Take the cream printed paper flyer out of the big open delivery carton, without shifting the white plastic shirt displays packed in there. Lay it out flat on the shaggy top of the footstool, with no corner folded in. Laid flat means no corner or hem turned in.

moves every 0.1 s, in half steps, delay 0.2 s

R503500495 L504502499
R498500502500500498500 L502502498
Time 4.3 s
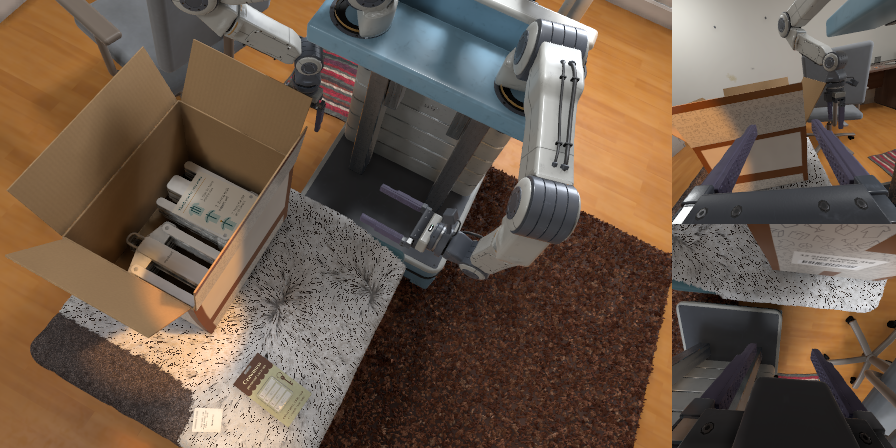C565 R515797454500600500411500546080e462686449 L552750373415507552552508585080e608674330

R489494515499502496500
R476482532498502492500
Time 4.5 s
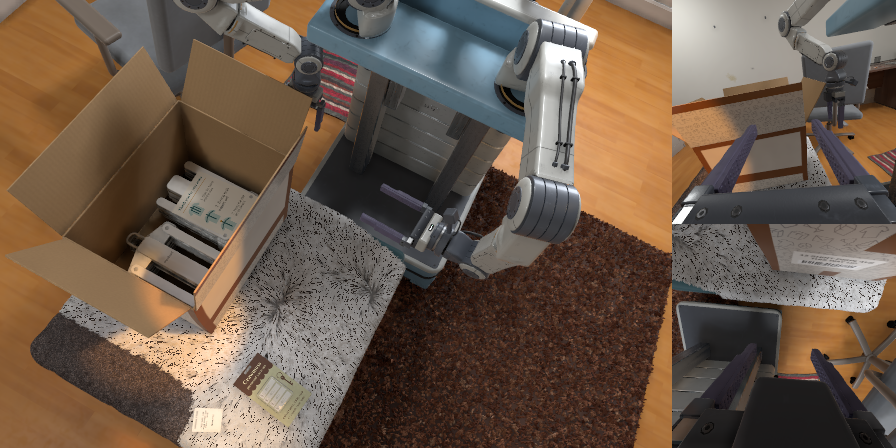C565 R515797454500600500411500546080e462685450 L552750373415507552552508585080e608674330

R463466547497502488500 L502502498
R453446556495502487500
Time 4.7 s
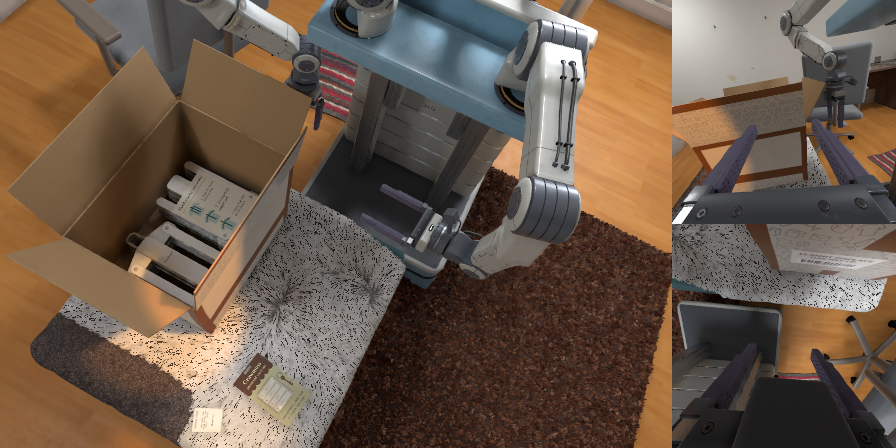C565 R514796456501600500411501546080e462684453 L552750373415507552552508585080e608674330

R446424559495504485500
R442406552495504485500
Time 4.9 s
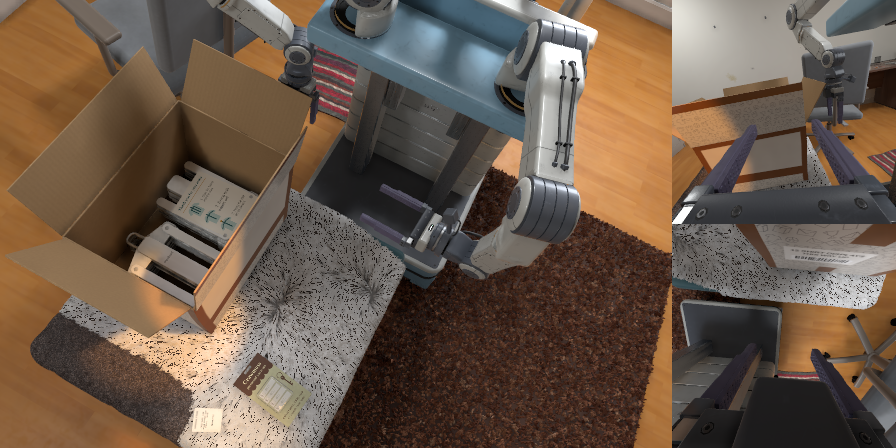C565 R511793459504600499412505547080e462677463 L552750373415507552552508585080e608674330

R439392540497504486500
R440384526498504490500
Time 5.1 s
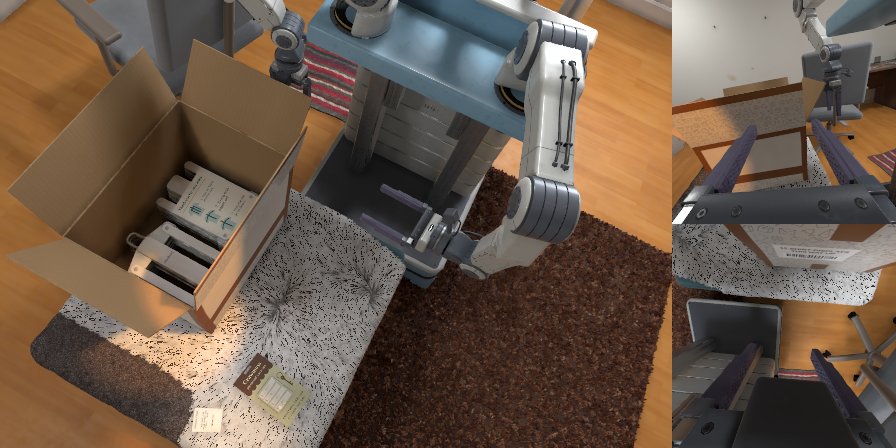C565 R506787464508600497413509548080e465665473 L552750373415507552552508585080e608674330

R441378513500504492500
R443376503
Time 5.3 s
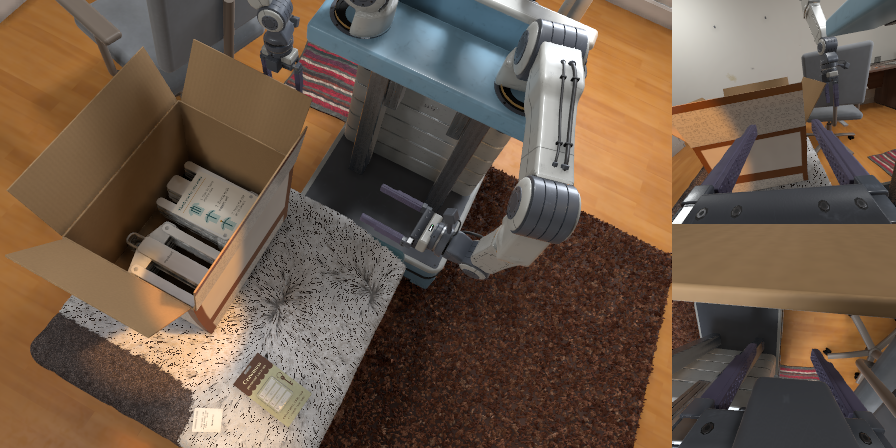C565 R501779468512599496413513548080e469650477 L552750372415507552552508585080e608674330

R445372492502502498500
R449372481502502500500
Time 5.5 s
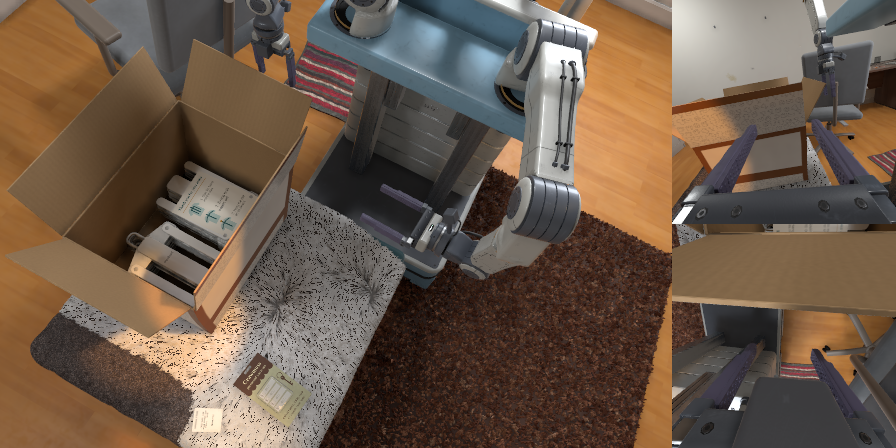C565 R497769469514599496414514549080e475636475 L552750373415507552552508585080e608674330

R450370470504502501500
R449378454505500505500
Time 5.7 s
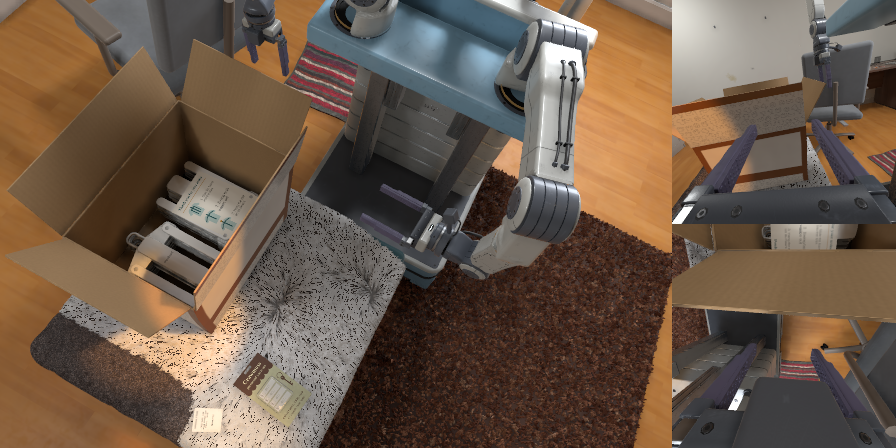C565 R492759468514599496415515550080e482624471 L552750373415507552552508585080e608674330

R445390437504500509500
R436420416503498514500
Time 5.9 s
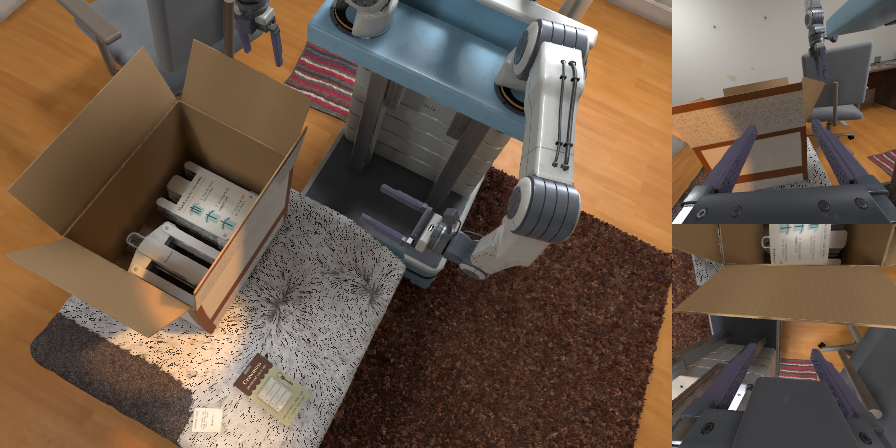C565 R488749466514599497415514551080e491614465 L552750373415507552552508585080e608674330

R428458399503496514500
R424504392502494510500
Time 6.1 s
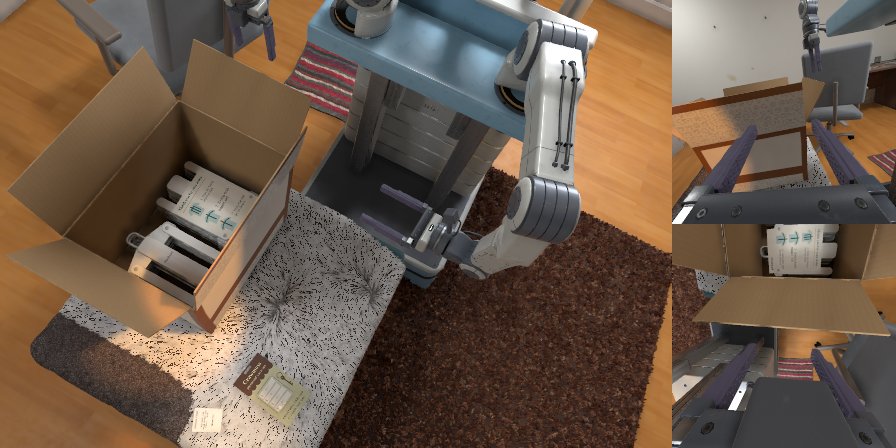C565 R484740462512599498414511551080e500606460 L552750373415507552552508585080e608674330

R425546396501494504500
R431578405500496500500
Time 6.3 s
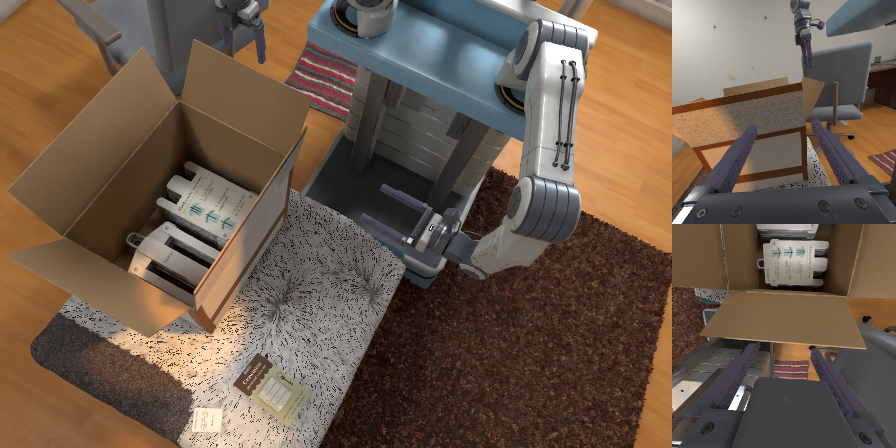C565 R478737454508600499414507550080e505603454 L552750373415507552552508585080e608674330

R436600416499496496500
R441610421501498494500
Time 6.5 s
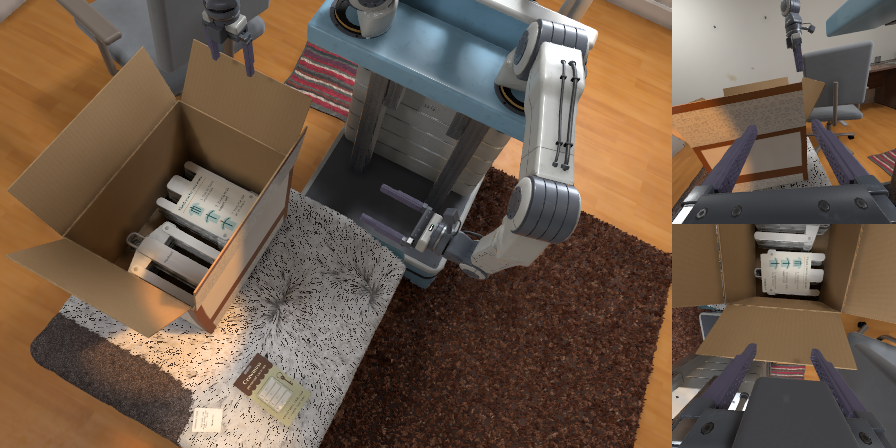C565 R472740446507600500413506548080e501606449 L552750373415507552552508585080e608674330

R442614425501498494500
R445614426503498493500
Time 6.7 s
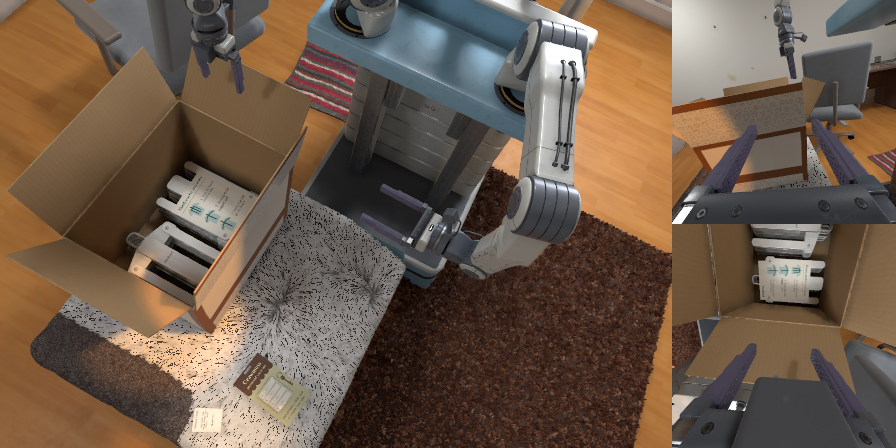C565 R467747439508600500412507547080e493612444 L552750372415507552552508585080e608674330

R446614426
R446614426501498496500
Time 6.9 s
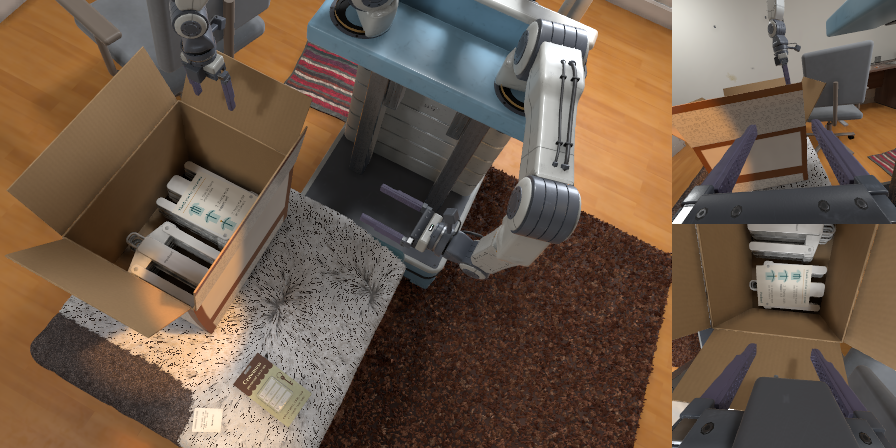C565 R462756434511599501412509547080e485620439 L552750372415507552552508585080e608674330

R446614426
R449614427498498498500
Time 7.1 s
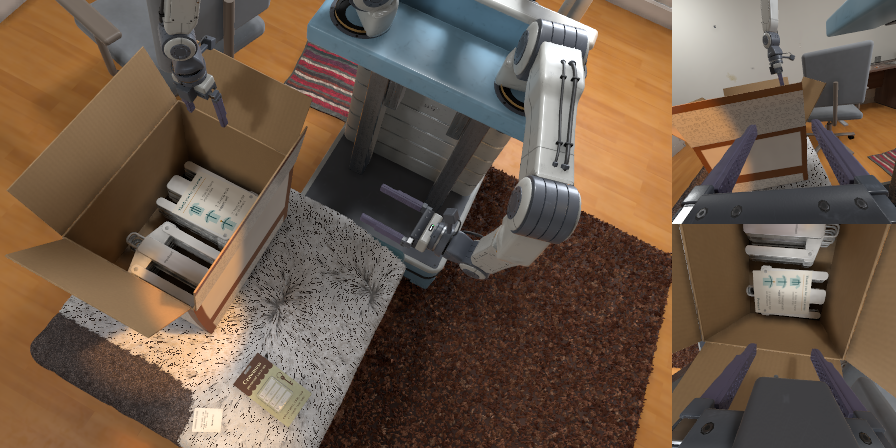C565 R457765428512599501412510547080e479629434 L552750372415507552552508585080e608674330

R453614429496498499500
R458610432494498501500
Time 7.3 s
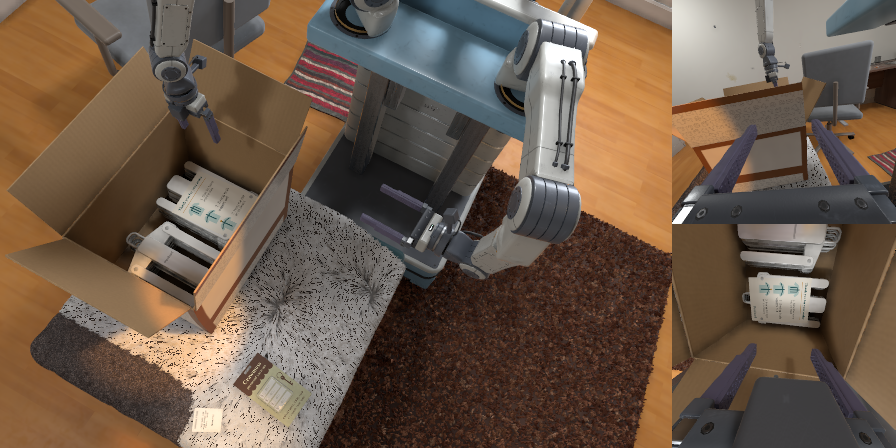C565 R453774422513599502412511546080e475639429 L552750372415507552552508585080e608674330

R463602435493500504500
R469590443493500504500
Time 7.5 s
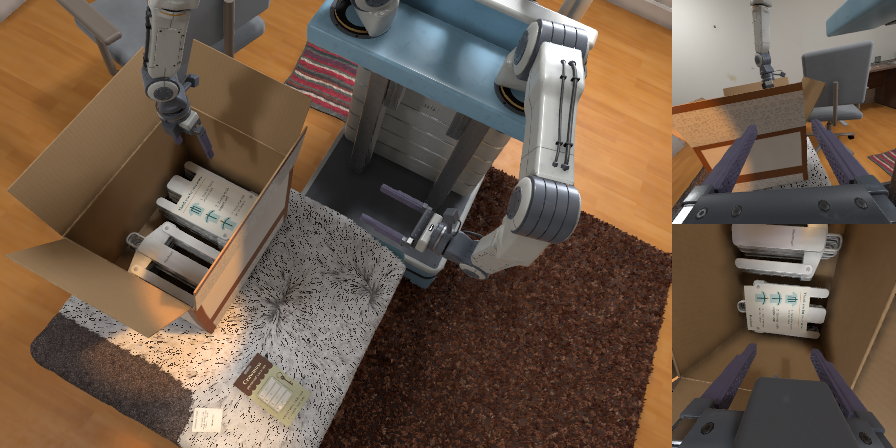C565 R449783417514599501412512546080e472648426 L552750372415507552552508585080e608674330

R475578450493500506500
R481566459493500506500
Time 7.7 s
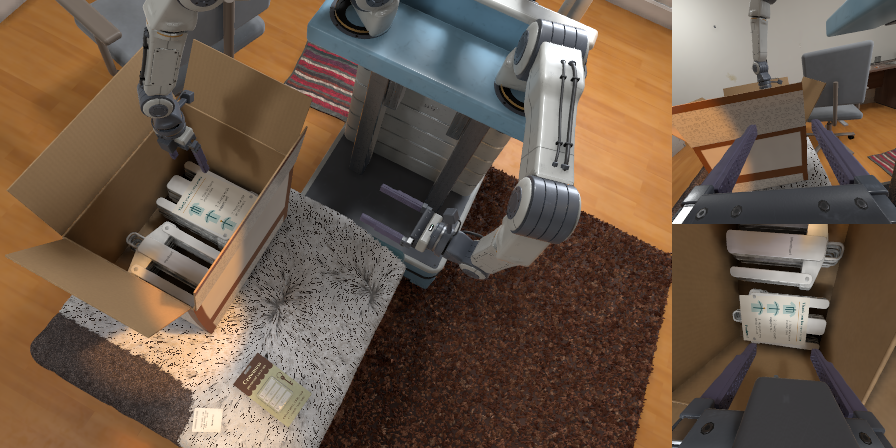C565 R446791412514599499412513545080e470658423 L552750372415507552552508585080e608674330

R484552467
R489536478495500503500
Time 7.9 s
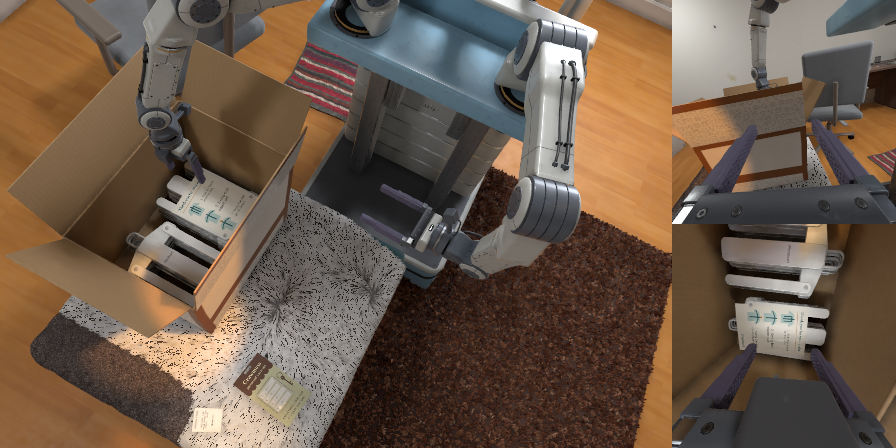C565 R444797408513599497412513545080e469665421 L552750372415507552552508585080e608674330

R495520487
hold
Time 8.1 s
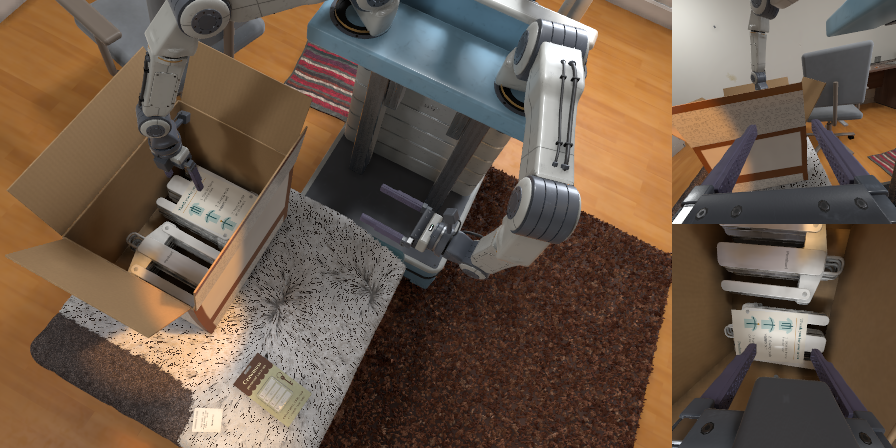C565 R443801405512599496411512545080e469670420 L552750372415507552552508585080e608674330

hold
hold
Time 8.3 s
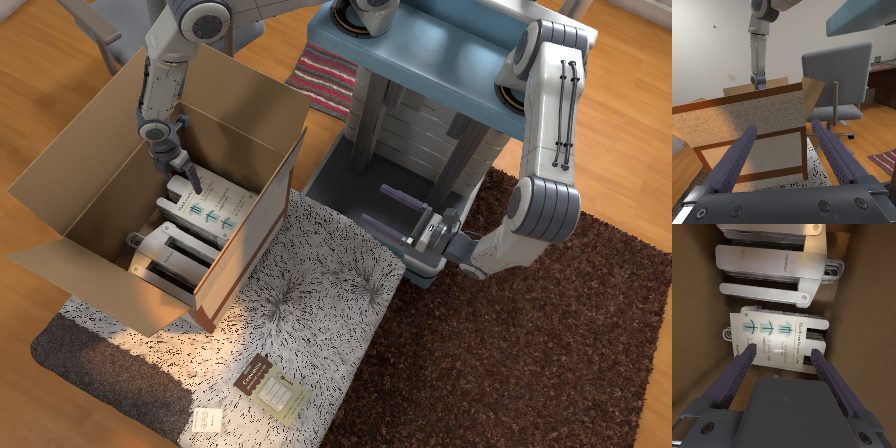C565 R442803404511599495411512544080e469673420 L552750372415507552552508585080e608674330

hold
hold
hold
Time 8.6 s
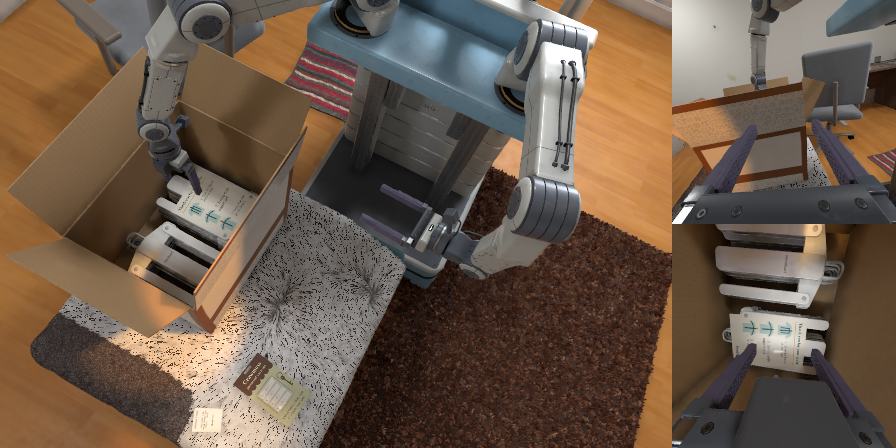C565 R442803404511599494411512545080e469673420 L552750372415507552552508585080e608674330

R506500499
hold
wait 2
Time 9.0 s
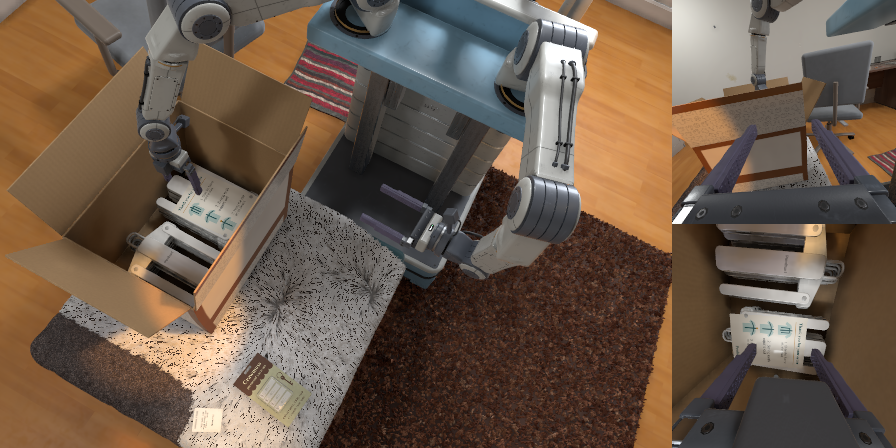C565 R442803404511599494411512545080e469673420 L552750372415507552552508585080e608674330

hold
R502506500 L502508498
R502518500e493538514 L502520498e471506509
R502536500e493556514 L502538498e471526509
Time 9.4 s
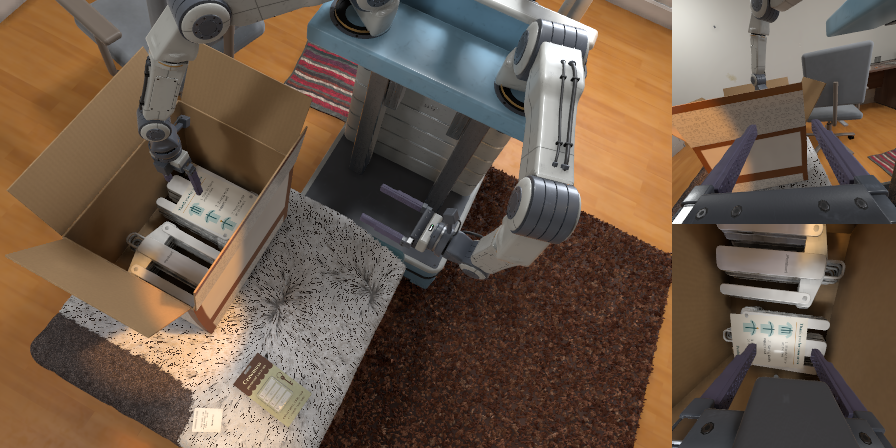C565 R442803404511599494411512545080e469673420 L552750372415507552552508585080e608674330

R504556499e493576514 L502558498e471544509
R504568499e493588514 L502570498e471558509
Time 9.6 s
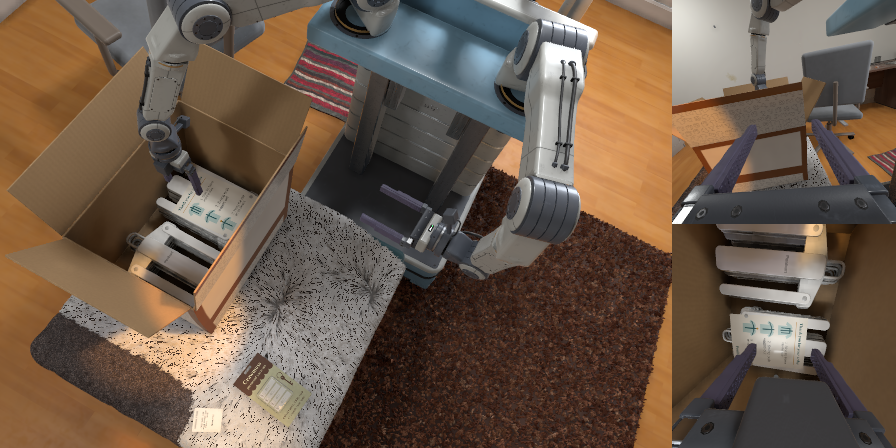C565 R442803404511599494411512545080e469673420 L552751373415507552552508585080e608675330

R504574499e493594514 L502576500e471564509
R502572500e493592514 L502574500e471562509
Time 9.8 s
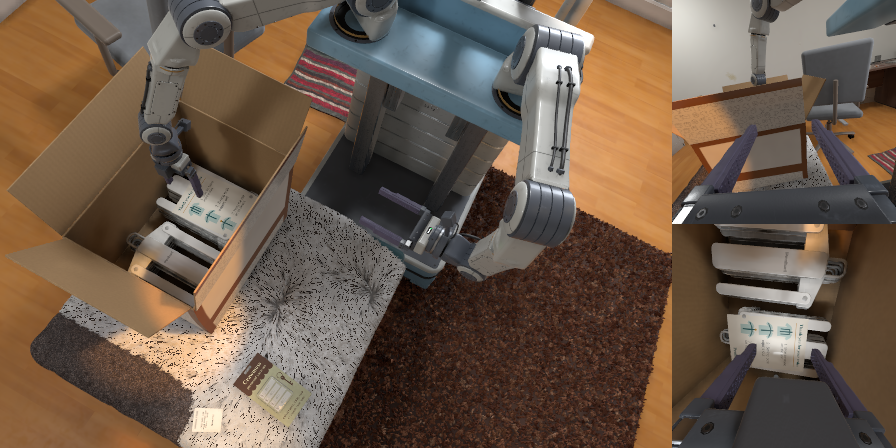C565 R442807404511599494411512545080e469677420 L552755372415507552552508585080e608679330

R502570502e493588514 L502570498e473558508
R502560500e493580514 L502562498e473548508
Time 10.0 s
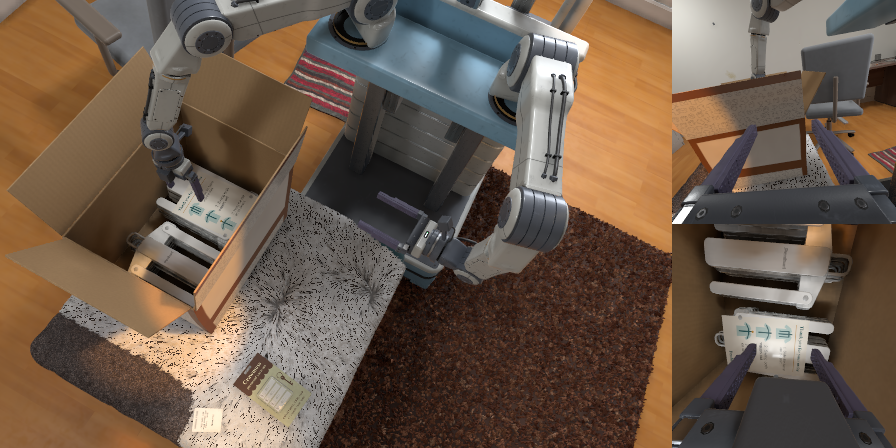C565 R442813404511599494411512545080e469683420 L552760373415507552552508585080e607685330

R502546500e492566512 L502548498e473534508
R502526500
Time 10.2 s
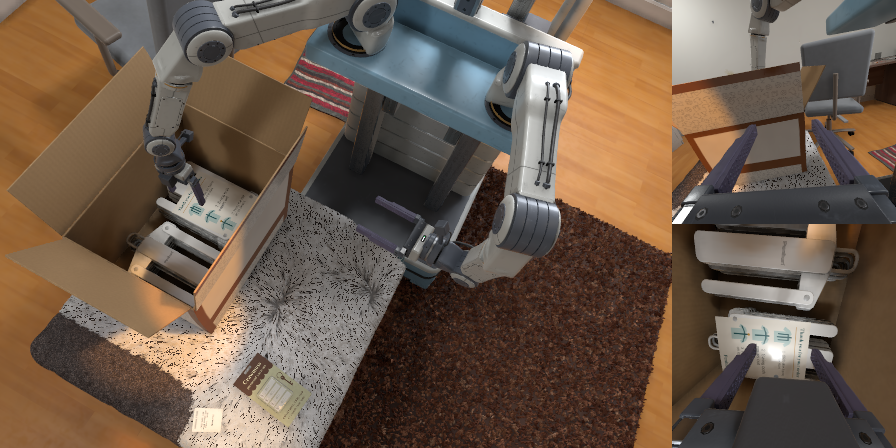C565 R442819404511599494411512545080e469689420 L552766373415507552552508585080e607690330

L503514497
hold
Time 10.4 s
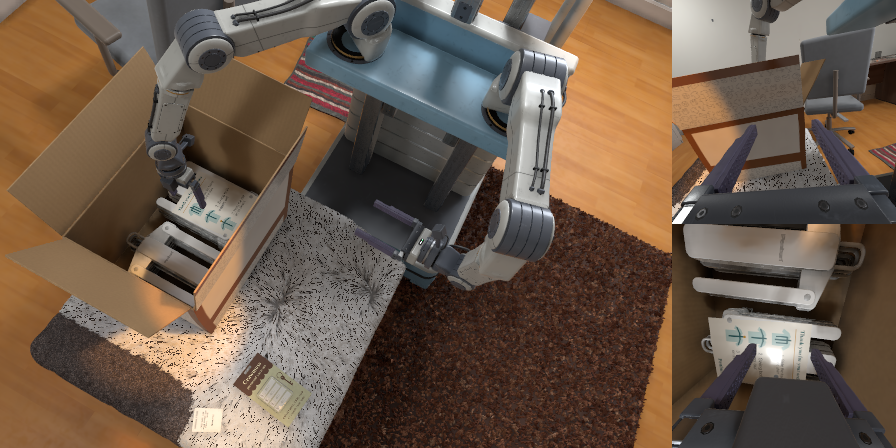C565 R442823404511599494411512545080e469693420 L552770373415507552552508585080e607694330

hold
hold
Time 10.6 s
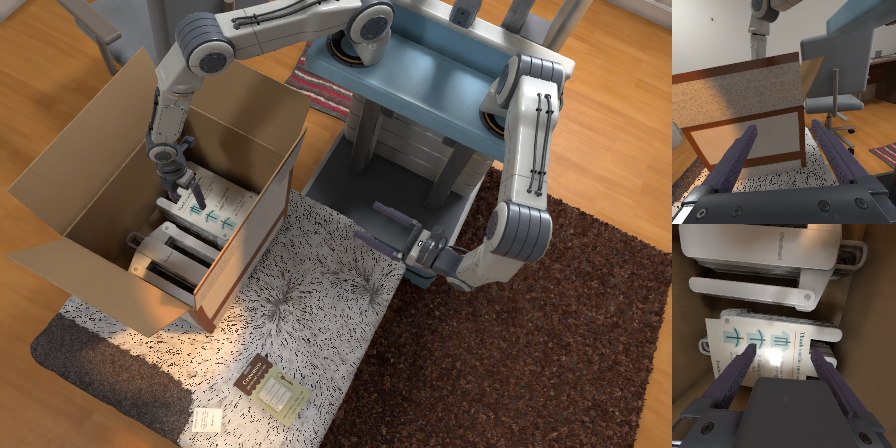C565 R442824404511599494411512545080e469694420 L552771372415507552552508585080e607695331

hold
R499518506500500498500
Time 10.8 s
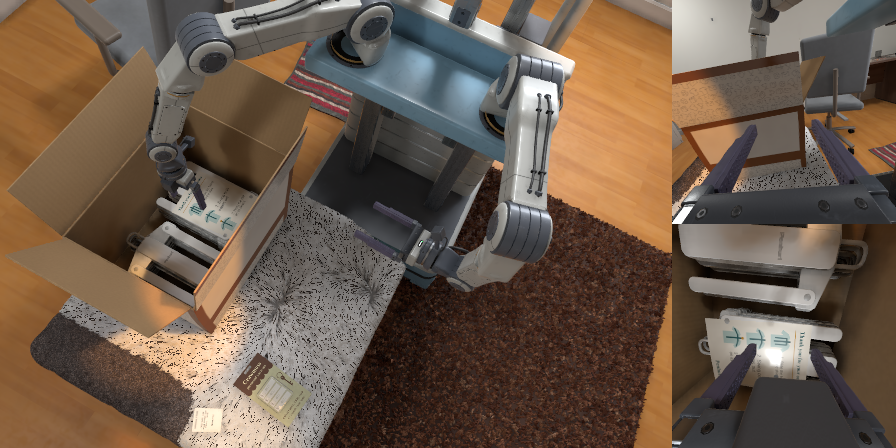C565 R442824404511599494411512545080e469694420 L552772372415507552552508585080e607696330

R497534513497500495500
R496550519496500493500
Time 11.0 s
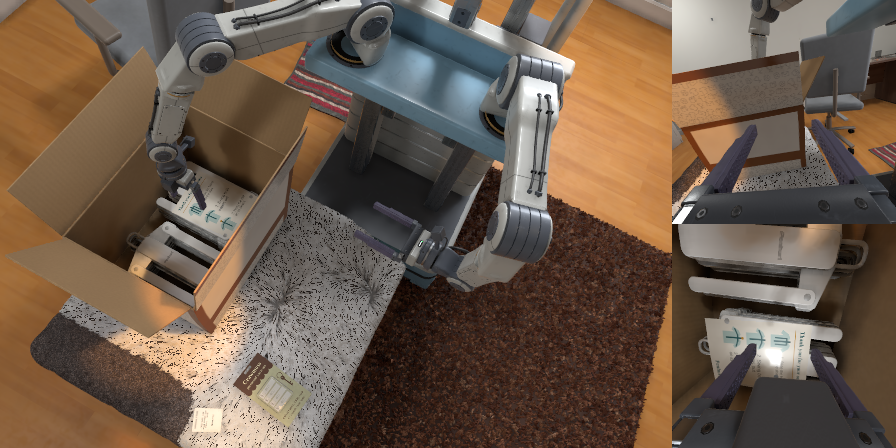C565 R442824404511599494411512545080e469694420 L552772372415507552552508585080e607696330

R494554518496500493500
R499552513
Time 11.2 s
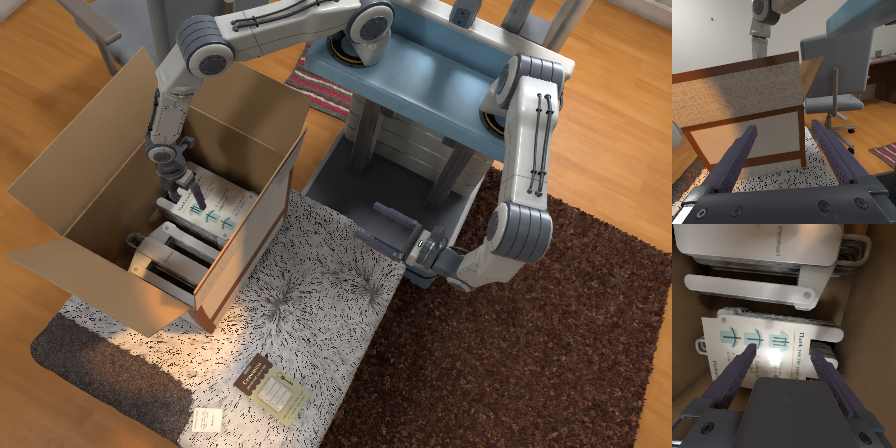C565 R442827405513599494411514544080e469697421 L552772372415507552552508585080e607696330

R501546506
R504536501
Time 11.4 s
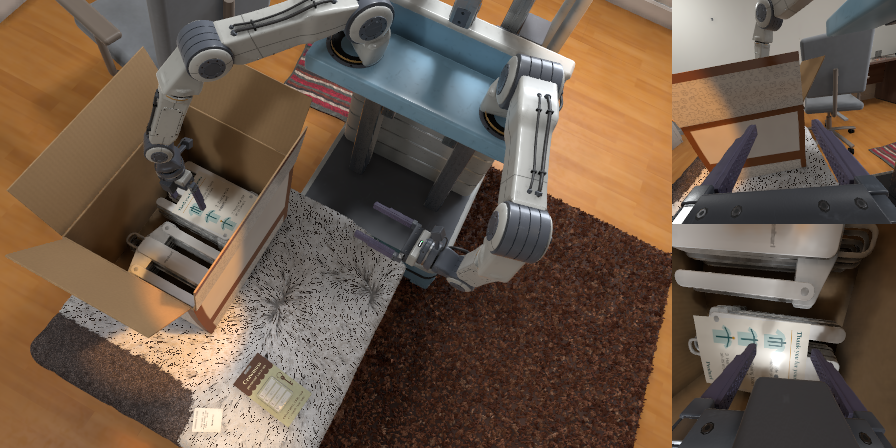C565 R441832407515599493412517544080e468702423 L552772372415507552552508585080e607696330

R508528498
R521516491
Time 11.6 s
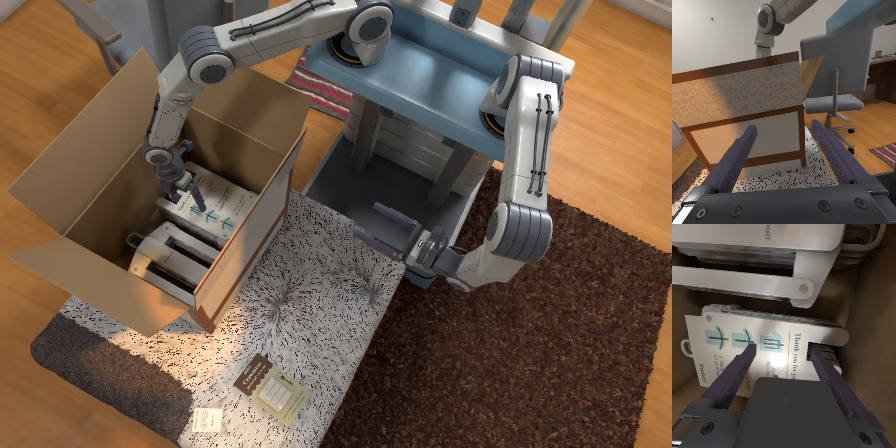C565 R441835407516598492412517544080e468706424 L552772372415507552552508585080e607696330

R533508484
R542502478
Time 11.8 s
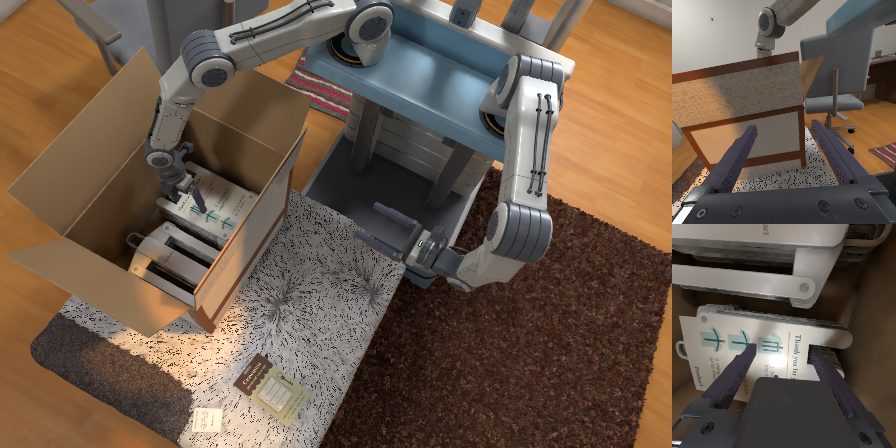C565 R441837407516598492412517544080e468709424 L552772372415507552552508585080e607696330

R546500475
R548500475
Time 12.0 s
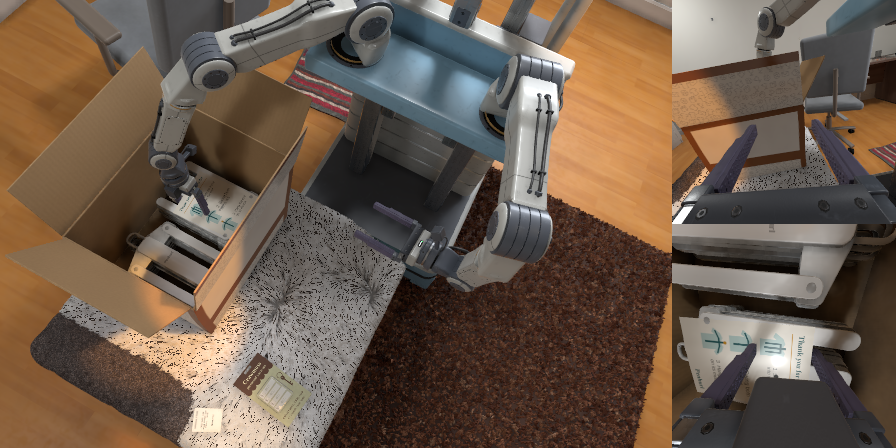C565 R444838406516599493412517544080e469709423 L552772372415507552552508585080e607696330

R548502477
R543502480
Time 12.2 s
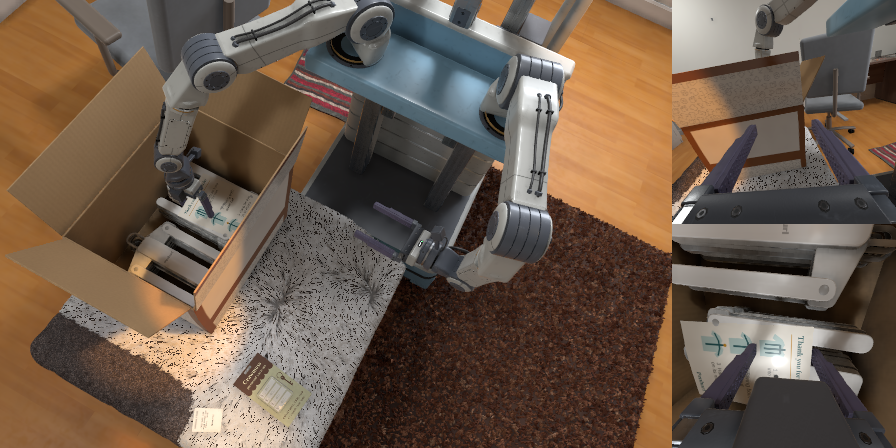C565 R447838404515599493412517544080e469708421 L552772372415507552552508585080e607696330

R535500484
R524492488
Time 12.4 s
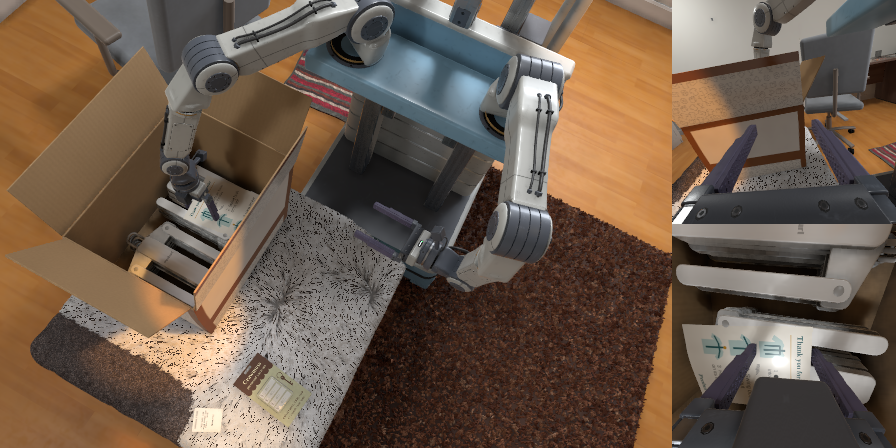C565 R451838402515599493412517544080e470707418 L552772372415507552552508585080e607696330

R517484492
R513472495
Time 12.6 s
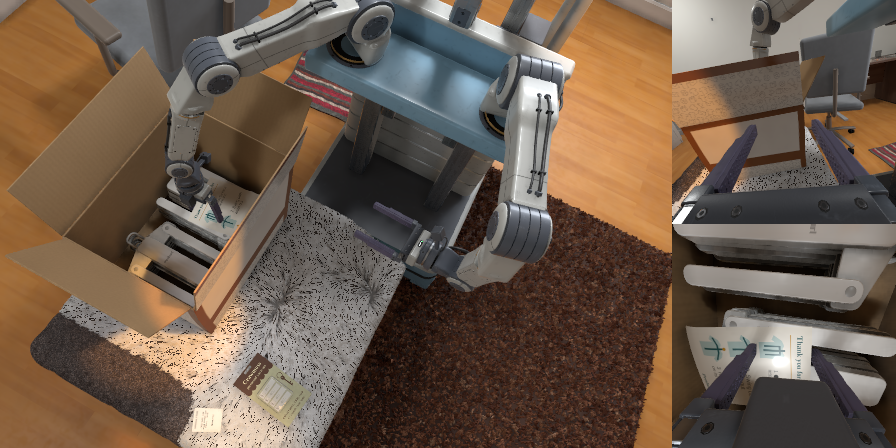C565 R453838401515599493412517544080e471706417 L552772372415507552552508585080e607696330

R511464495500500498500
R513452493497500495500
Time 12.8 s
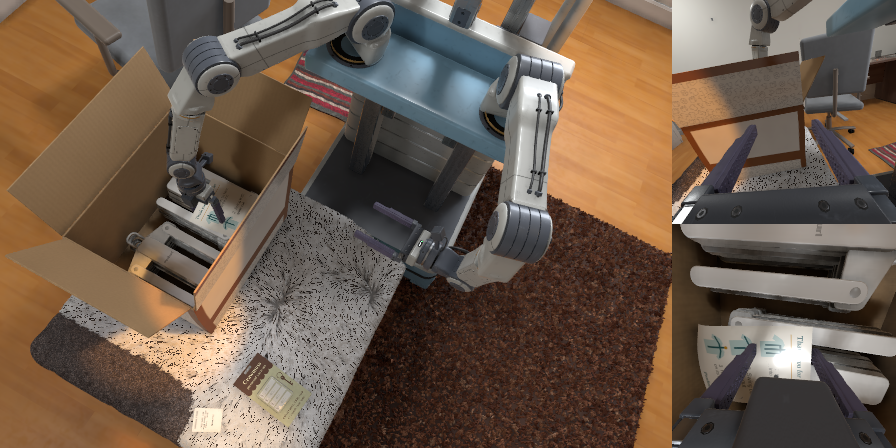C565 R454837400515599493412517544080e471704416 L552772372415507552552508585080e607696330

R515446493495500489500
R519440492493502485500
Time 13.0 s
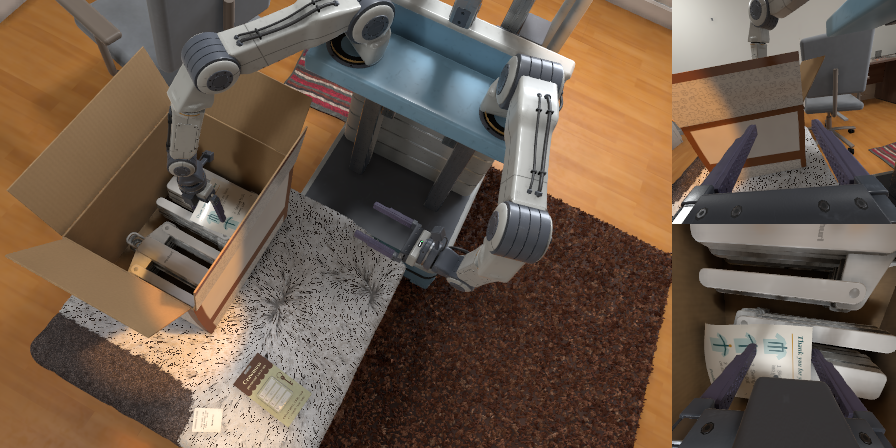C565 R455834400516598492412517544080e471702415 L552772372415507552552508585080e607696330

R523438491492500483500
R524442488493500485500
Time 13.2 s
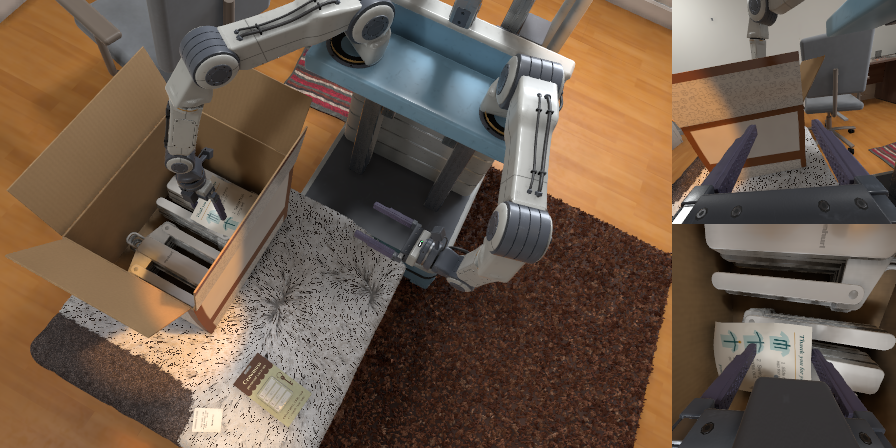C565 R456829399518598491413521544080e471698416 L552772372415507552552508585080e607696330

R524450488493500487500
R518466490
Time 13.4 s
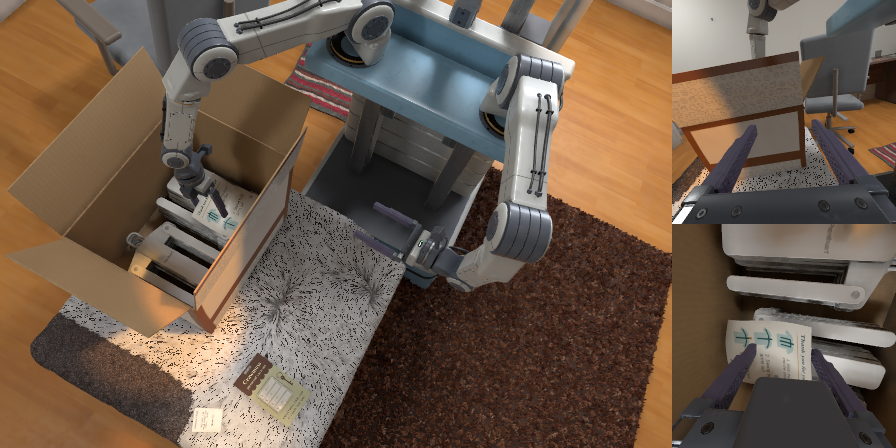C565 R458824399523597489414525544080e471694416 L552772372415507552552508585080e607696330

hold
hold
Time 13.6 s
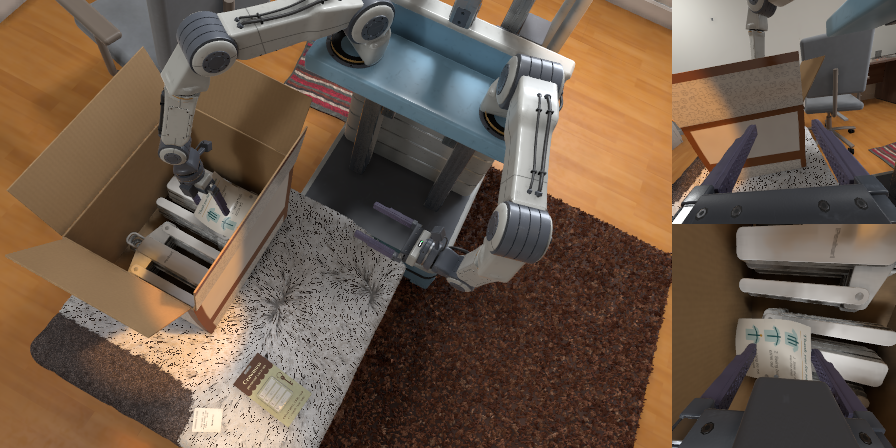C565 R459820398526596487415529543080e471691417 L552772372415507552552508585080e607696330

R504500499500500498500
hold
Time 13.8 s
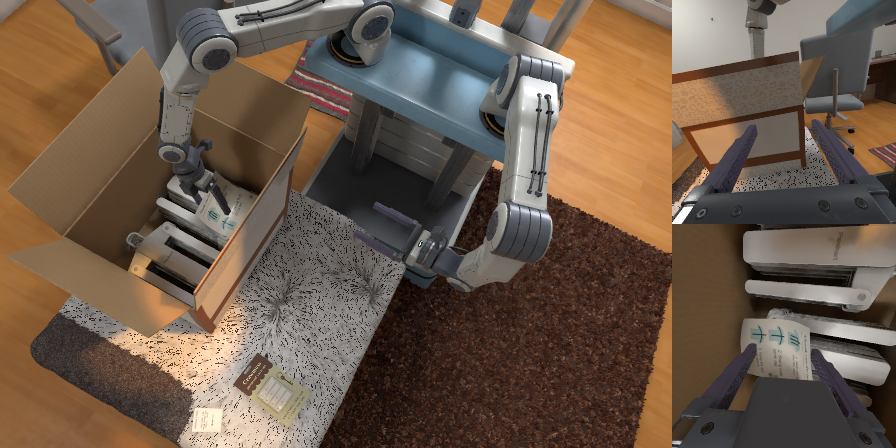C565 R460819397527595486415530543080e471689417 L552772372415507552552508585080e607696330

hold
hold
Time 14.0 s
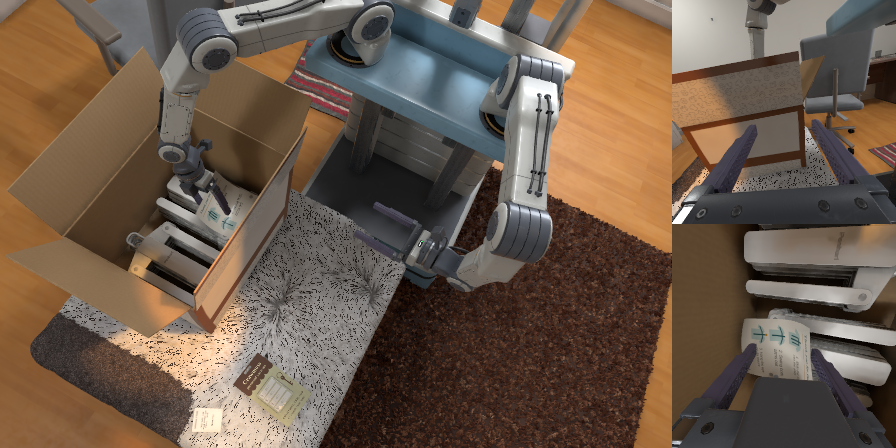C565 R460819397527595486415530543080e471689417 L552772372415507552552508585080e607696330

hold
R504498499500500500460
R504494499500500500460
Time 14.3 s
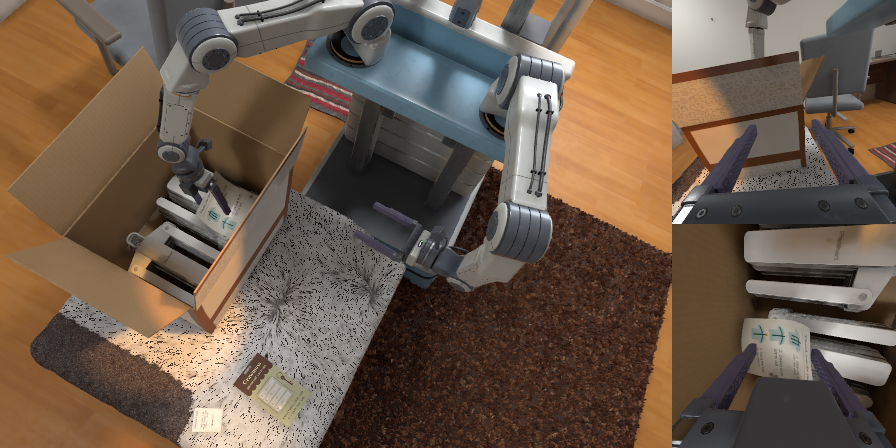C565 R460819398528595486415531543080e471689417 L552772372415507552552508585080e607696330

R504490499500500500460
R506488499500500500460
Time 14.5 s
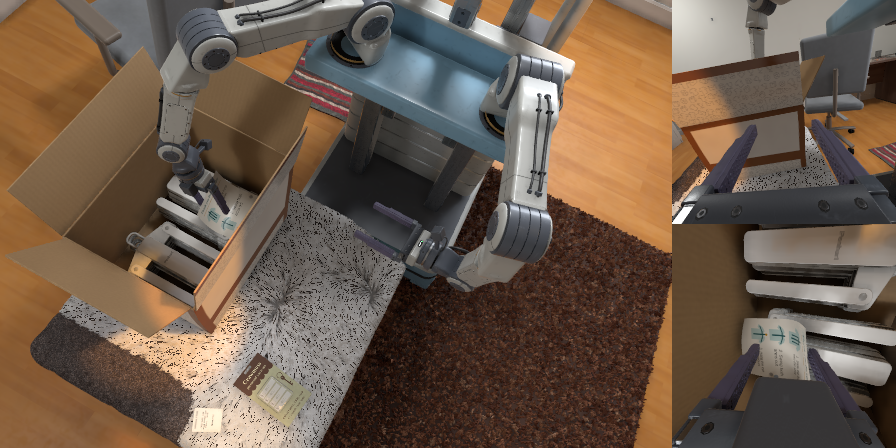C565 R460819398528595486415531543056e471689417 L552772372415507552552508585080e607696330

R506484499
R508476500
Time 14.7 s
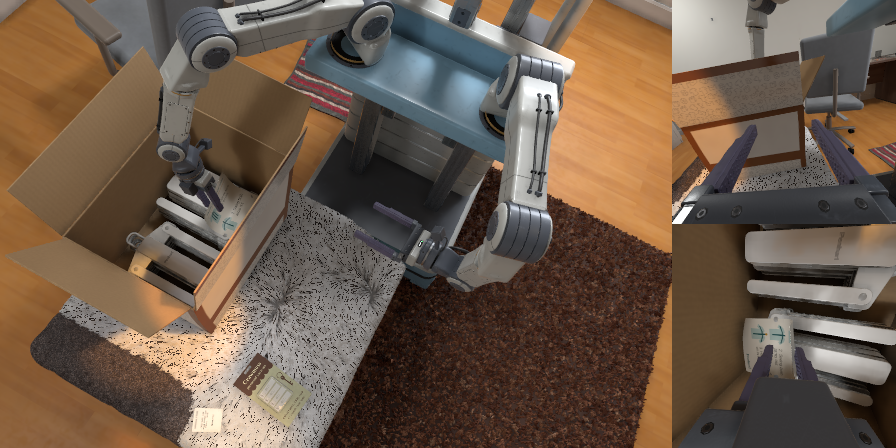C565 R460818398528595486415531543016e471688417 L552772372415507552552508585080e607696330

R510462500
R513446501
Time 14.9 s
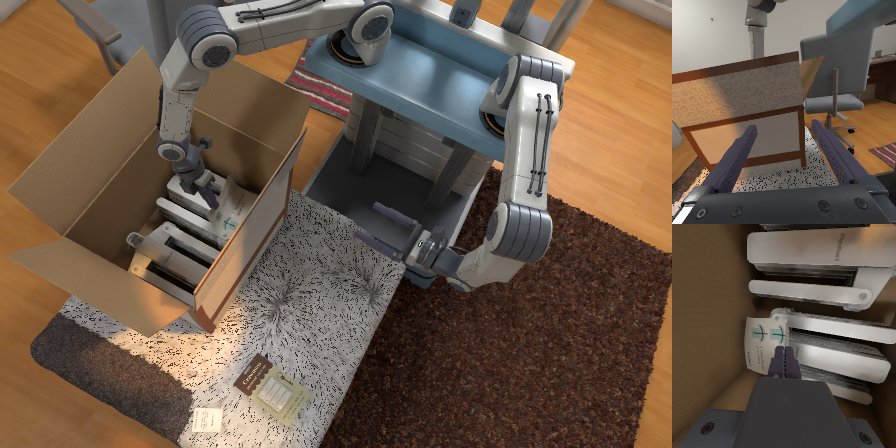C565 R460817398528595486415531543002e471687417 L552772372415507552552508585080e607696330

R516422500
R520402500
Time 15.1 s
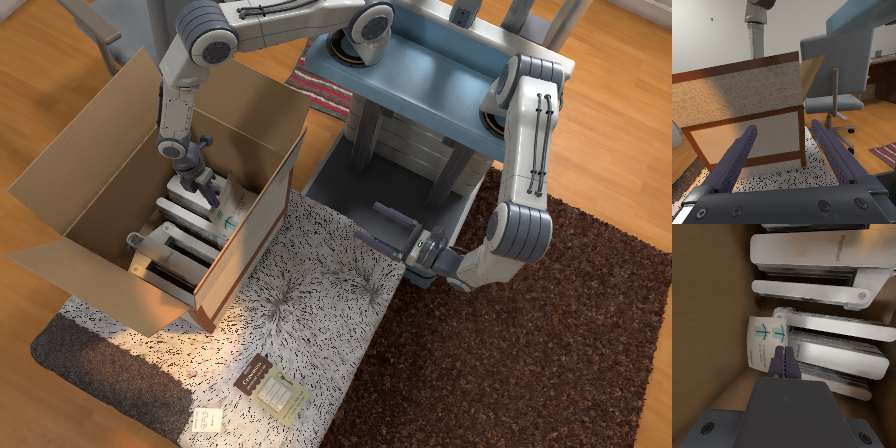C565 R461814398528595486415531543002e471685417 L552772372415507552552508585080e607696330

R525384501
R525376501
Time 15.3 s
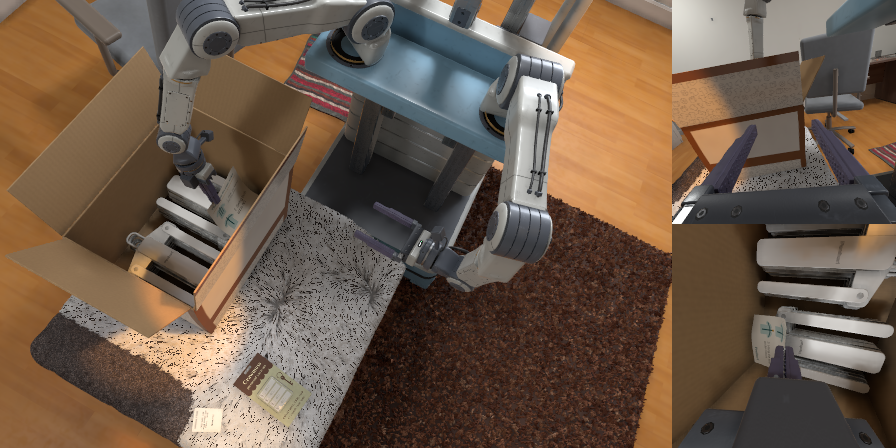C565 R462808398527595486415531543002e472680417 L552772372415507552552508585080e607696330

R525380503
R523396501
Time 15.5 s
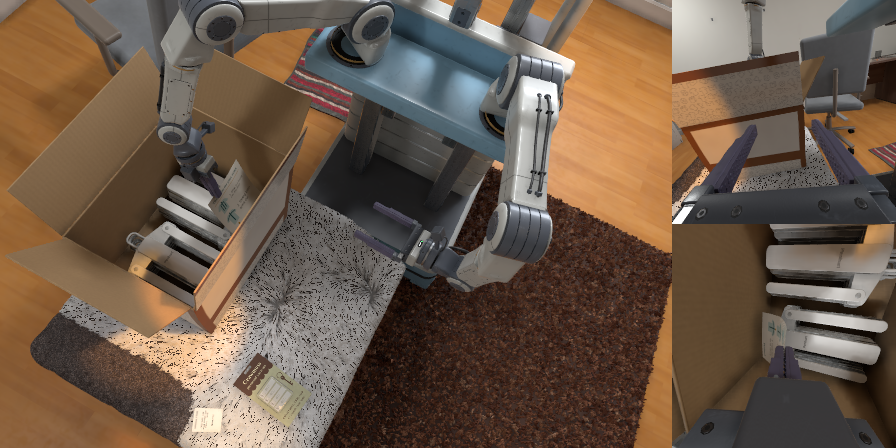C565 R464798398527595486415531543002e475671418 L552772372415507552552508585080e607696330

R518430500
R510462500
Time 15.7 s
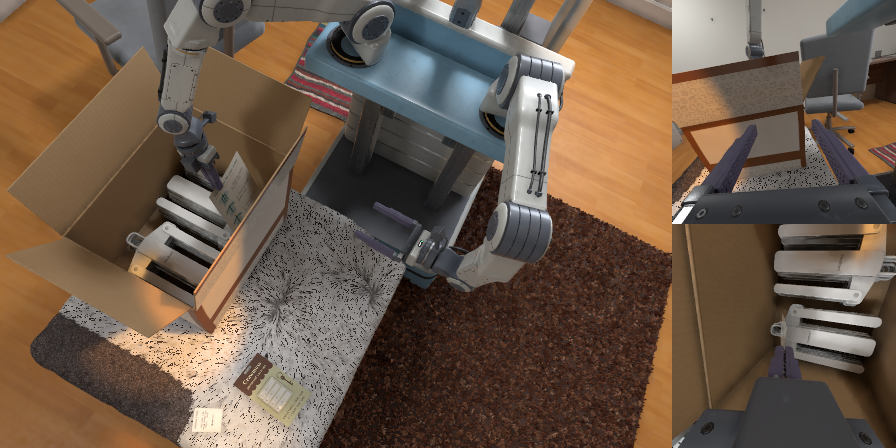C565 R465789398527595486415531543002e478662419 L552772372415507552552508585080e607696330

hold
hold
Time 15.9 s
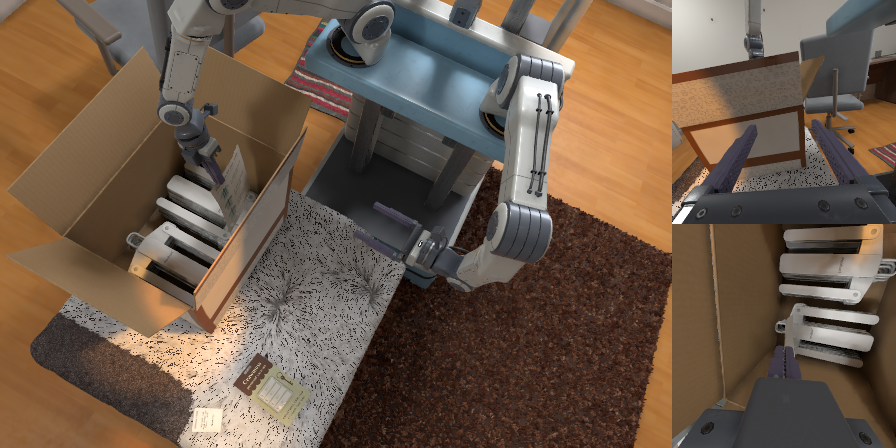C565 R467783398527595486415531543002e481656420 L552772372415507552552508585080e607696330

hold
hold
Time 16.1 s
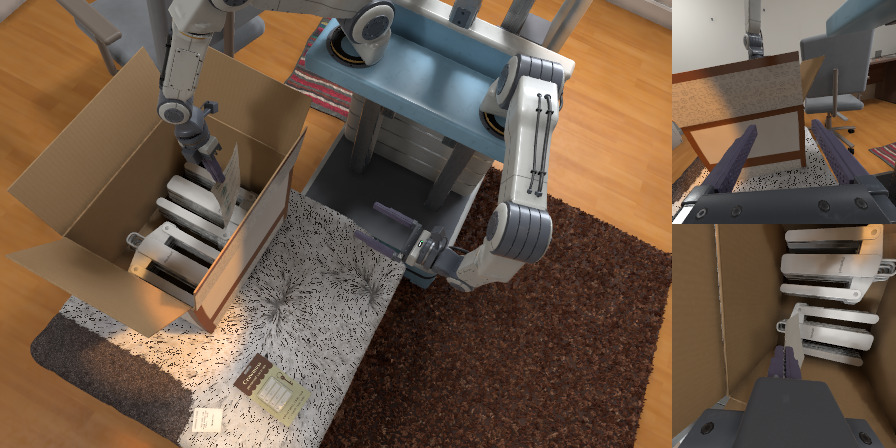C565 R467782398528595486415531543002e482654421 L552772372415507552552508585080e607696330

hold
hold
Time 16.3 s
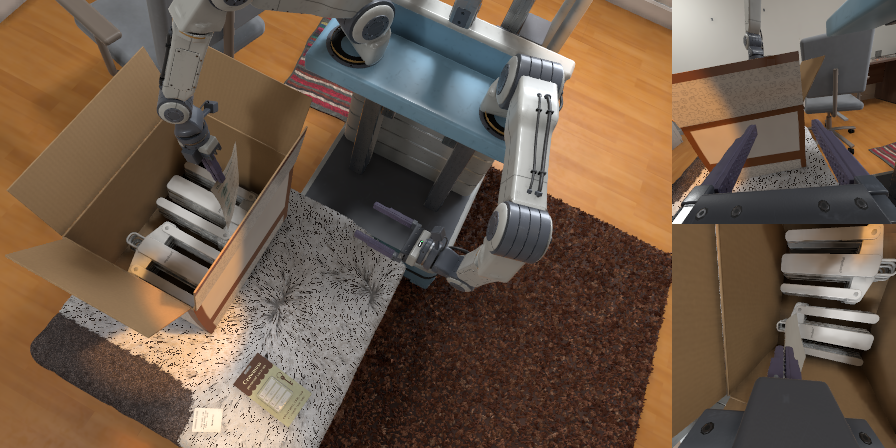C565 R467782398528595486415531543002e482654421 L552772372415507552552508585080e607696330

R502502498
hold
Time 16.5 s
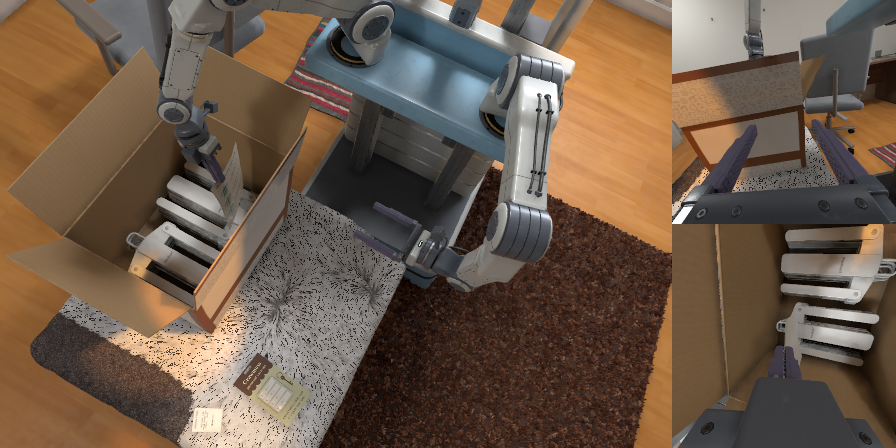C565 R467782398528595486415531543002e482654421 L552772372415507552552508585080e607696330

hold
hold
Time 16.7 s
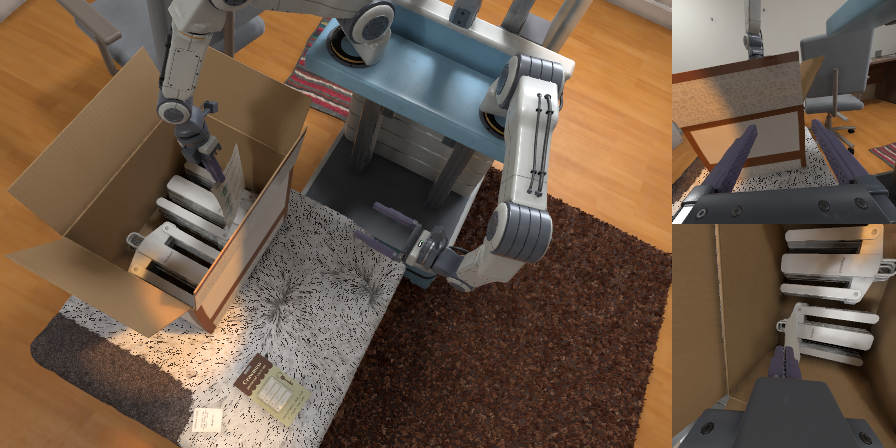C565 R467782398528595486415531543002e482654421 L552772372415507552552508585080e607696330

hold
hold
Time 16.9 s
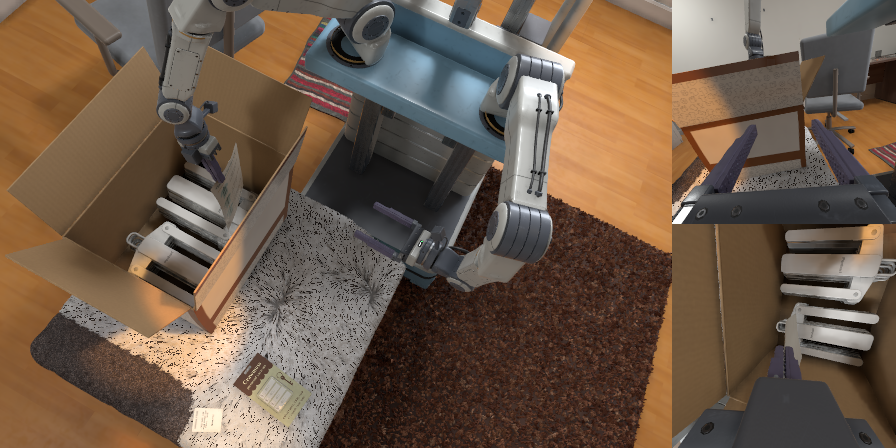C565 R467782398528595486415531543002e482654421 L552772372415507552552508585080e607696330

hold
R502482491500502498500
R502458483497504495500
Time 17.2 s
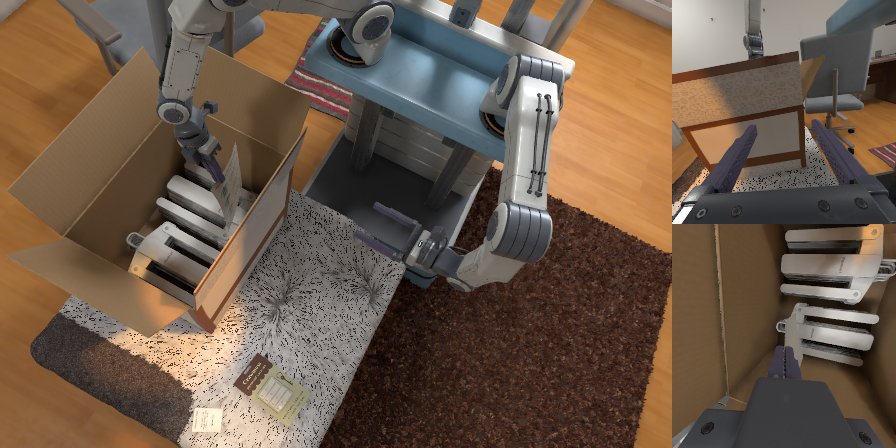C565 R467782398528595486415531543002e482655421 L552772372415507552552508585080e607696330

R500424473493508489500
R501400469493510485500
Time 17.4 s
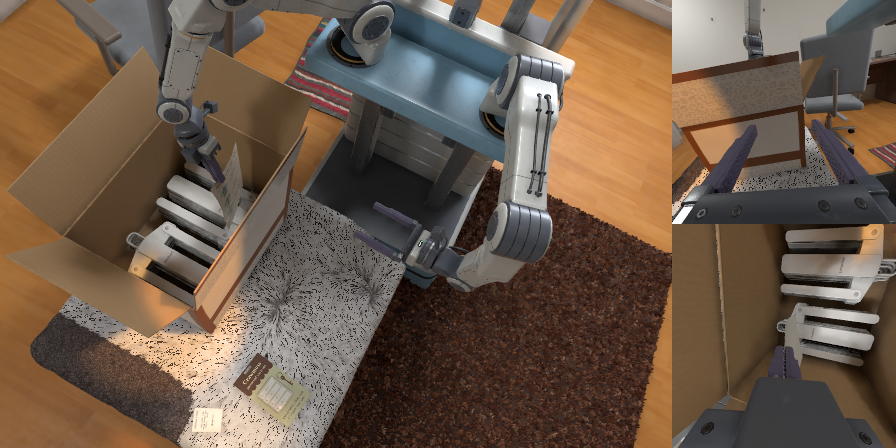C565 R467781398528595486416531543002e482654421 L552772372415507552552508585080e607696330

R500378465490512484500
R503362460490512482500
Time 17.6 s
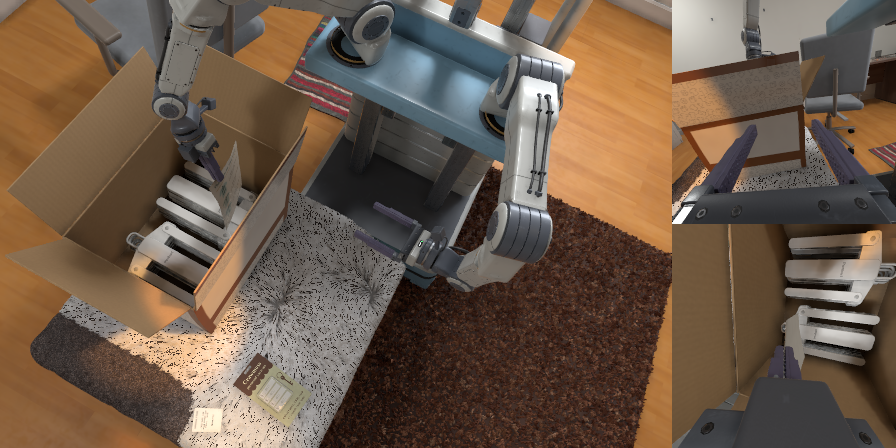C565 R466775396530594484417535544002e484652421 L552772372415507552552508585080e607696330

R503352458490512482500
R503348458490512482500
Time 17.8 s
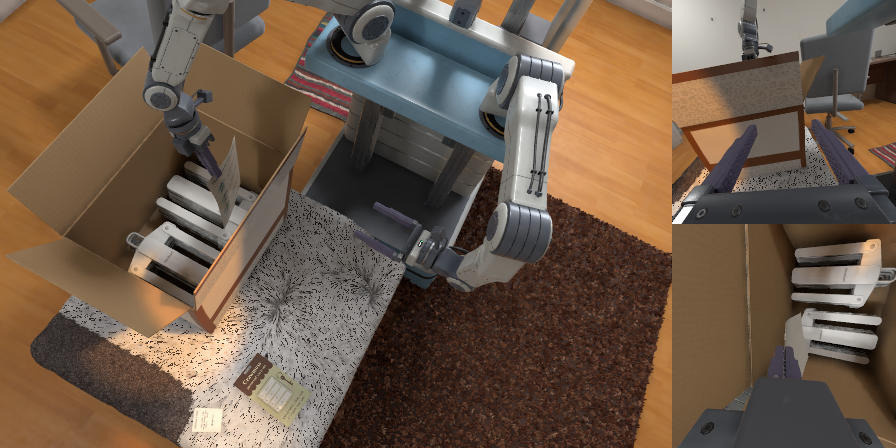C565 R466765393534592480420539546002e486647423 L552772372415507552552508585080e607696330

R503346458492512483500
R503346460492514483500
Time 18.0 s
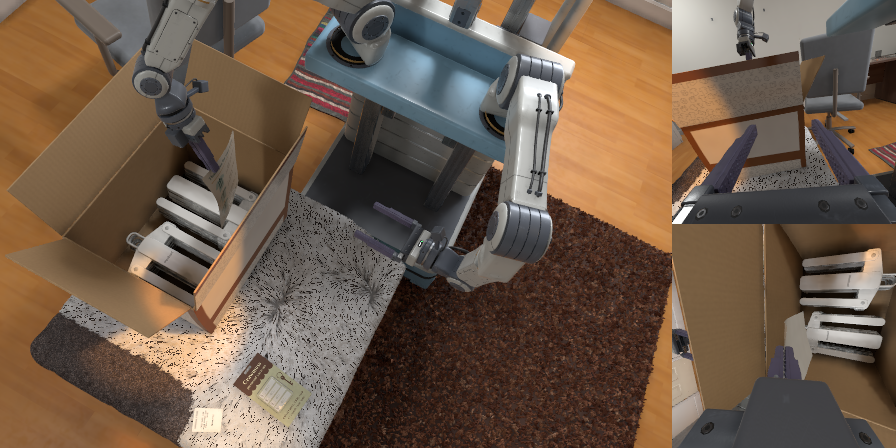C565 R466753390537590477424544548002e490642425 L552772372415507552552508585080e607696330

R503346458493514485500
R503348458493514487500
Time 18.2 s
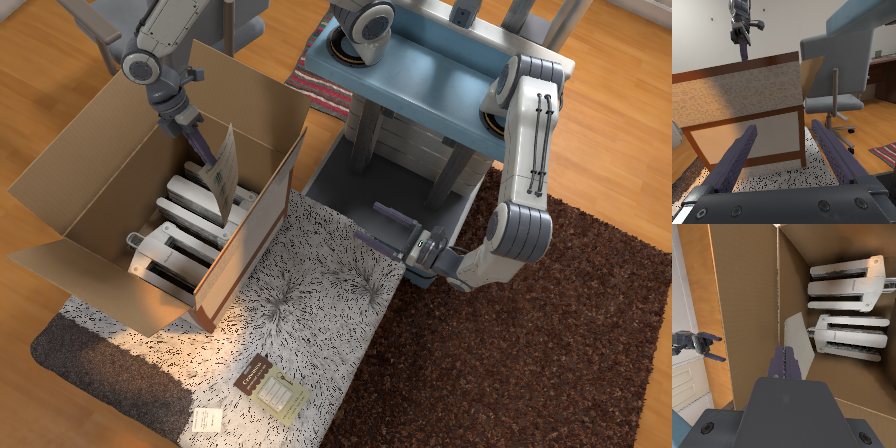C565 R466741387540588473428548549002e494638427 L552772372415507552552508585080e607696330

R506350456493516489500
R512350454495516489500
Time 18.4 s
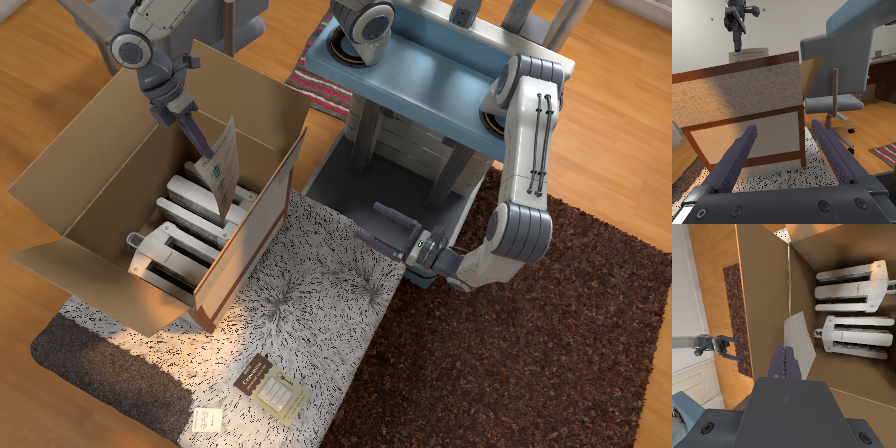C565 R466729384542585470431552551002e497634429 L552772372415507552552508585080e607696330

R521354448496518491500
R530358440498520492500
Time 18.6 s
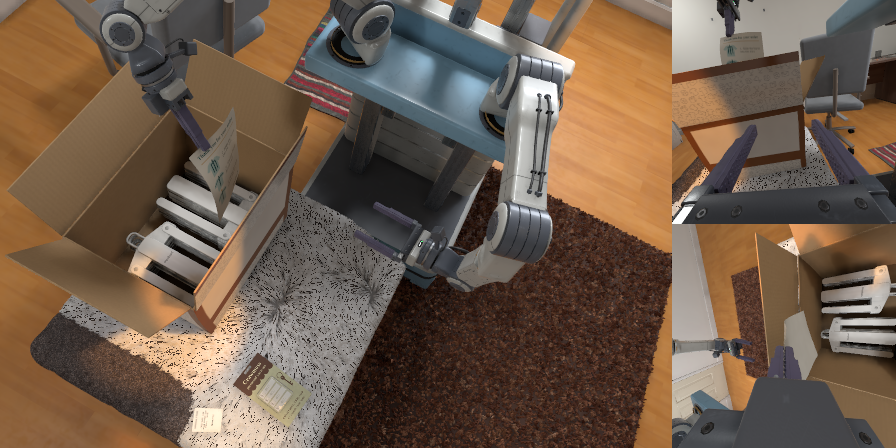C565 R466717380543584467435555553002e501631430 L552772372415507552552508585080e607696330

R541370429499524494500
R554386414501528494500
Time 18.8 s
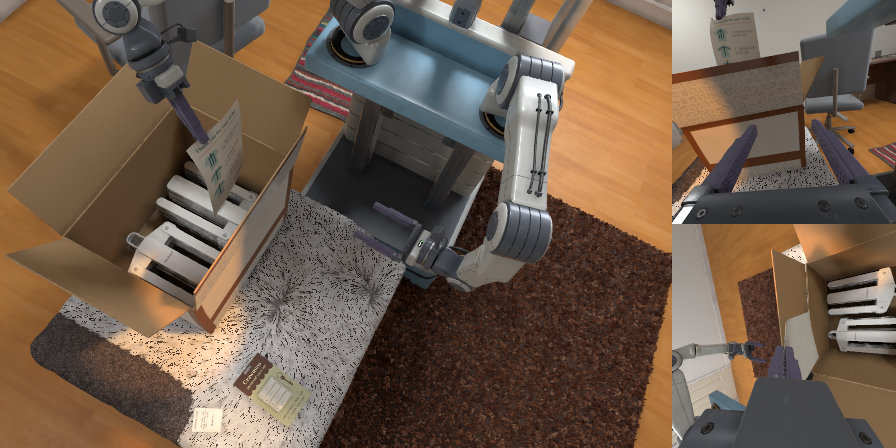C565 R467706377544582464439557555002e504629431 L552772372415507552552508585080e607696330

R567416399501532496500
R579448386503536497500
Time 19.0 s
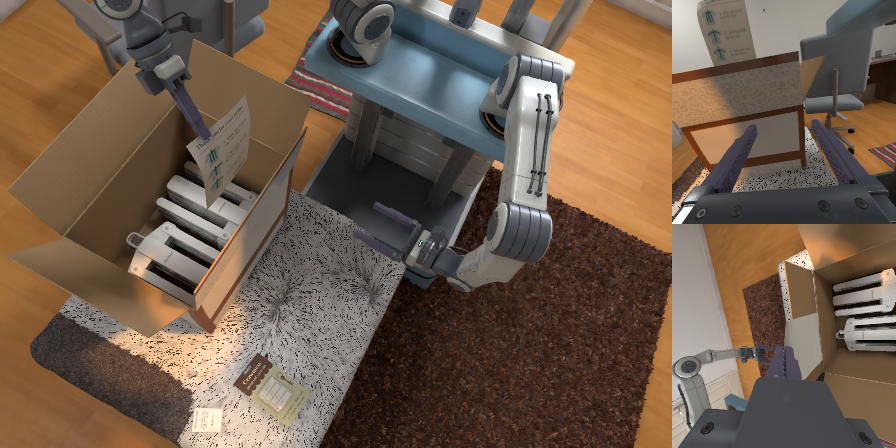C565 R470695371542582461443557559002e508627431 L552772372415507552552508585080e607696330

R582490379504540499500
R580528380505544503500
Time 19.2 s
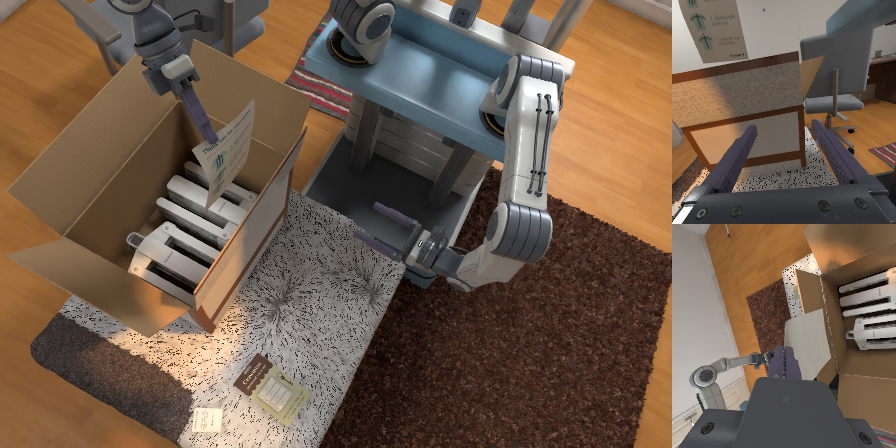C565 R475688363540582458449558564002e513625431 L552772372415507552552508585080e607696330

R572568390508546506500
R562596402508546510500
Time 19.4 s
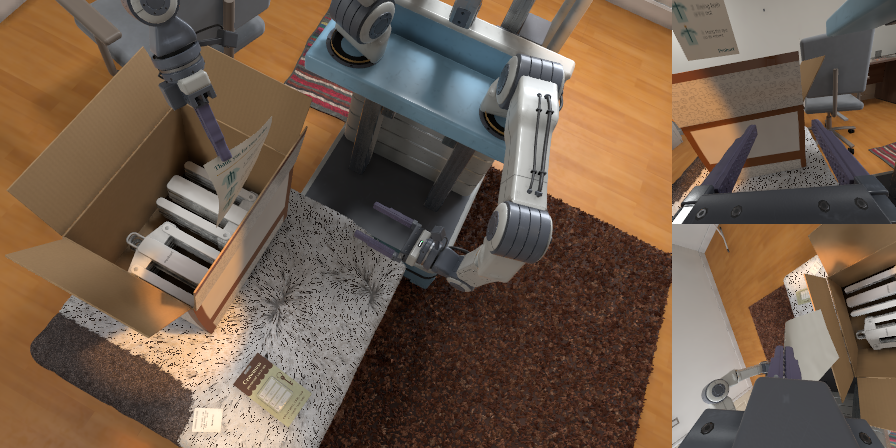C565 R482687354535582455456557570002e517623430 L552772372415507552552508585080e607696330

R549620417509546512500
R538636430510544516500
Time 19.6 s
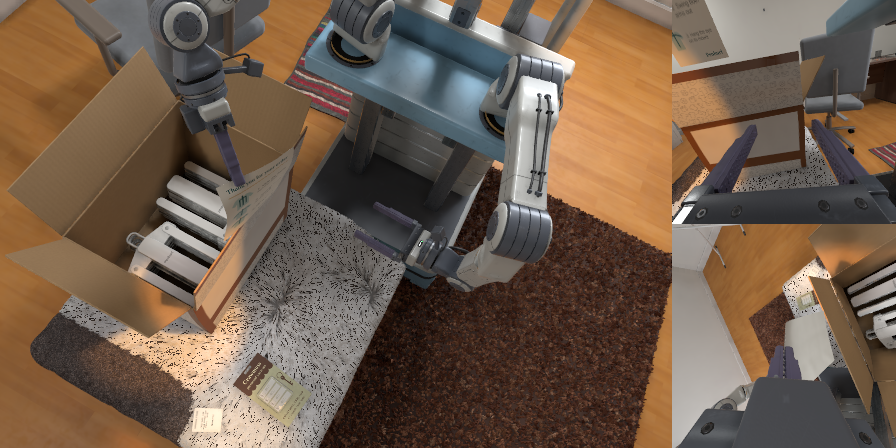C565 R487692345528584453464555576002e521623428 L552772372415507552552508585080e607696330

R526646443508542517500
R518652453506542519500
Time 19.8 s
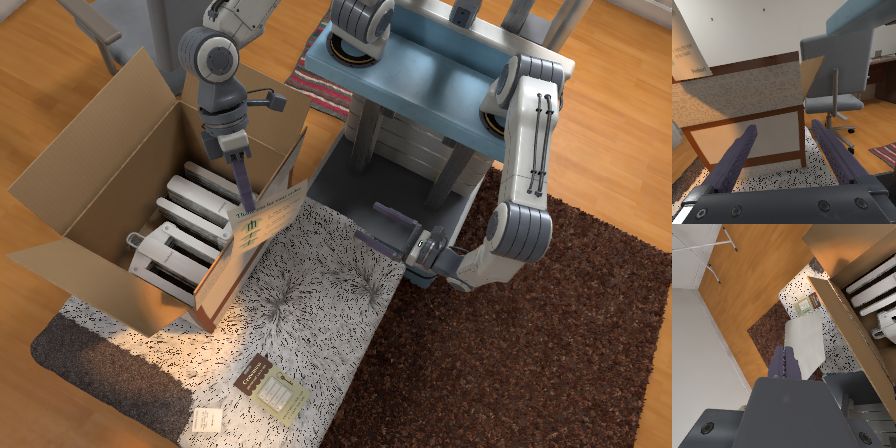C565 R491701339520586452472552581002e523623425 L552772372415507552552508585080e607696330

R514654460504540518500
R511654465502538518500
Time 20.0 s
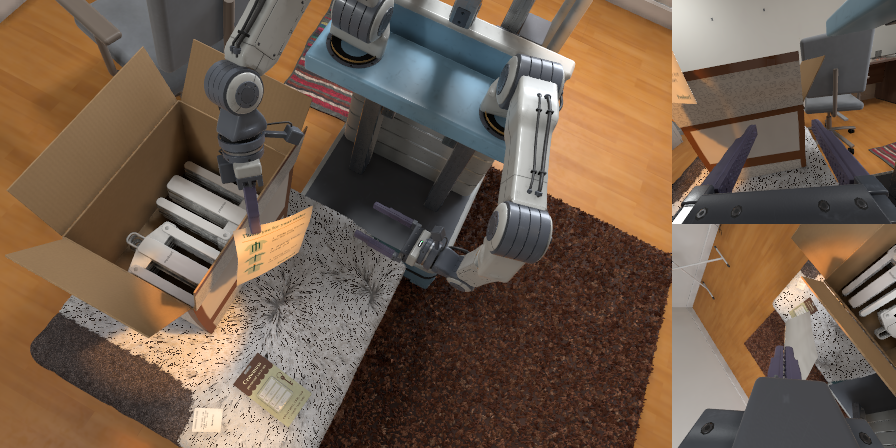C565 R493712334511587453479549585002e525624421 L552772372415507552552508585080e607696330

R511652467500534516500
R515648468497530515500
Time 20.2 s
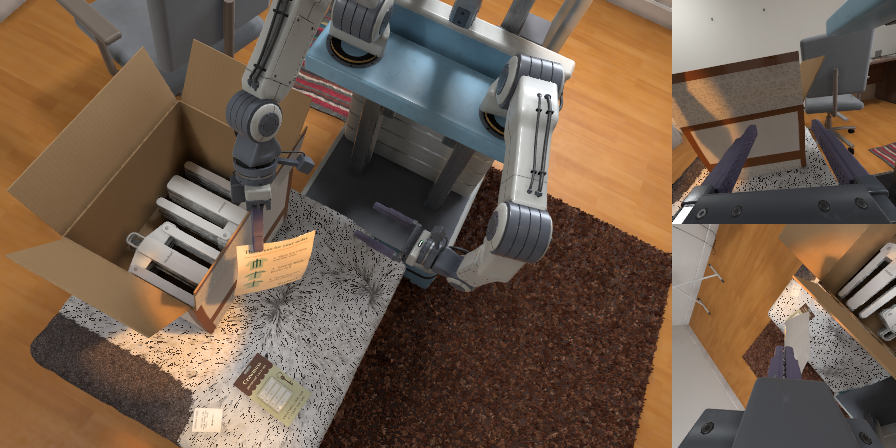C565 R494724331501588453487547587002e525627415 L552772372415507552552508585080e607696330

R519642465493528514500
R522644470493528514500
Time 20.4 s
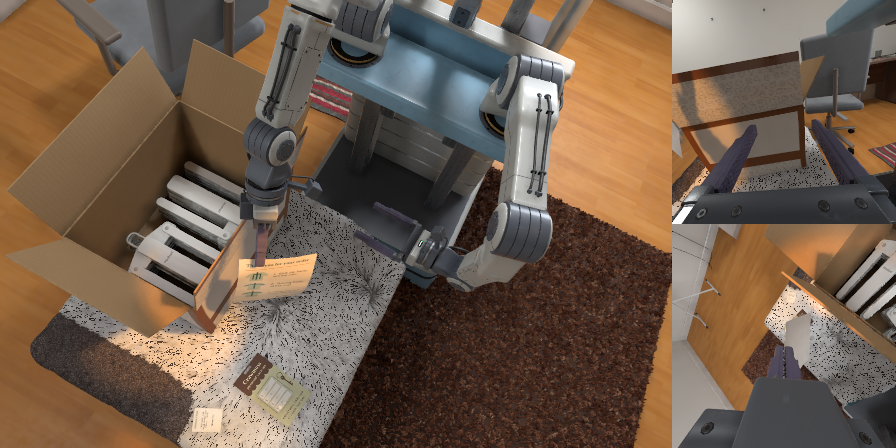C565 R495736328493588453492547588002e525631409 L552772372415507552552508585080e607696330

R515650484493526516500
R512652491493524516500
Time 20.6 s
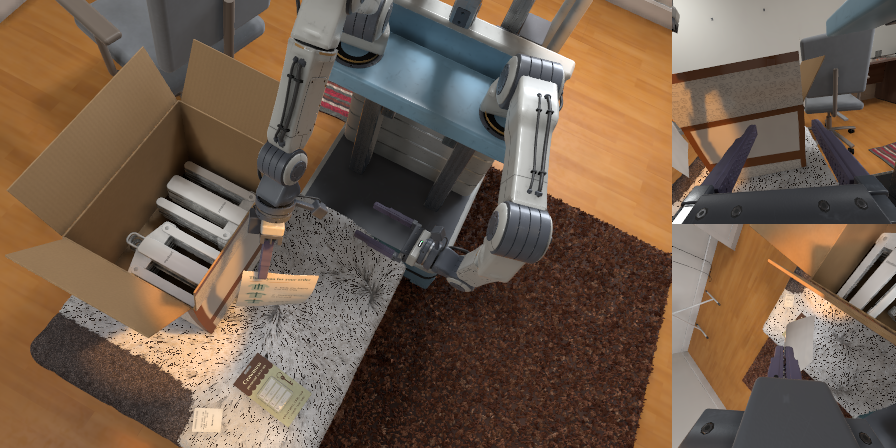C565 R496747326487586451497549587002e525636402 L552772372415507552552508585080e607696330

R514646491490520512500
R521646491488518509500
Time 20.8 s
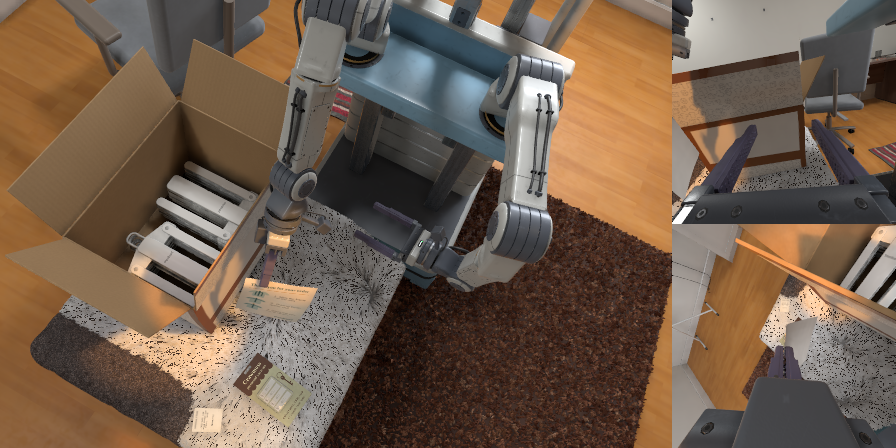C565 R496760327480585452501549587002e525642395 L552772372415507552552508585080e607696330

R521648501485514505500
R523648509484512504500
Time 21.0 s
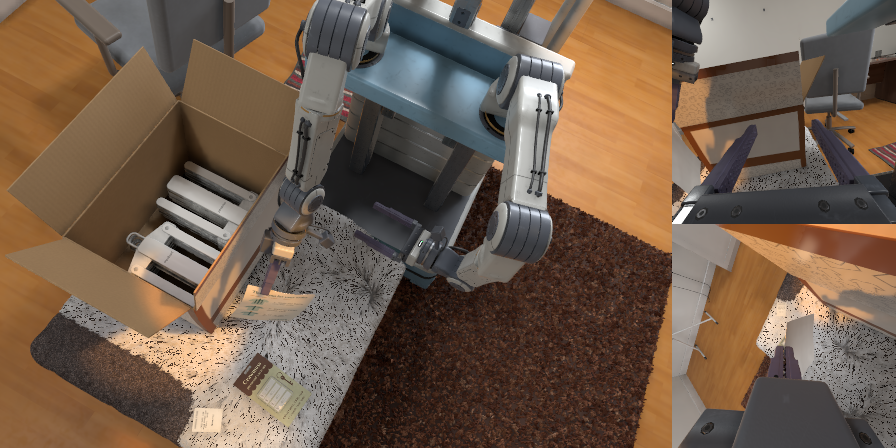C565 R497771326474583451504552585002e526650388 L552772372415507552552508585080e607696330

R526646517484508500500
R537644527483504498500
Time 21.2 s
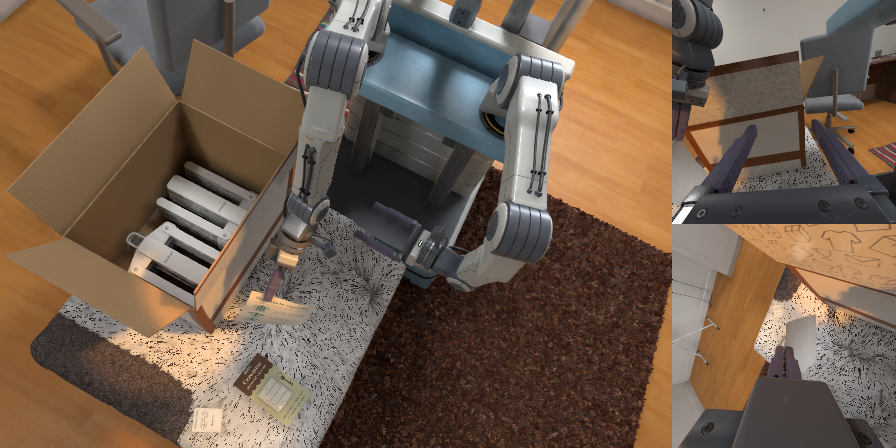C565 R499783326471581449507555583002e527660382 L552772372415507552552508585080e607696330

R550636538484500493500
R563624551484498491500
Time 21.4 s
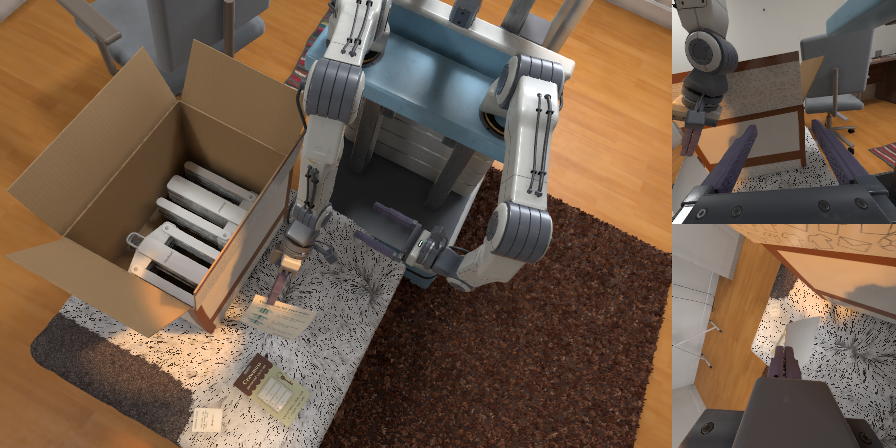C565 R500794328470579446508558581002e527670378 L552772372415507552552508585080e607696330

R582604566487494487500
R600582578488492482500
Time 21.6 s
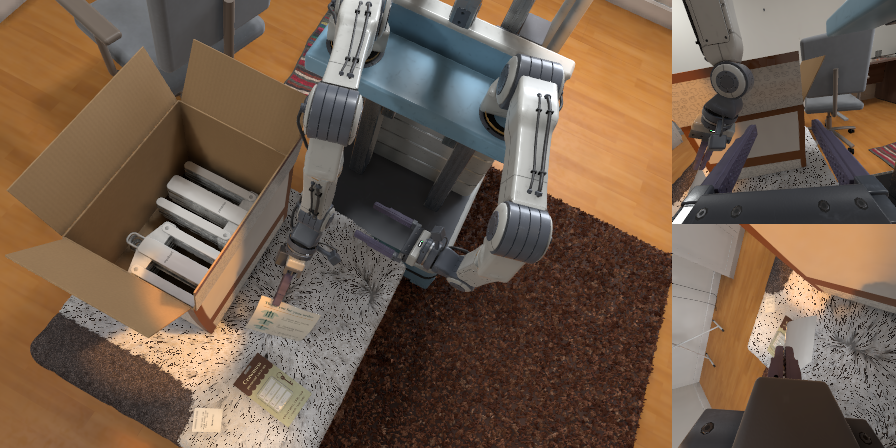C565 R504805331471577443509562578002e528681374 L552772372415507552552508585080e607696330

R608562590491492479500
R610550596493492479500
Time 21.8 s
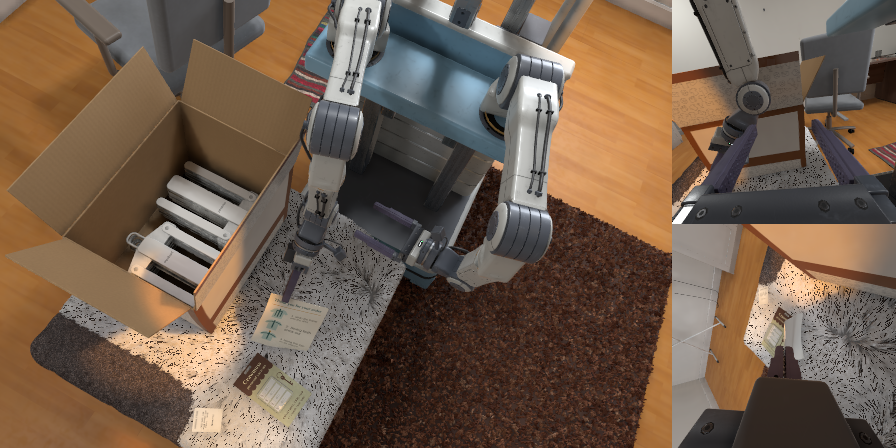C565 R510813336474575440510564576002e529690373 L552772372415507552552508585080e607696330

R595556604496494482500
R575572606
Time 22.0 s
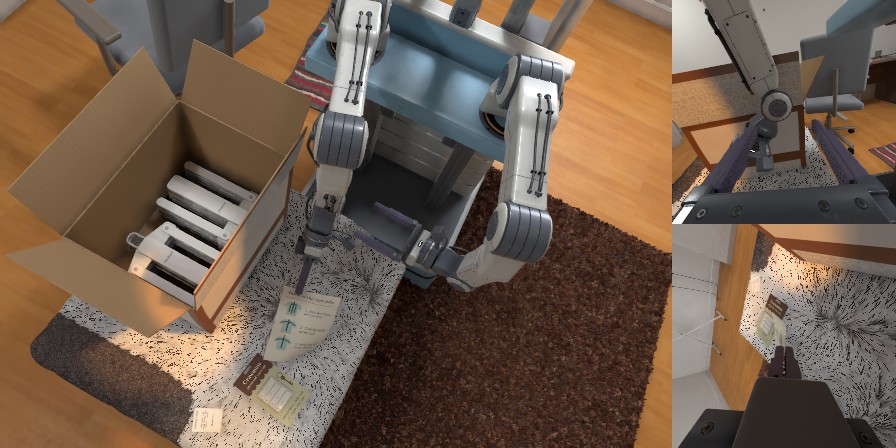C565 R519818343480575437512566574002e532696372 L552772372415507552552508585080e607696330

R552592603501498494500
R534606595
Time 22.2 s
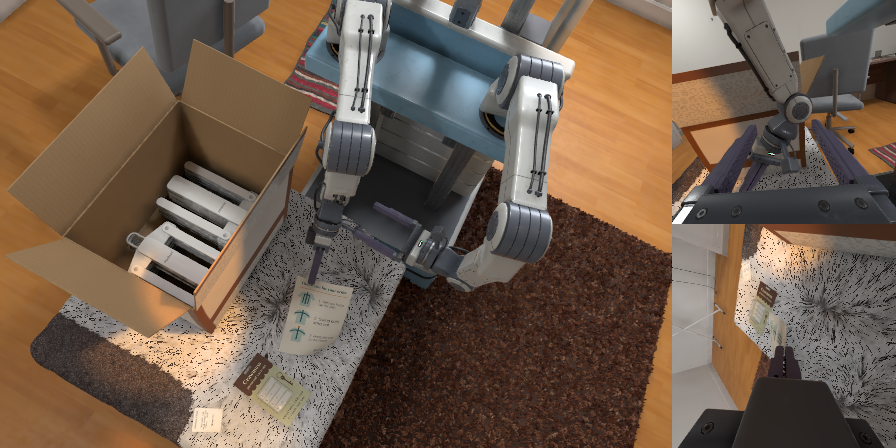C565 R526822351484575436514566574002e537701371 L552772372415507552552508585080e607696330

R523610583500500498500
R516608572
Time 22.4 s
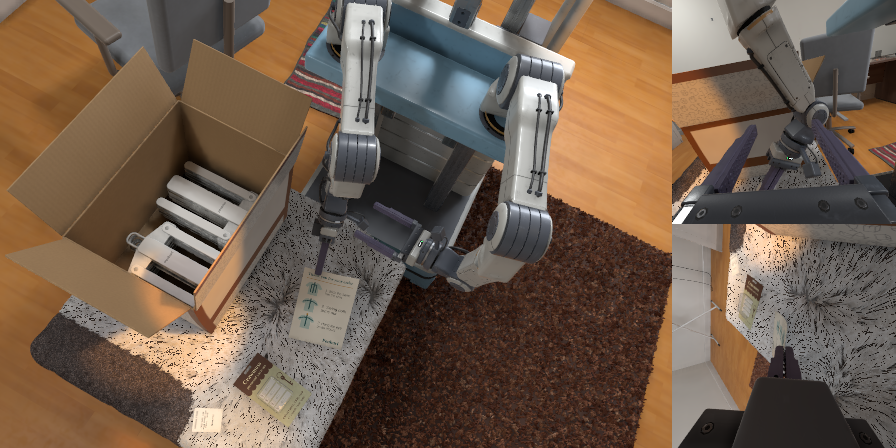C565 R530829359486576436515565574002e540710372 L552772372415507552552508585080e607696330

R513598559
R511586547
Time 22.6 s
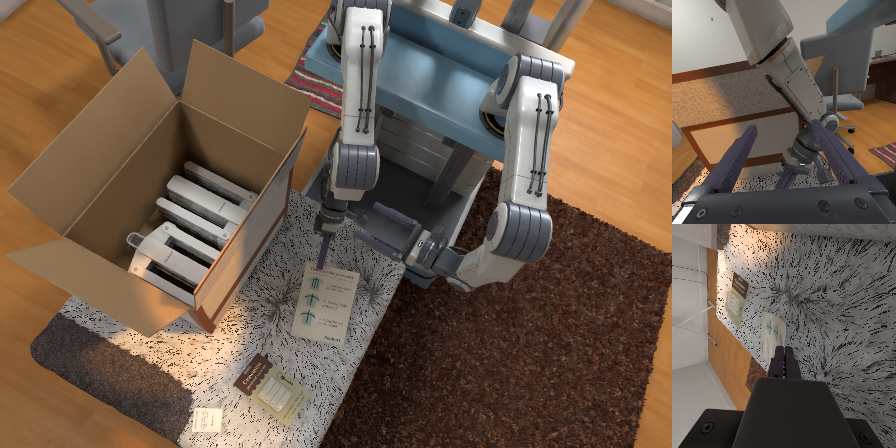C565 R532837366486576436515565574002e542720374 L552772372415507552552508585080e607696330

R508570537
R507554529
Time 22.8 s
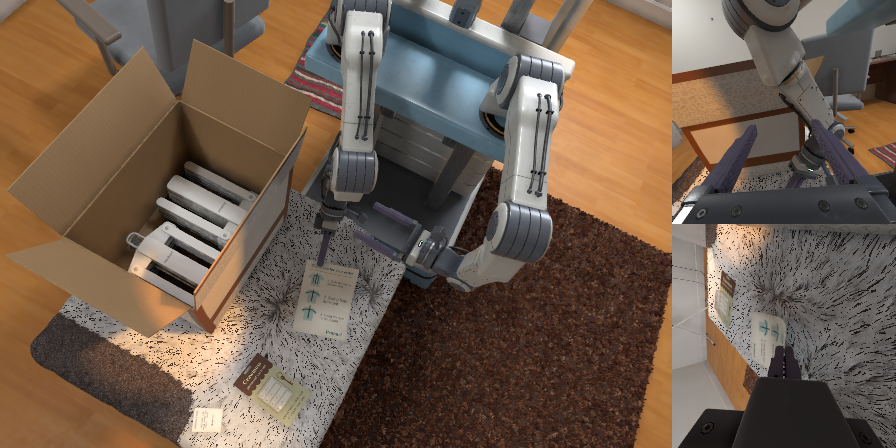C565 R532845370486575436515566574002e543729377 L552772372415507552552508585080e607696330

R506534517
R504518509
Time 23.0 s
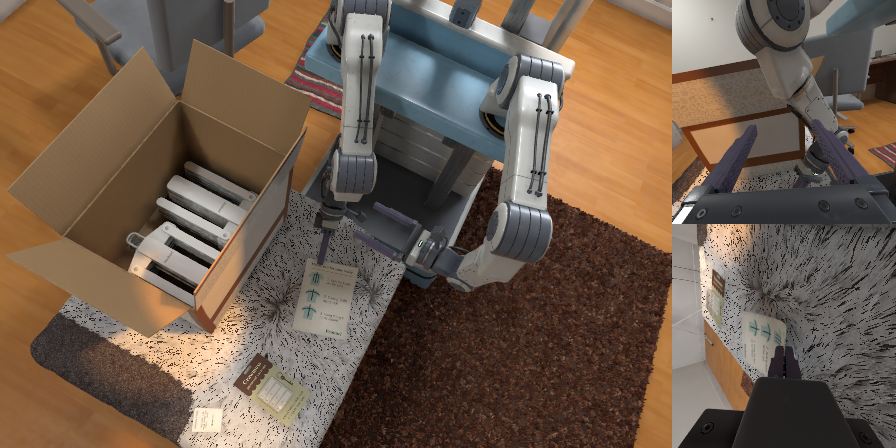C565 R533850373486575436515566574002e544735380 L552772372415507552552508585080e607696330

hold
hold
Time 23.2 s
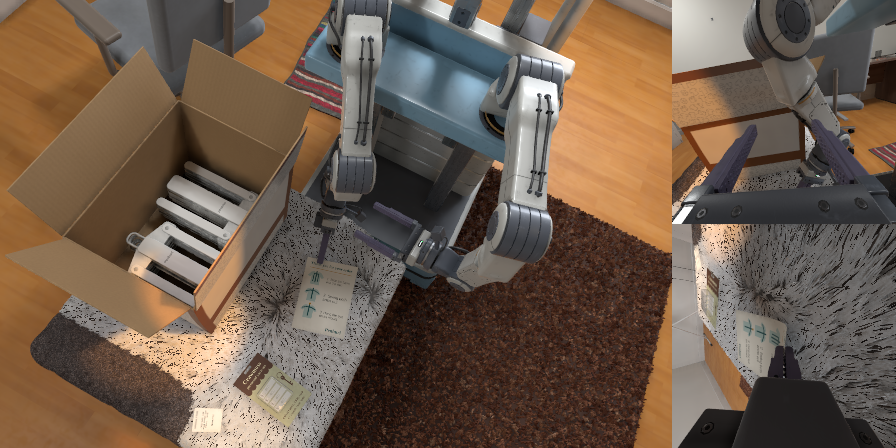C565 R533853375486575436515566574002e544739382 L552772372415507552552508585080e607696330

hold
R504504501500500500532
R505504505
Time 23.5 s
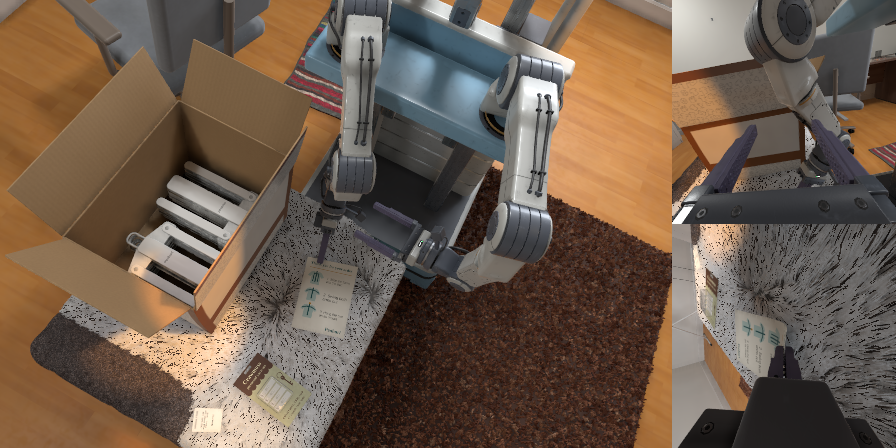C565 R533853375486575436515566574002e544739382 L552772372415507552552508585080e607696330

R507502515
R508502525
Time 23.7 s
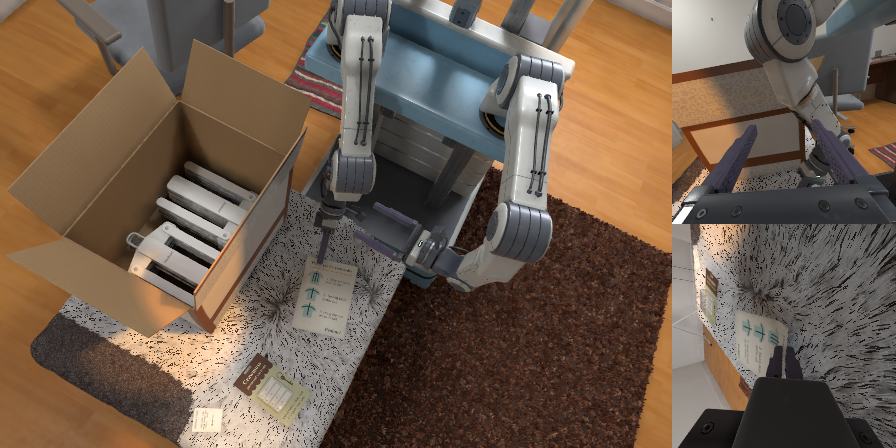C565 R533853375486575436515566574020e544739382 L552772372415507552552508585080e607696330

R510498535504500499500
R511490539506500499500
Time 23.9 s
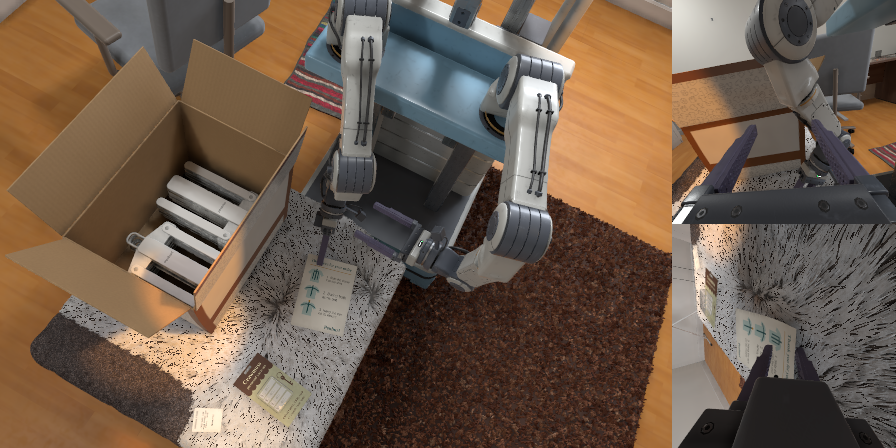C565 R533853376487575436516566574034e544740383 L552772372415507552552508585080e607696330

R513476538510500498500
R512462534514500499500
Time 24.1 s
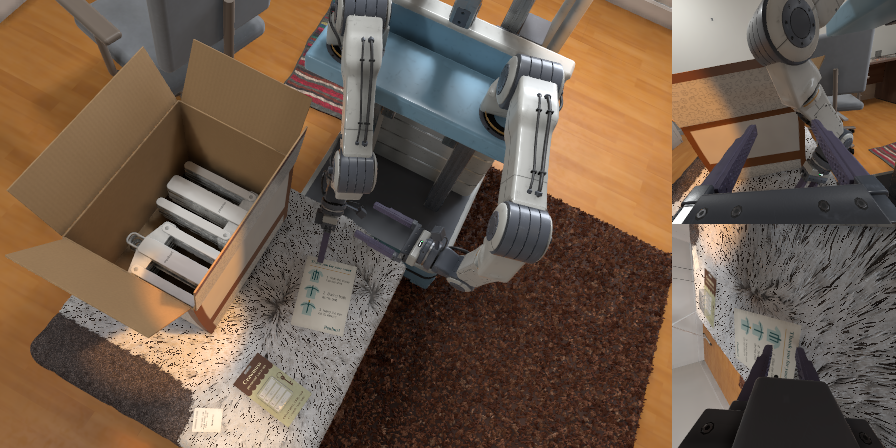C565 R534853379487576436516566574034e545741383 L552772372415507552552508585080e607696330

R509438523518500498500
R507418513522500497500
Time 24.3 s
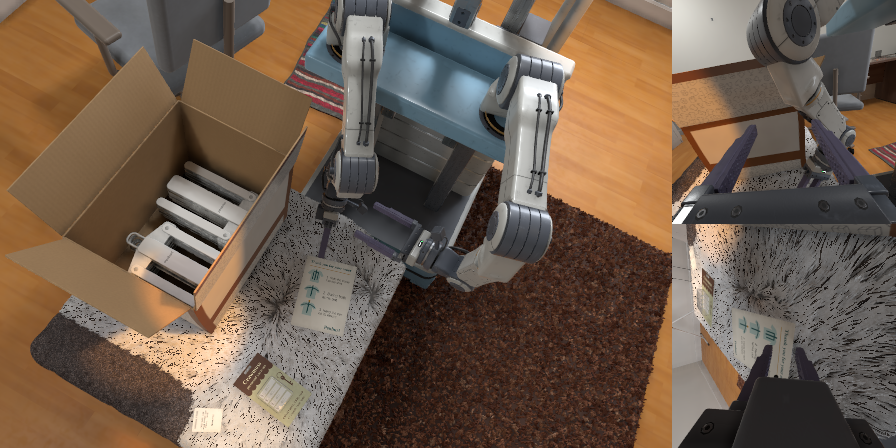C565 R534852382487577438516564575034e546740383 L552772372415507552552508585080e607696330

R504398499523500495500
R502390489523500495500
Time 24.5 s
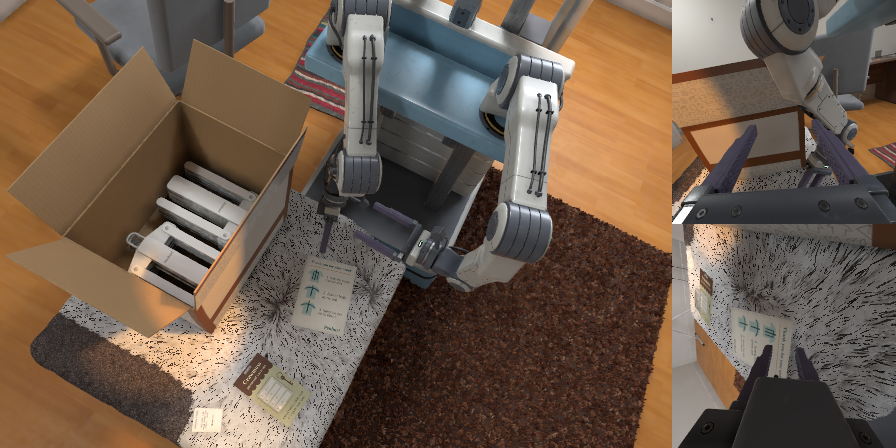C565 R535848384487580441516560578034e547736380 L552772372415507552552508585080e607696330

R500394484520500496500
R500410484516500496500
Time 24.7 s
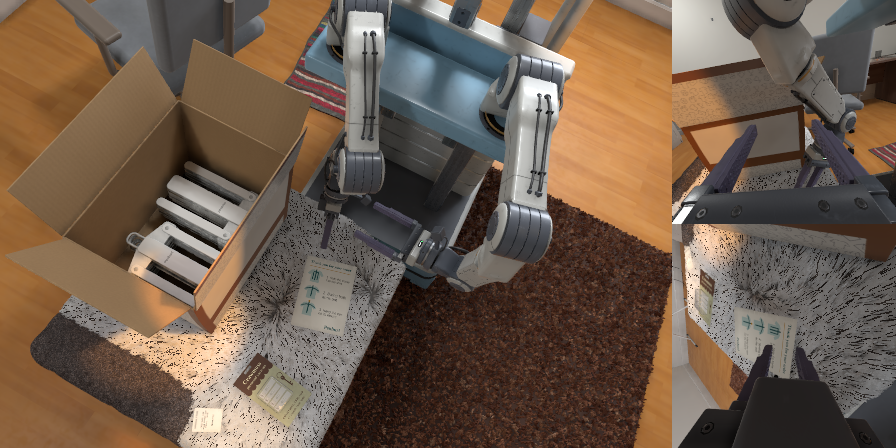C565 R535840385488583446517555581034e546727376 L552772372415507552552508585080e607696330

R499440488
hold
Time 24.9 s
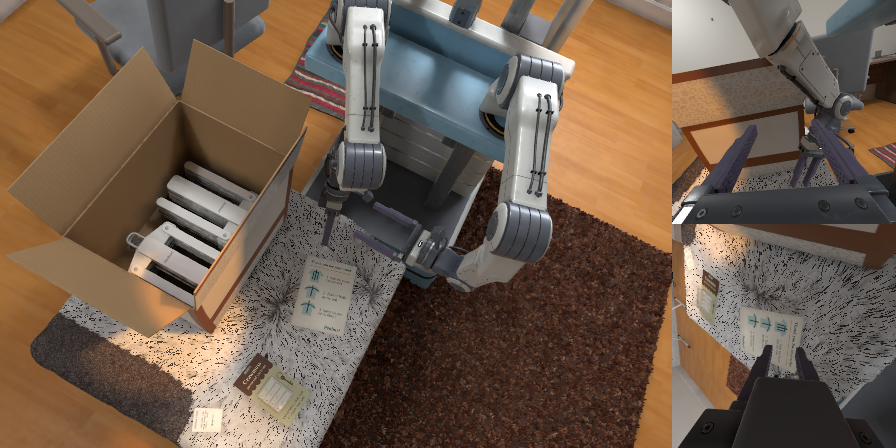C565 R535831383490586451518550585034e544715373 L552772372415507552552508585080e607696330

hold
R503498497
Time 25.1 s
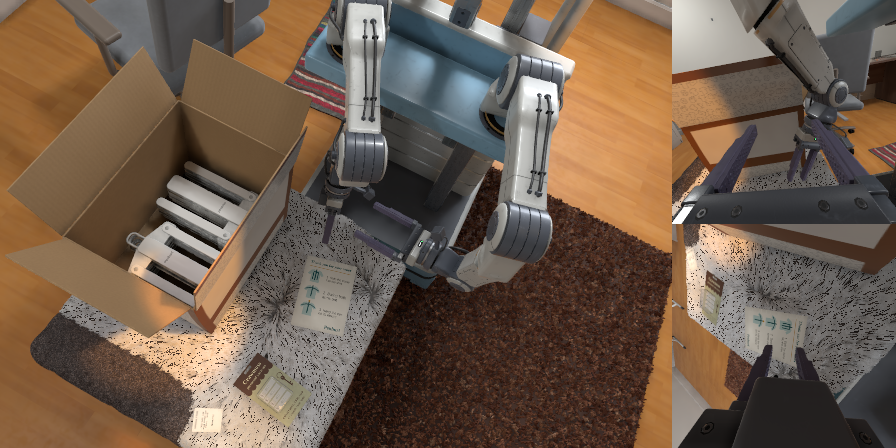C565 R535825382490588454518547586034e543707371 L552772372415507552552508585080e607696330

hold
hold
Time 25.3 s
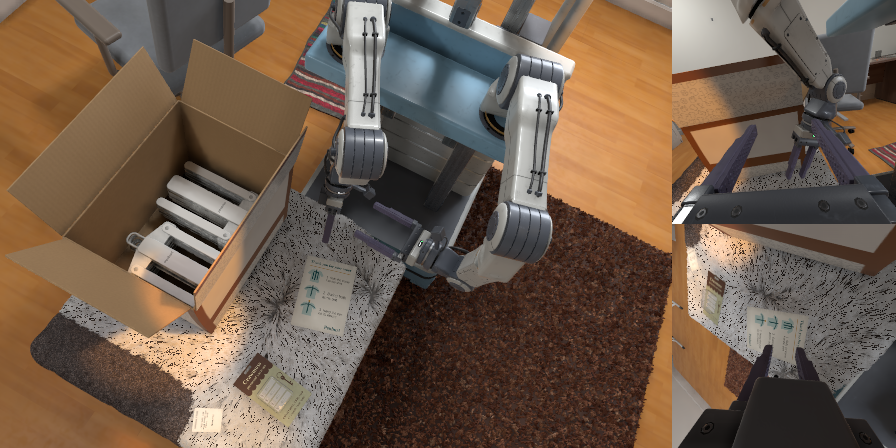C565 R534823382491588454518547587034e543705371 L552772372415507552552508585080e607696330

hold
hold
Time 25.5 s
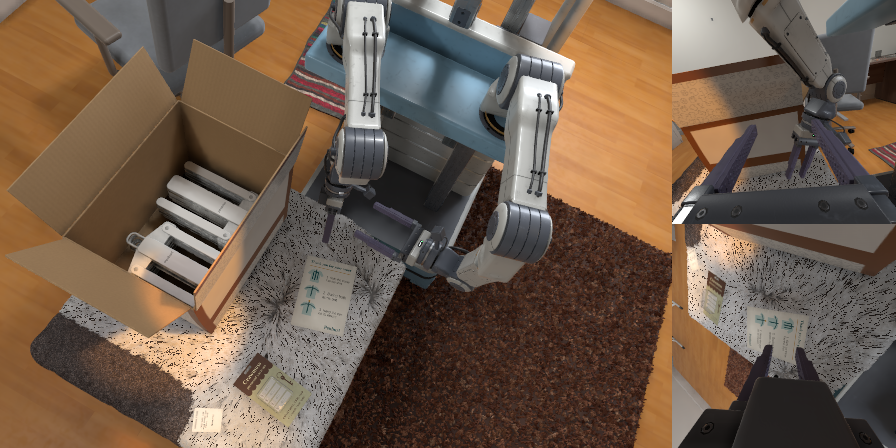C565 R534823382491588454518547587034e543704371 L552772372415507552552508585080e607696330

hold
hold
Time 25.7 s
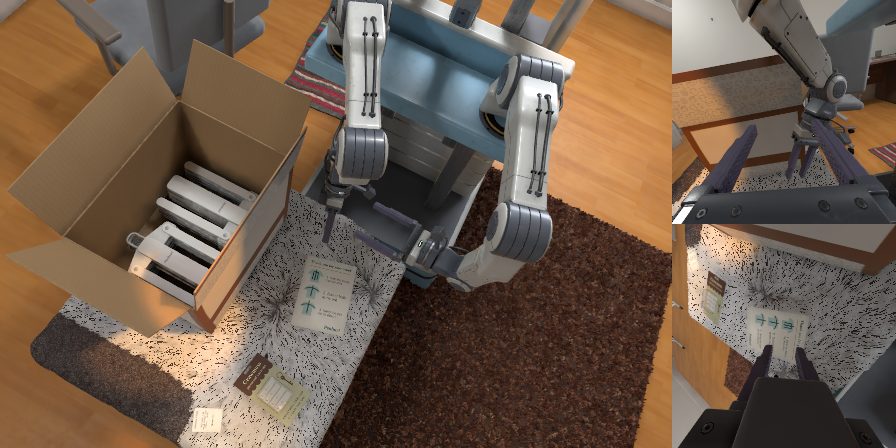C565 R534823382491588454518547586034e543704371 L552772372415507552552508585080e607696330

hold
hold
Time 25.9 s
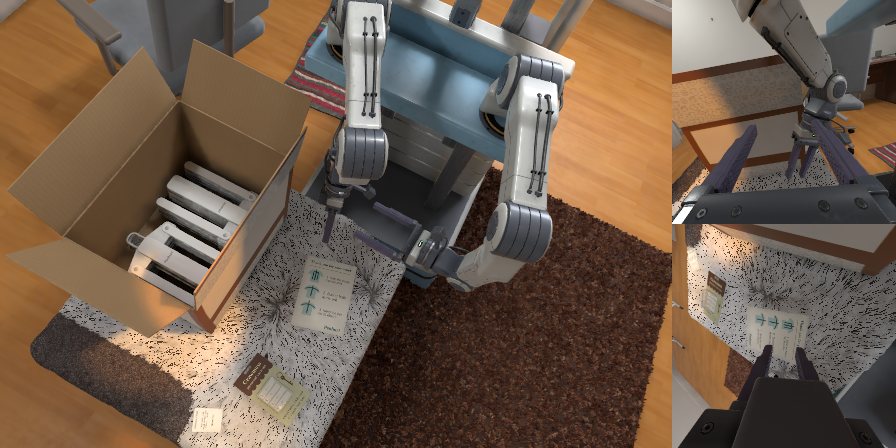C565 R535823382491588454518547586034e543704371 L552772372415507552552508585080e607696330

hold
hold
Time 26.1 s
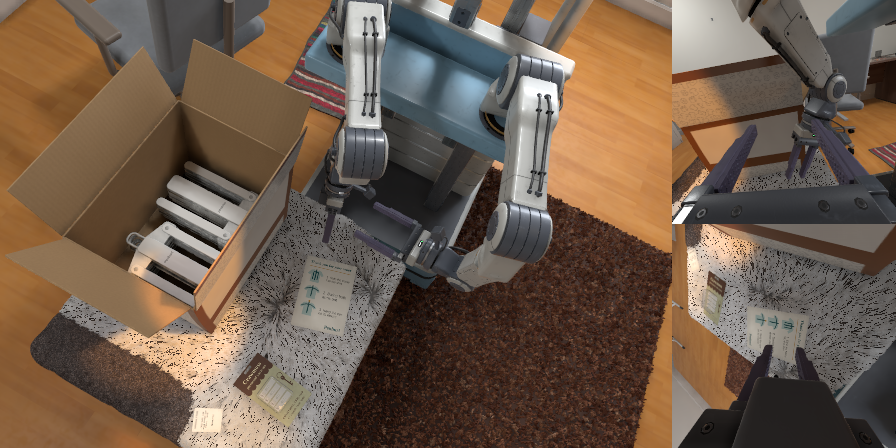C565 R535823382491588454518547586034e543704371 L552772372415507552552508585080e607696330

done
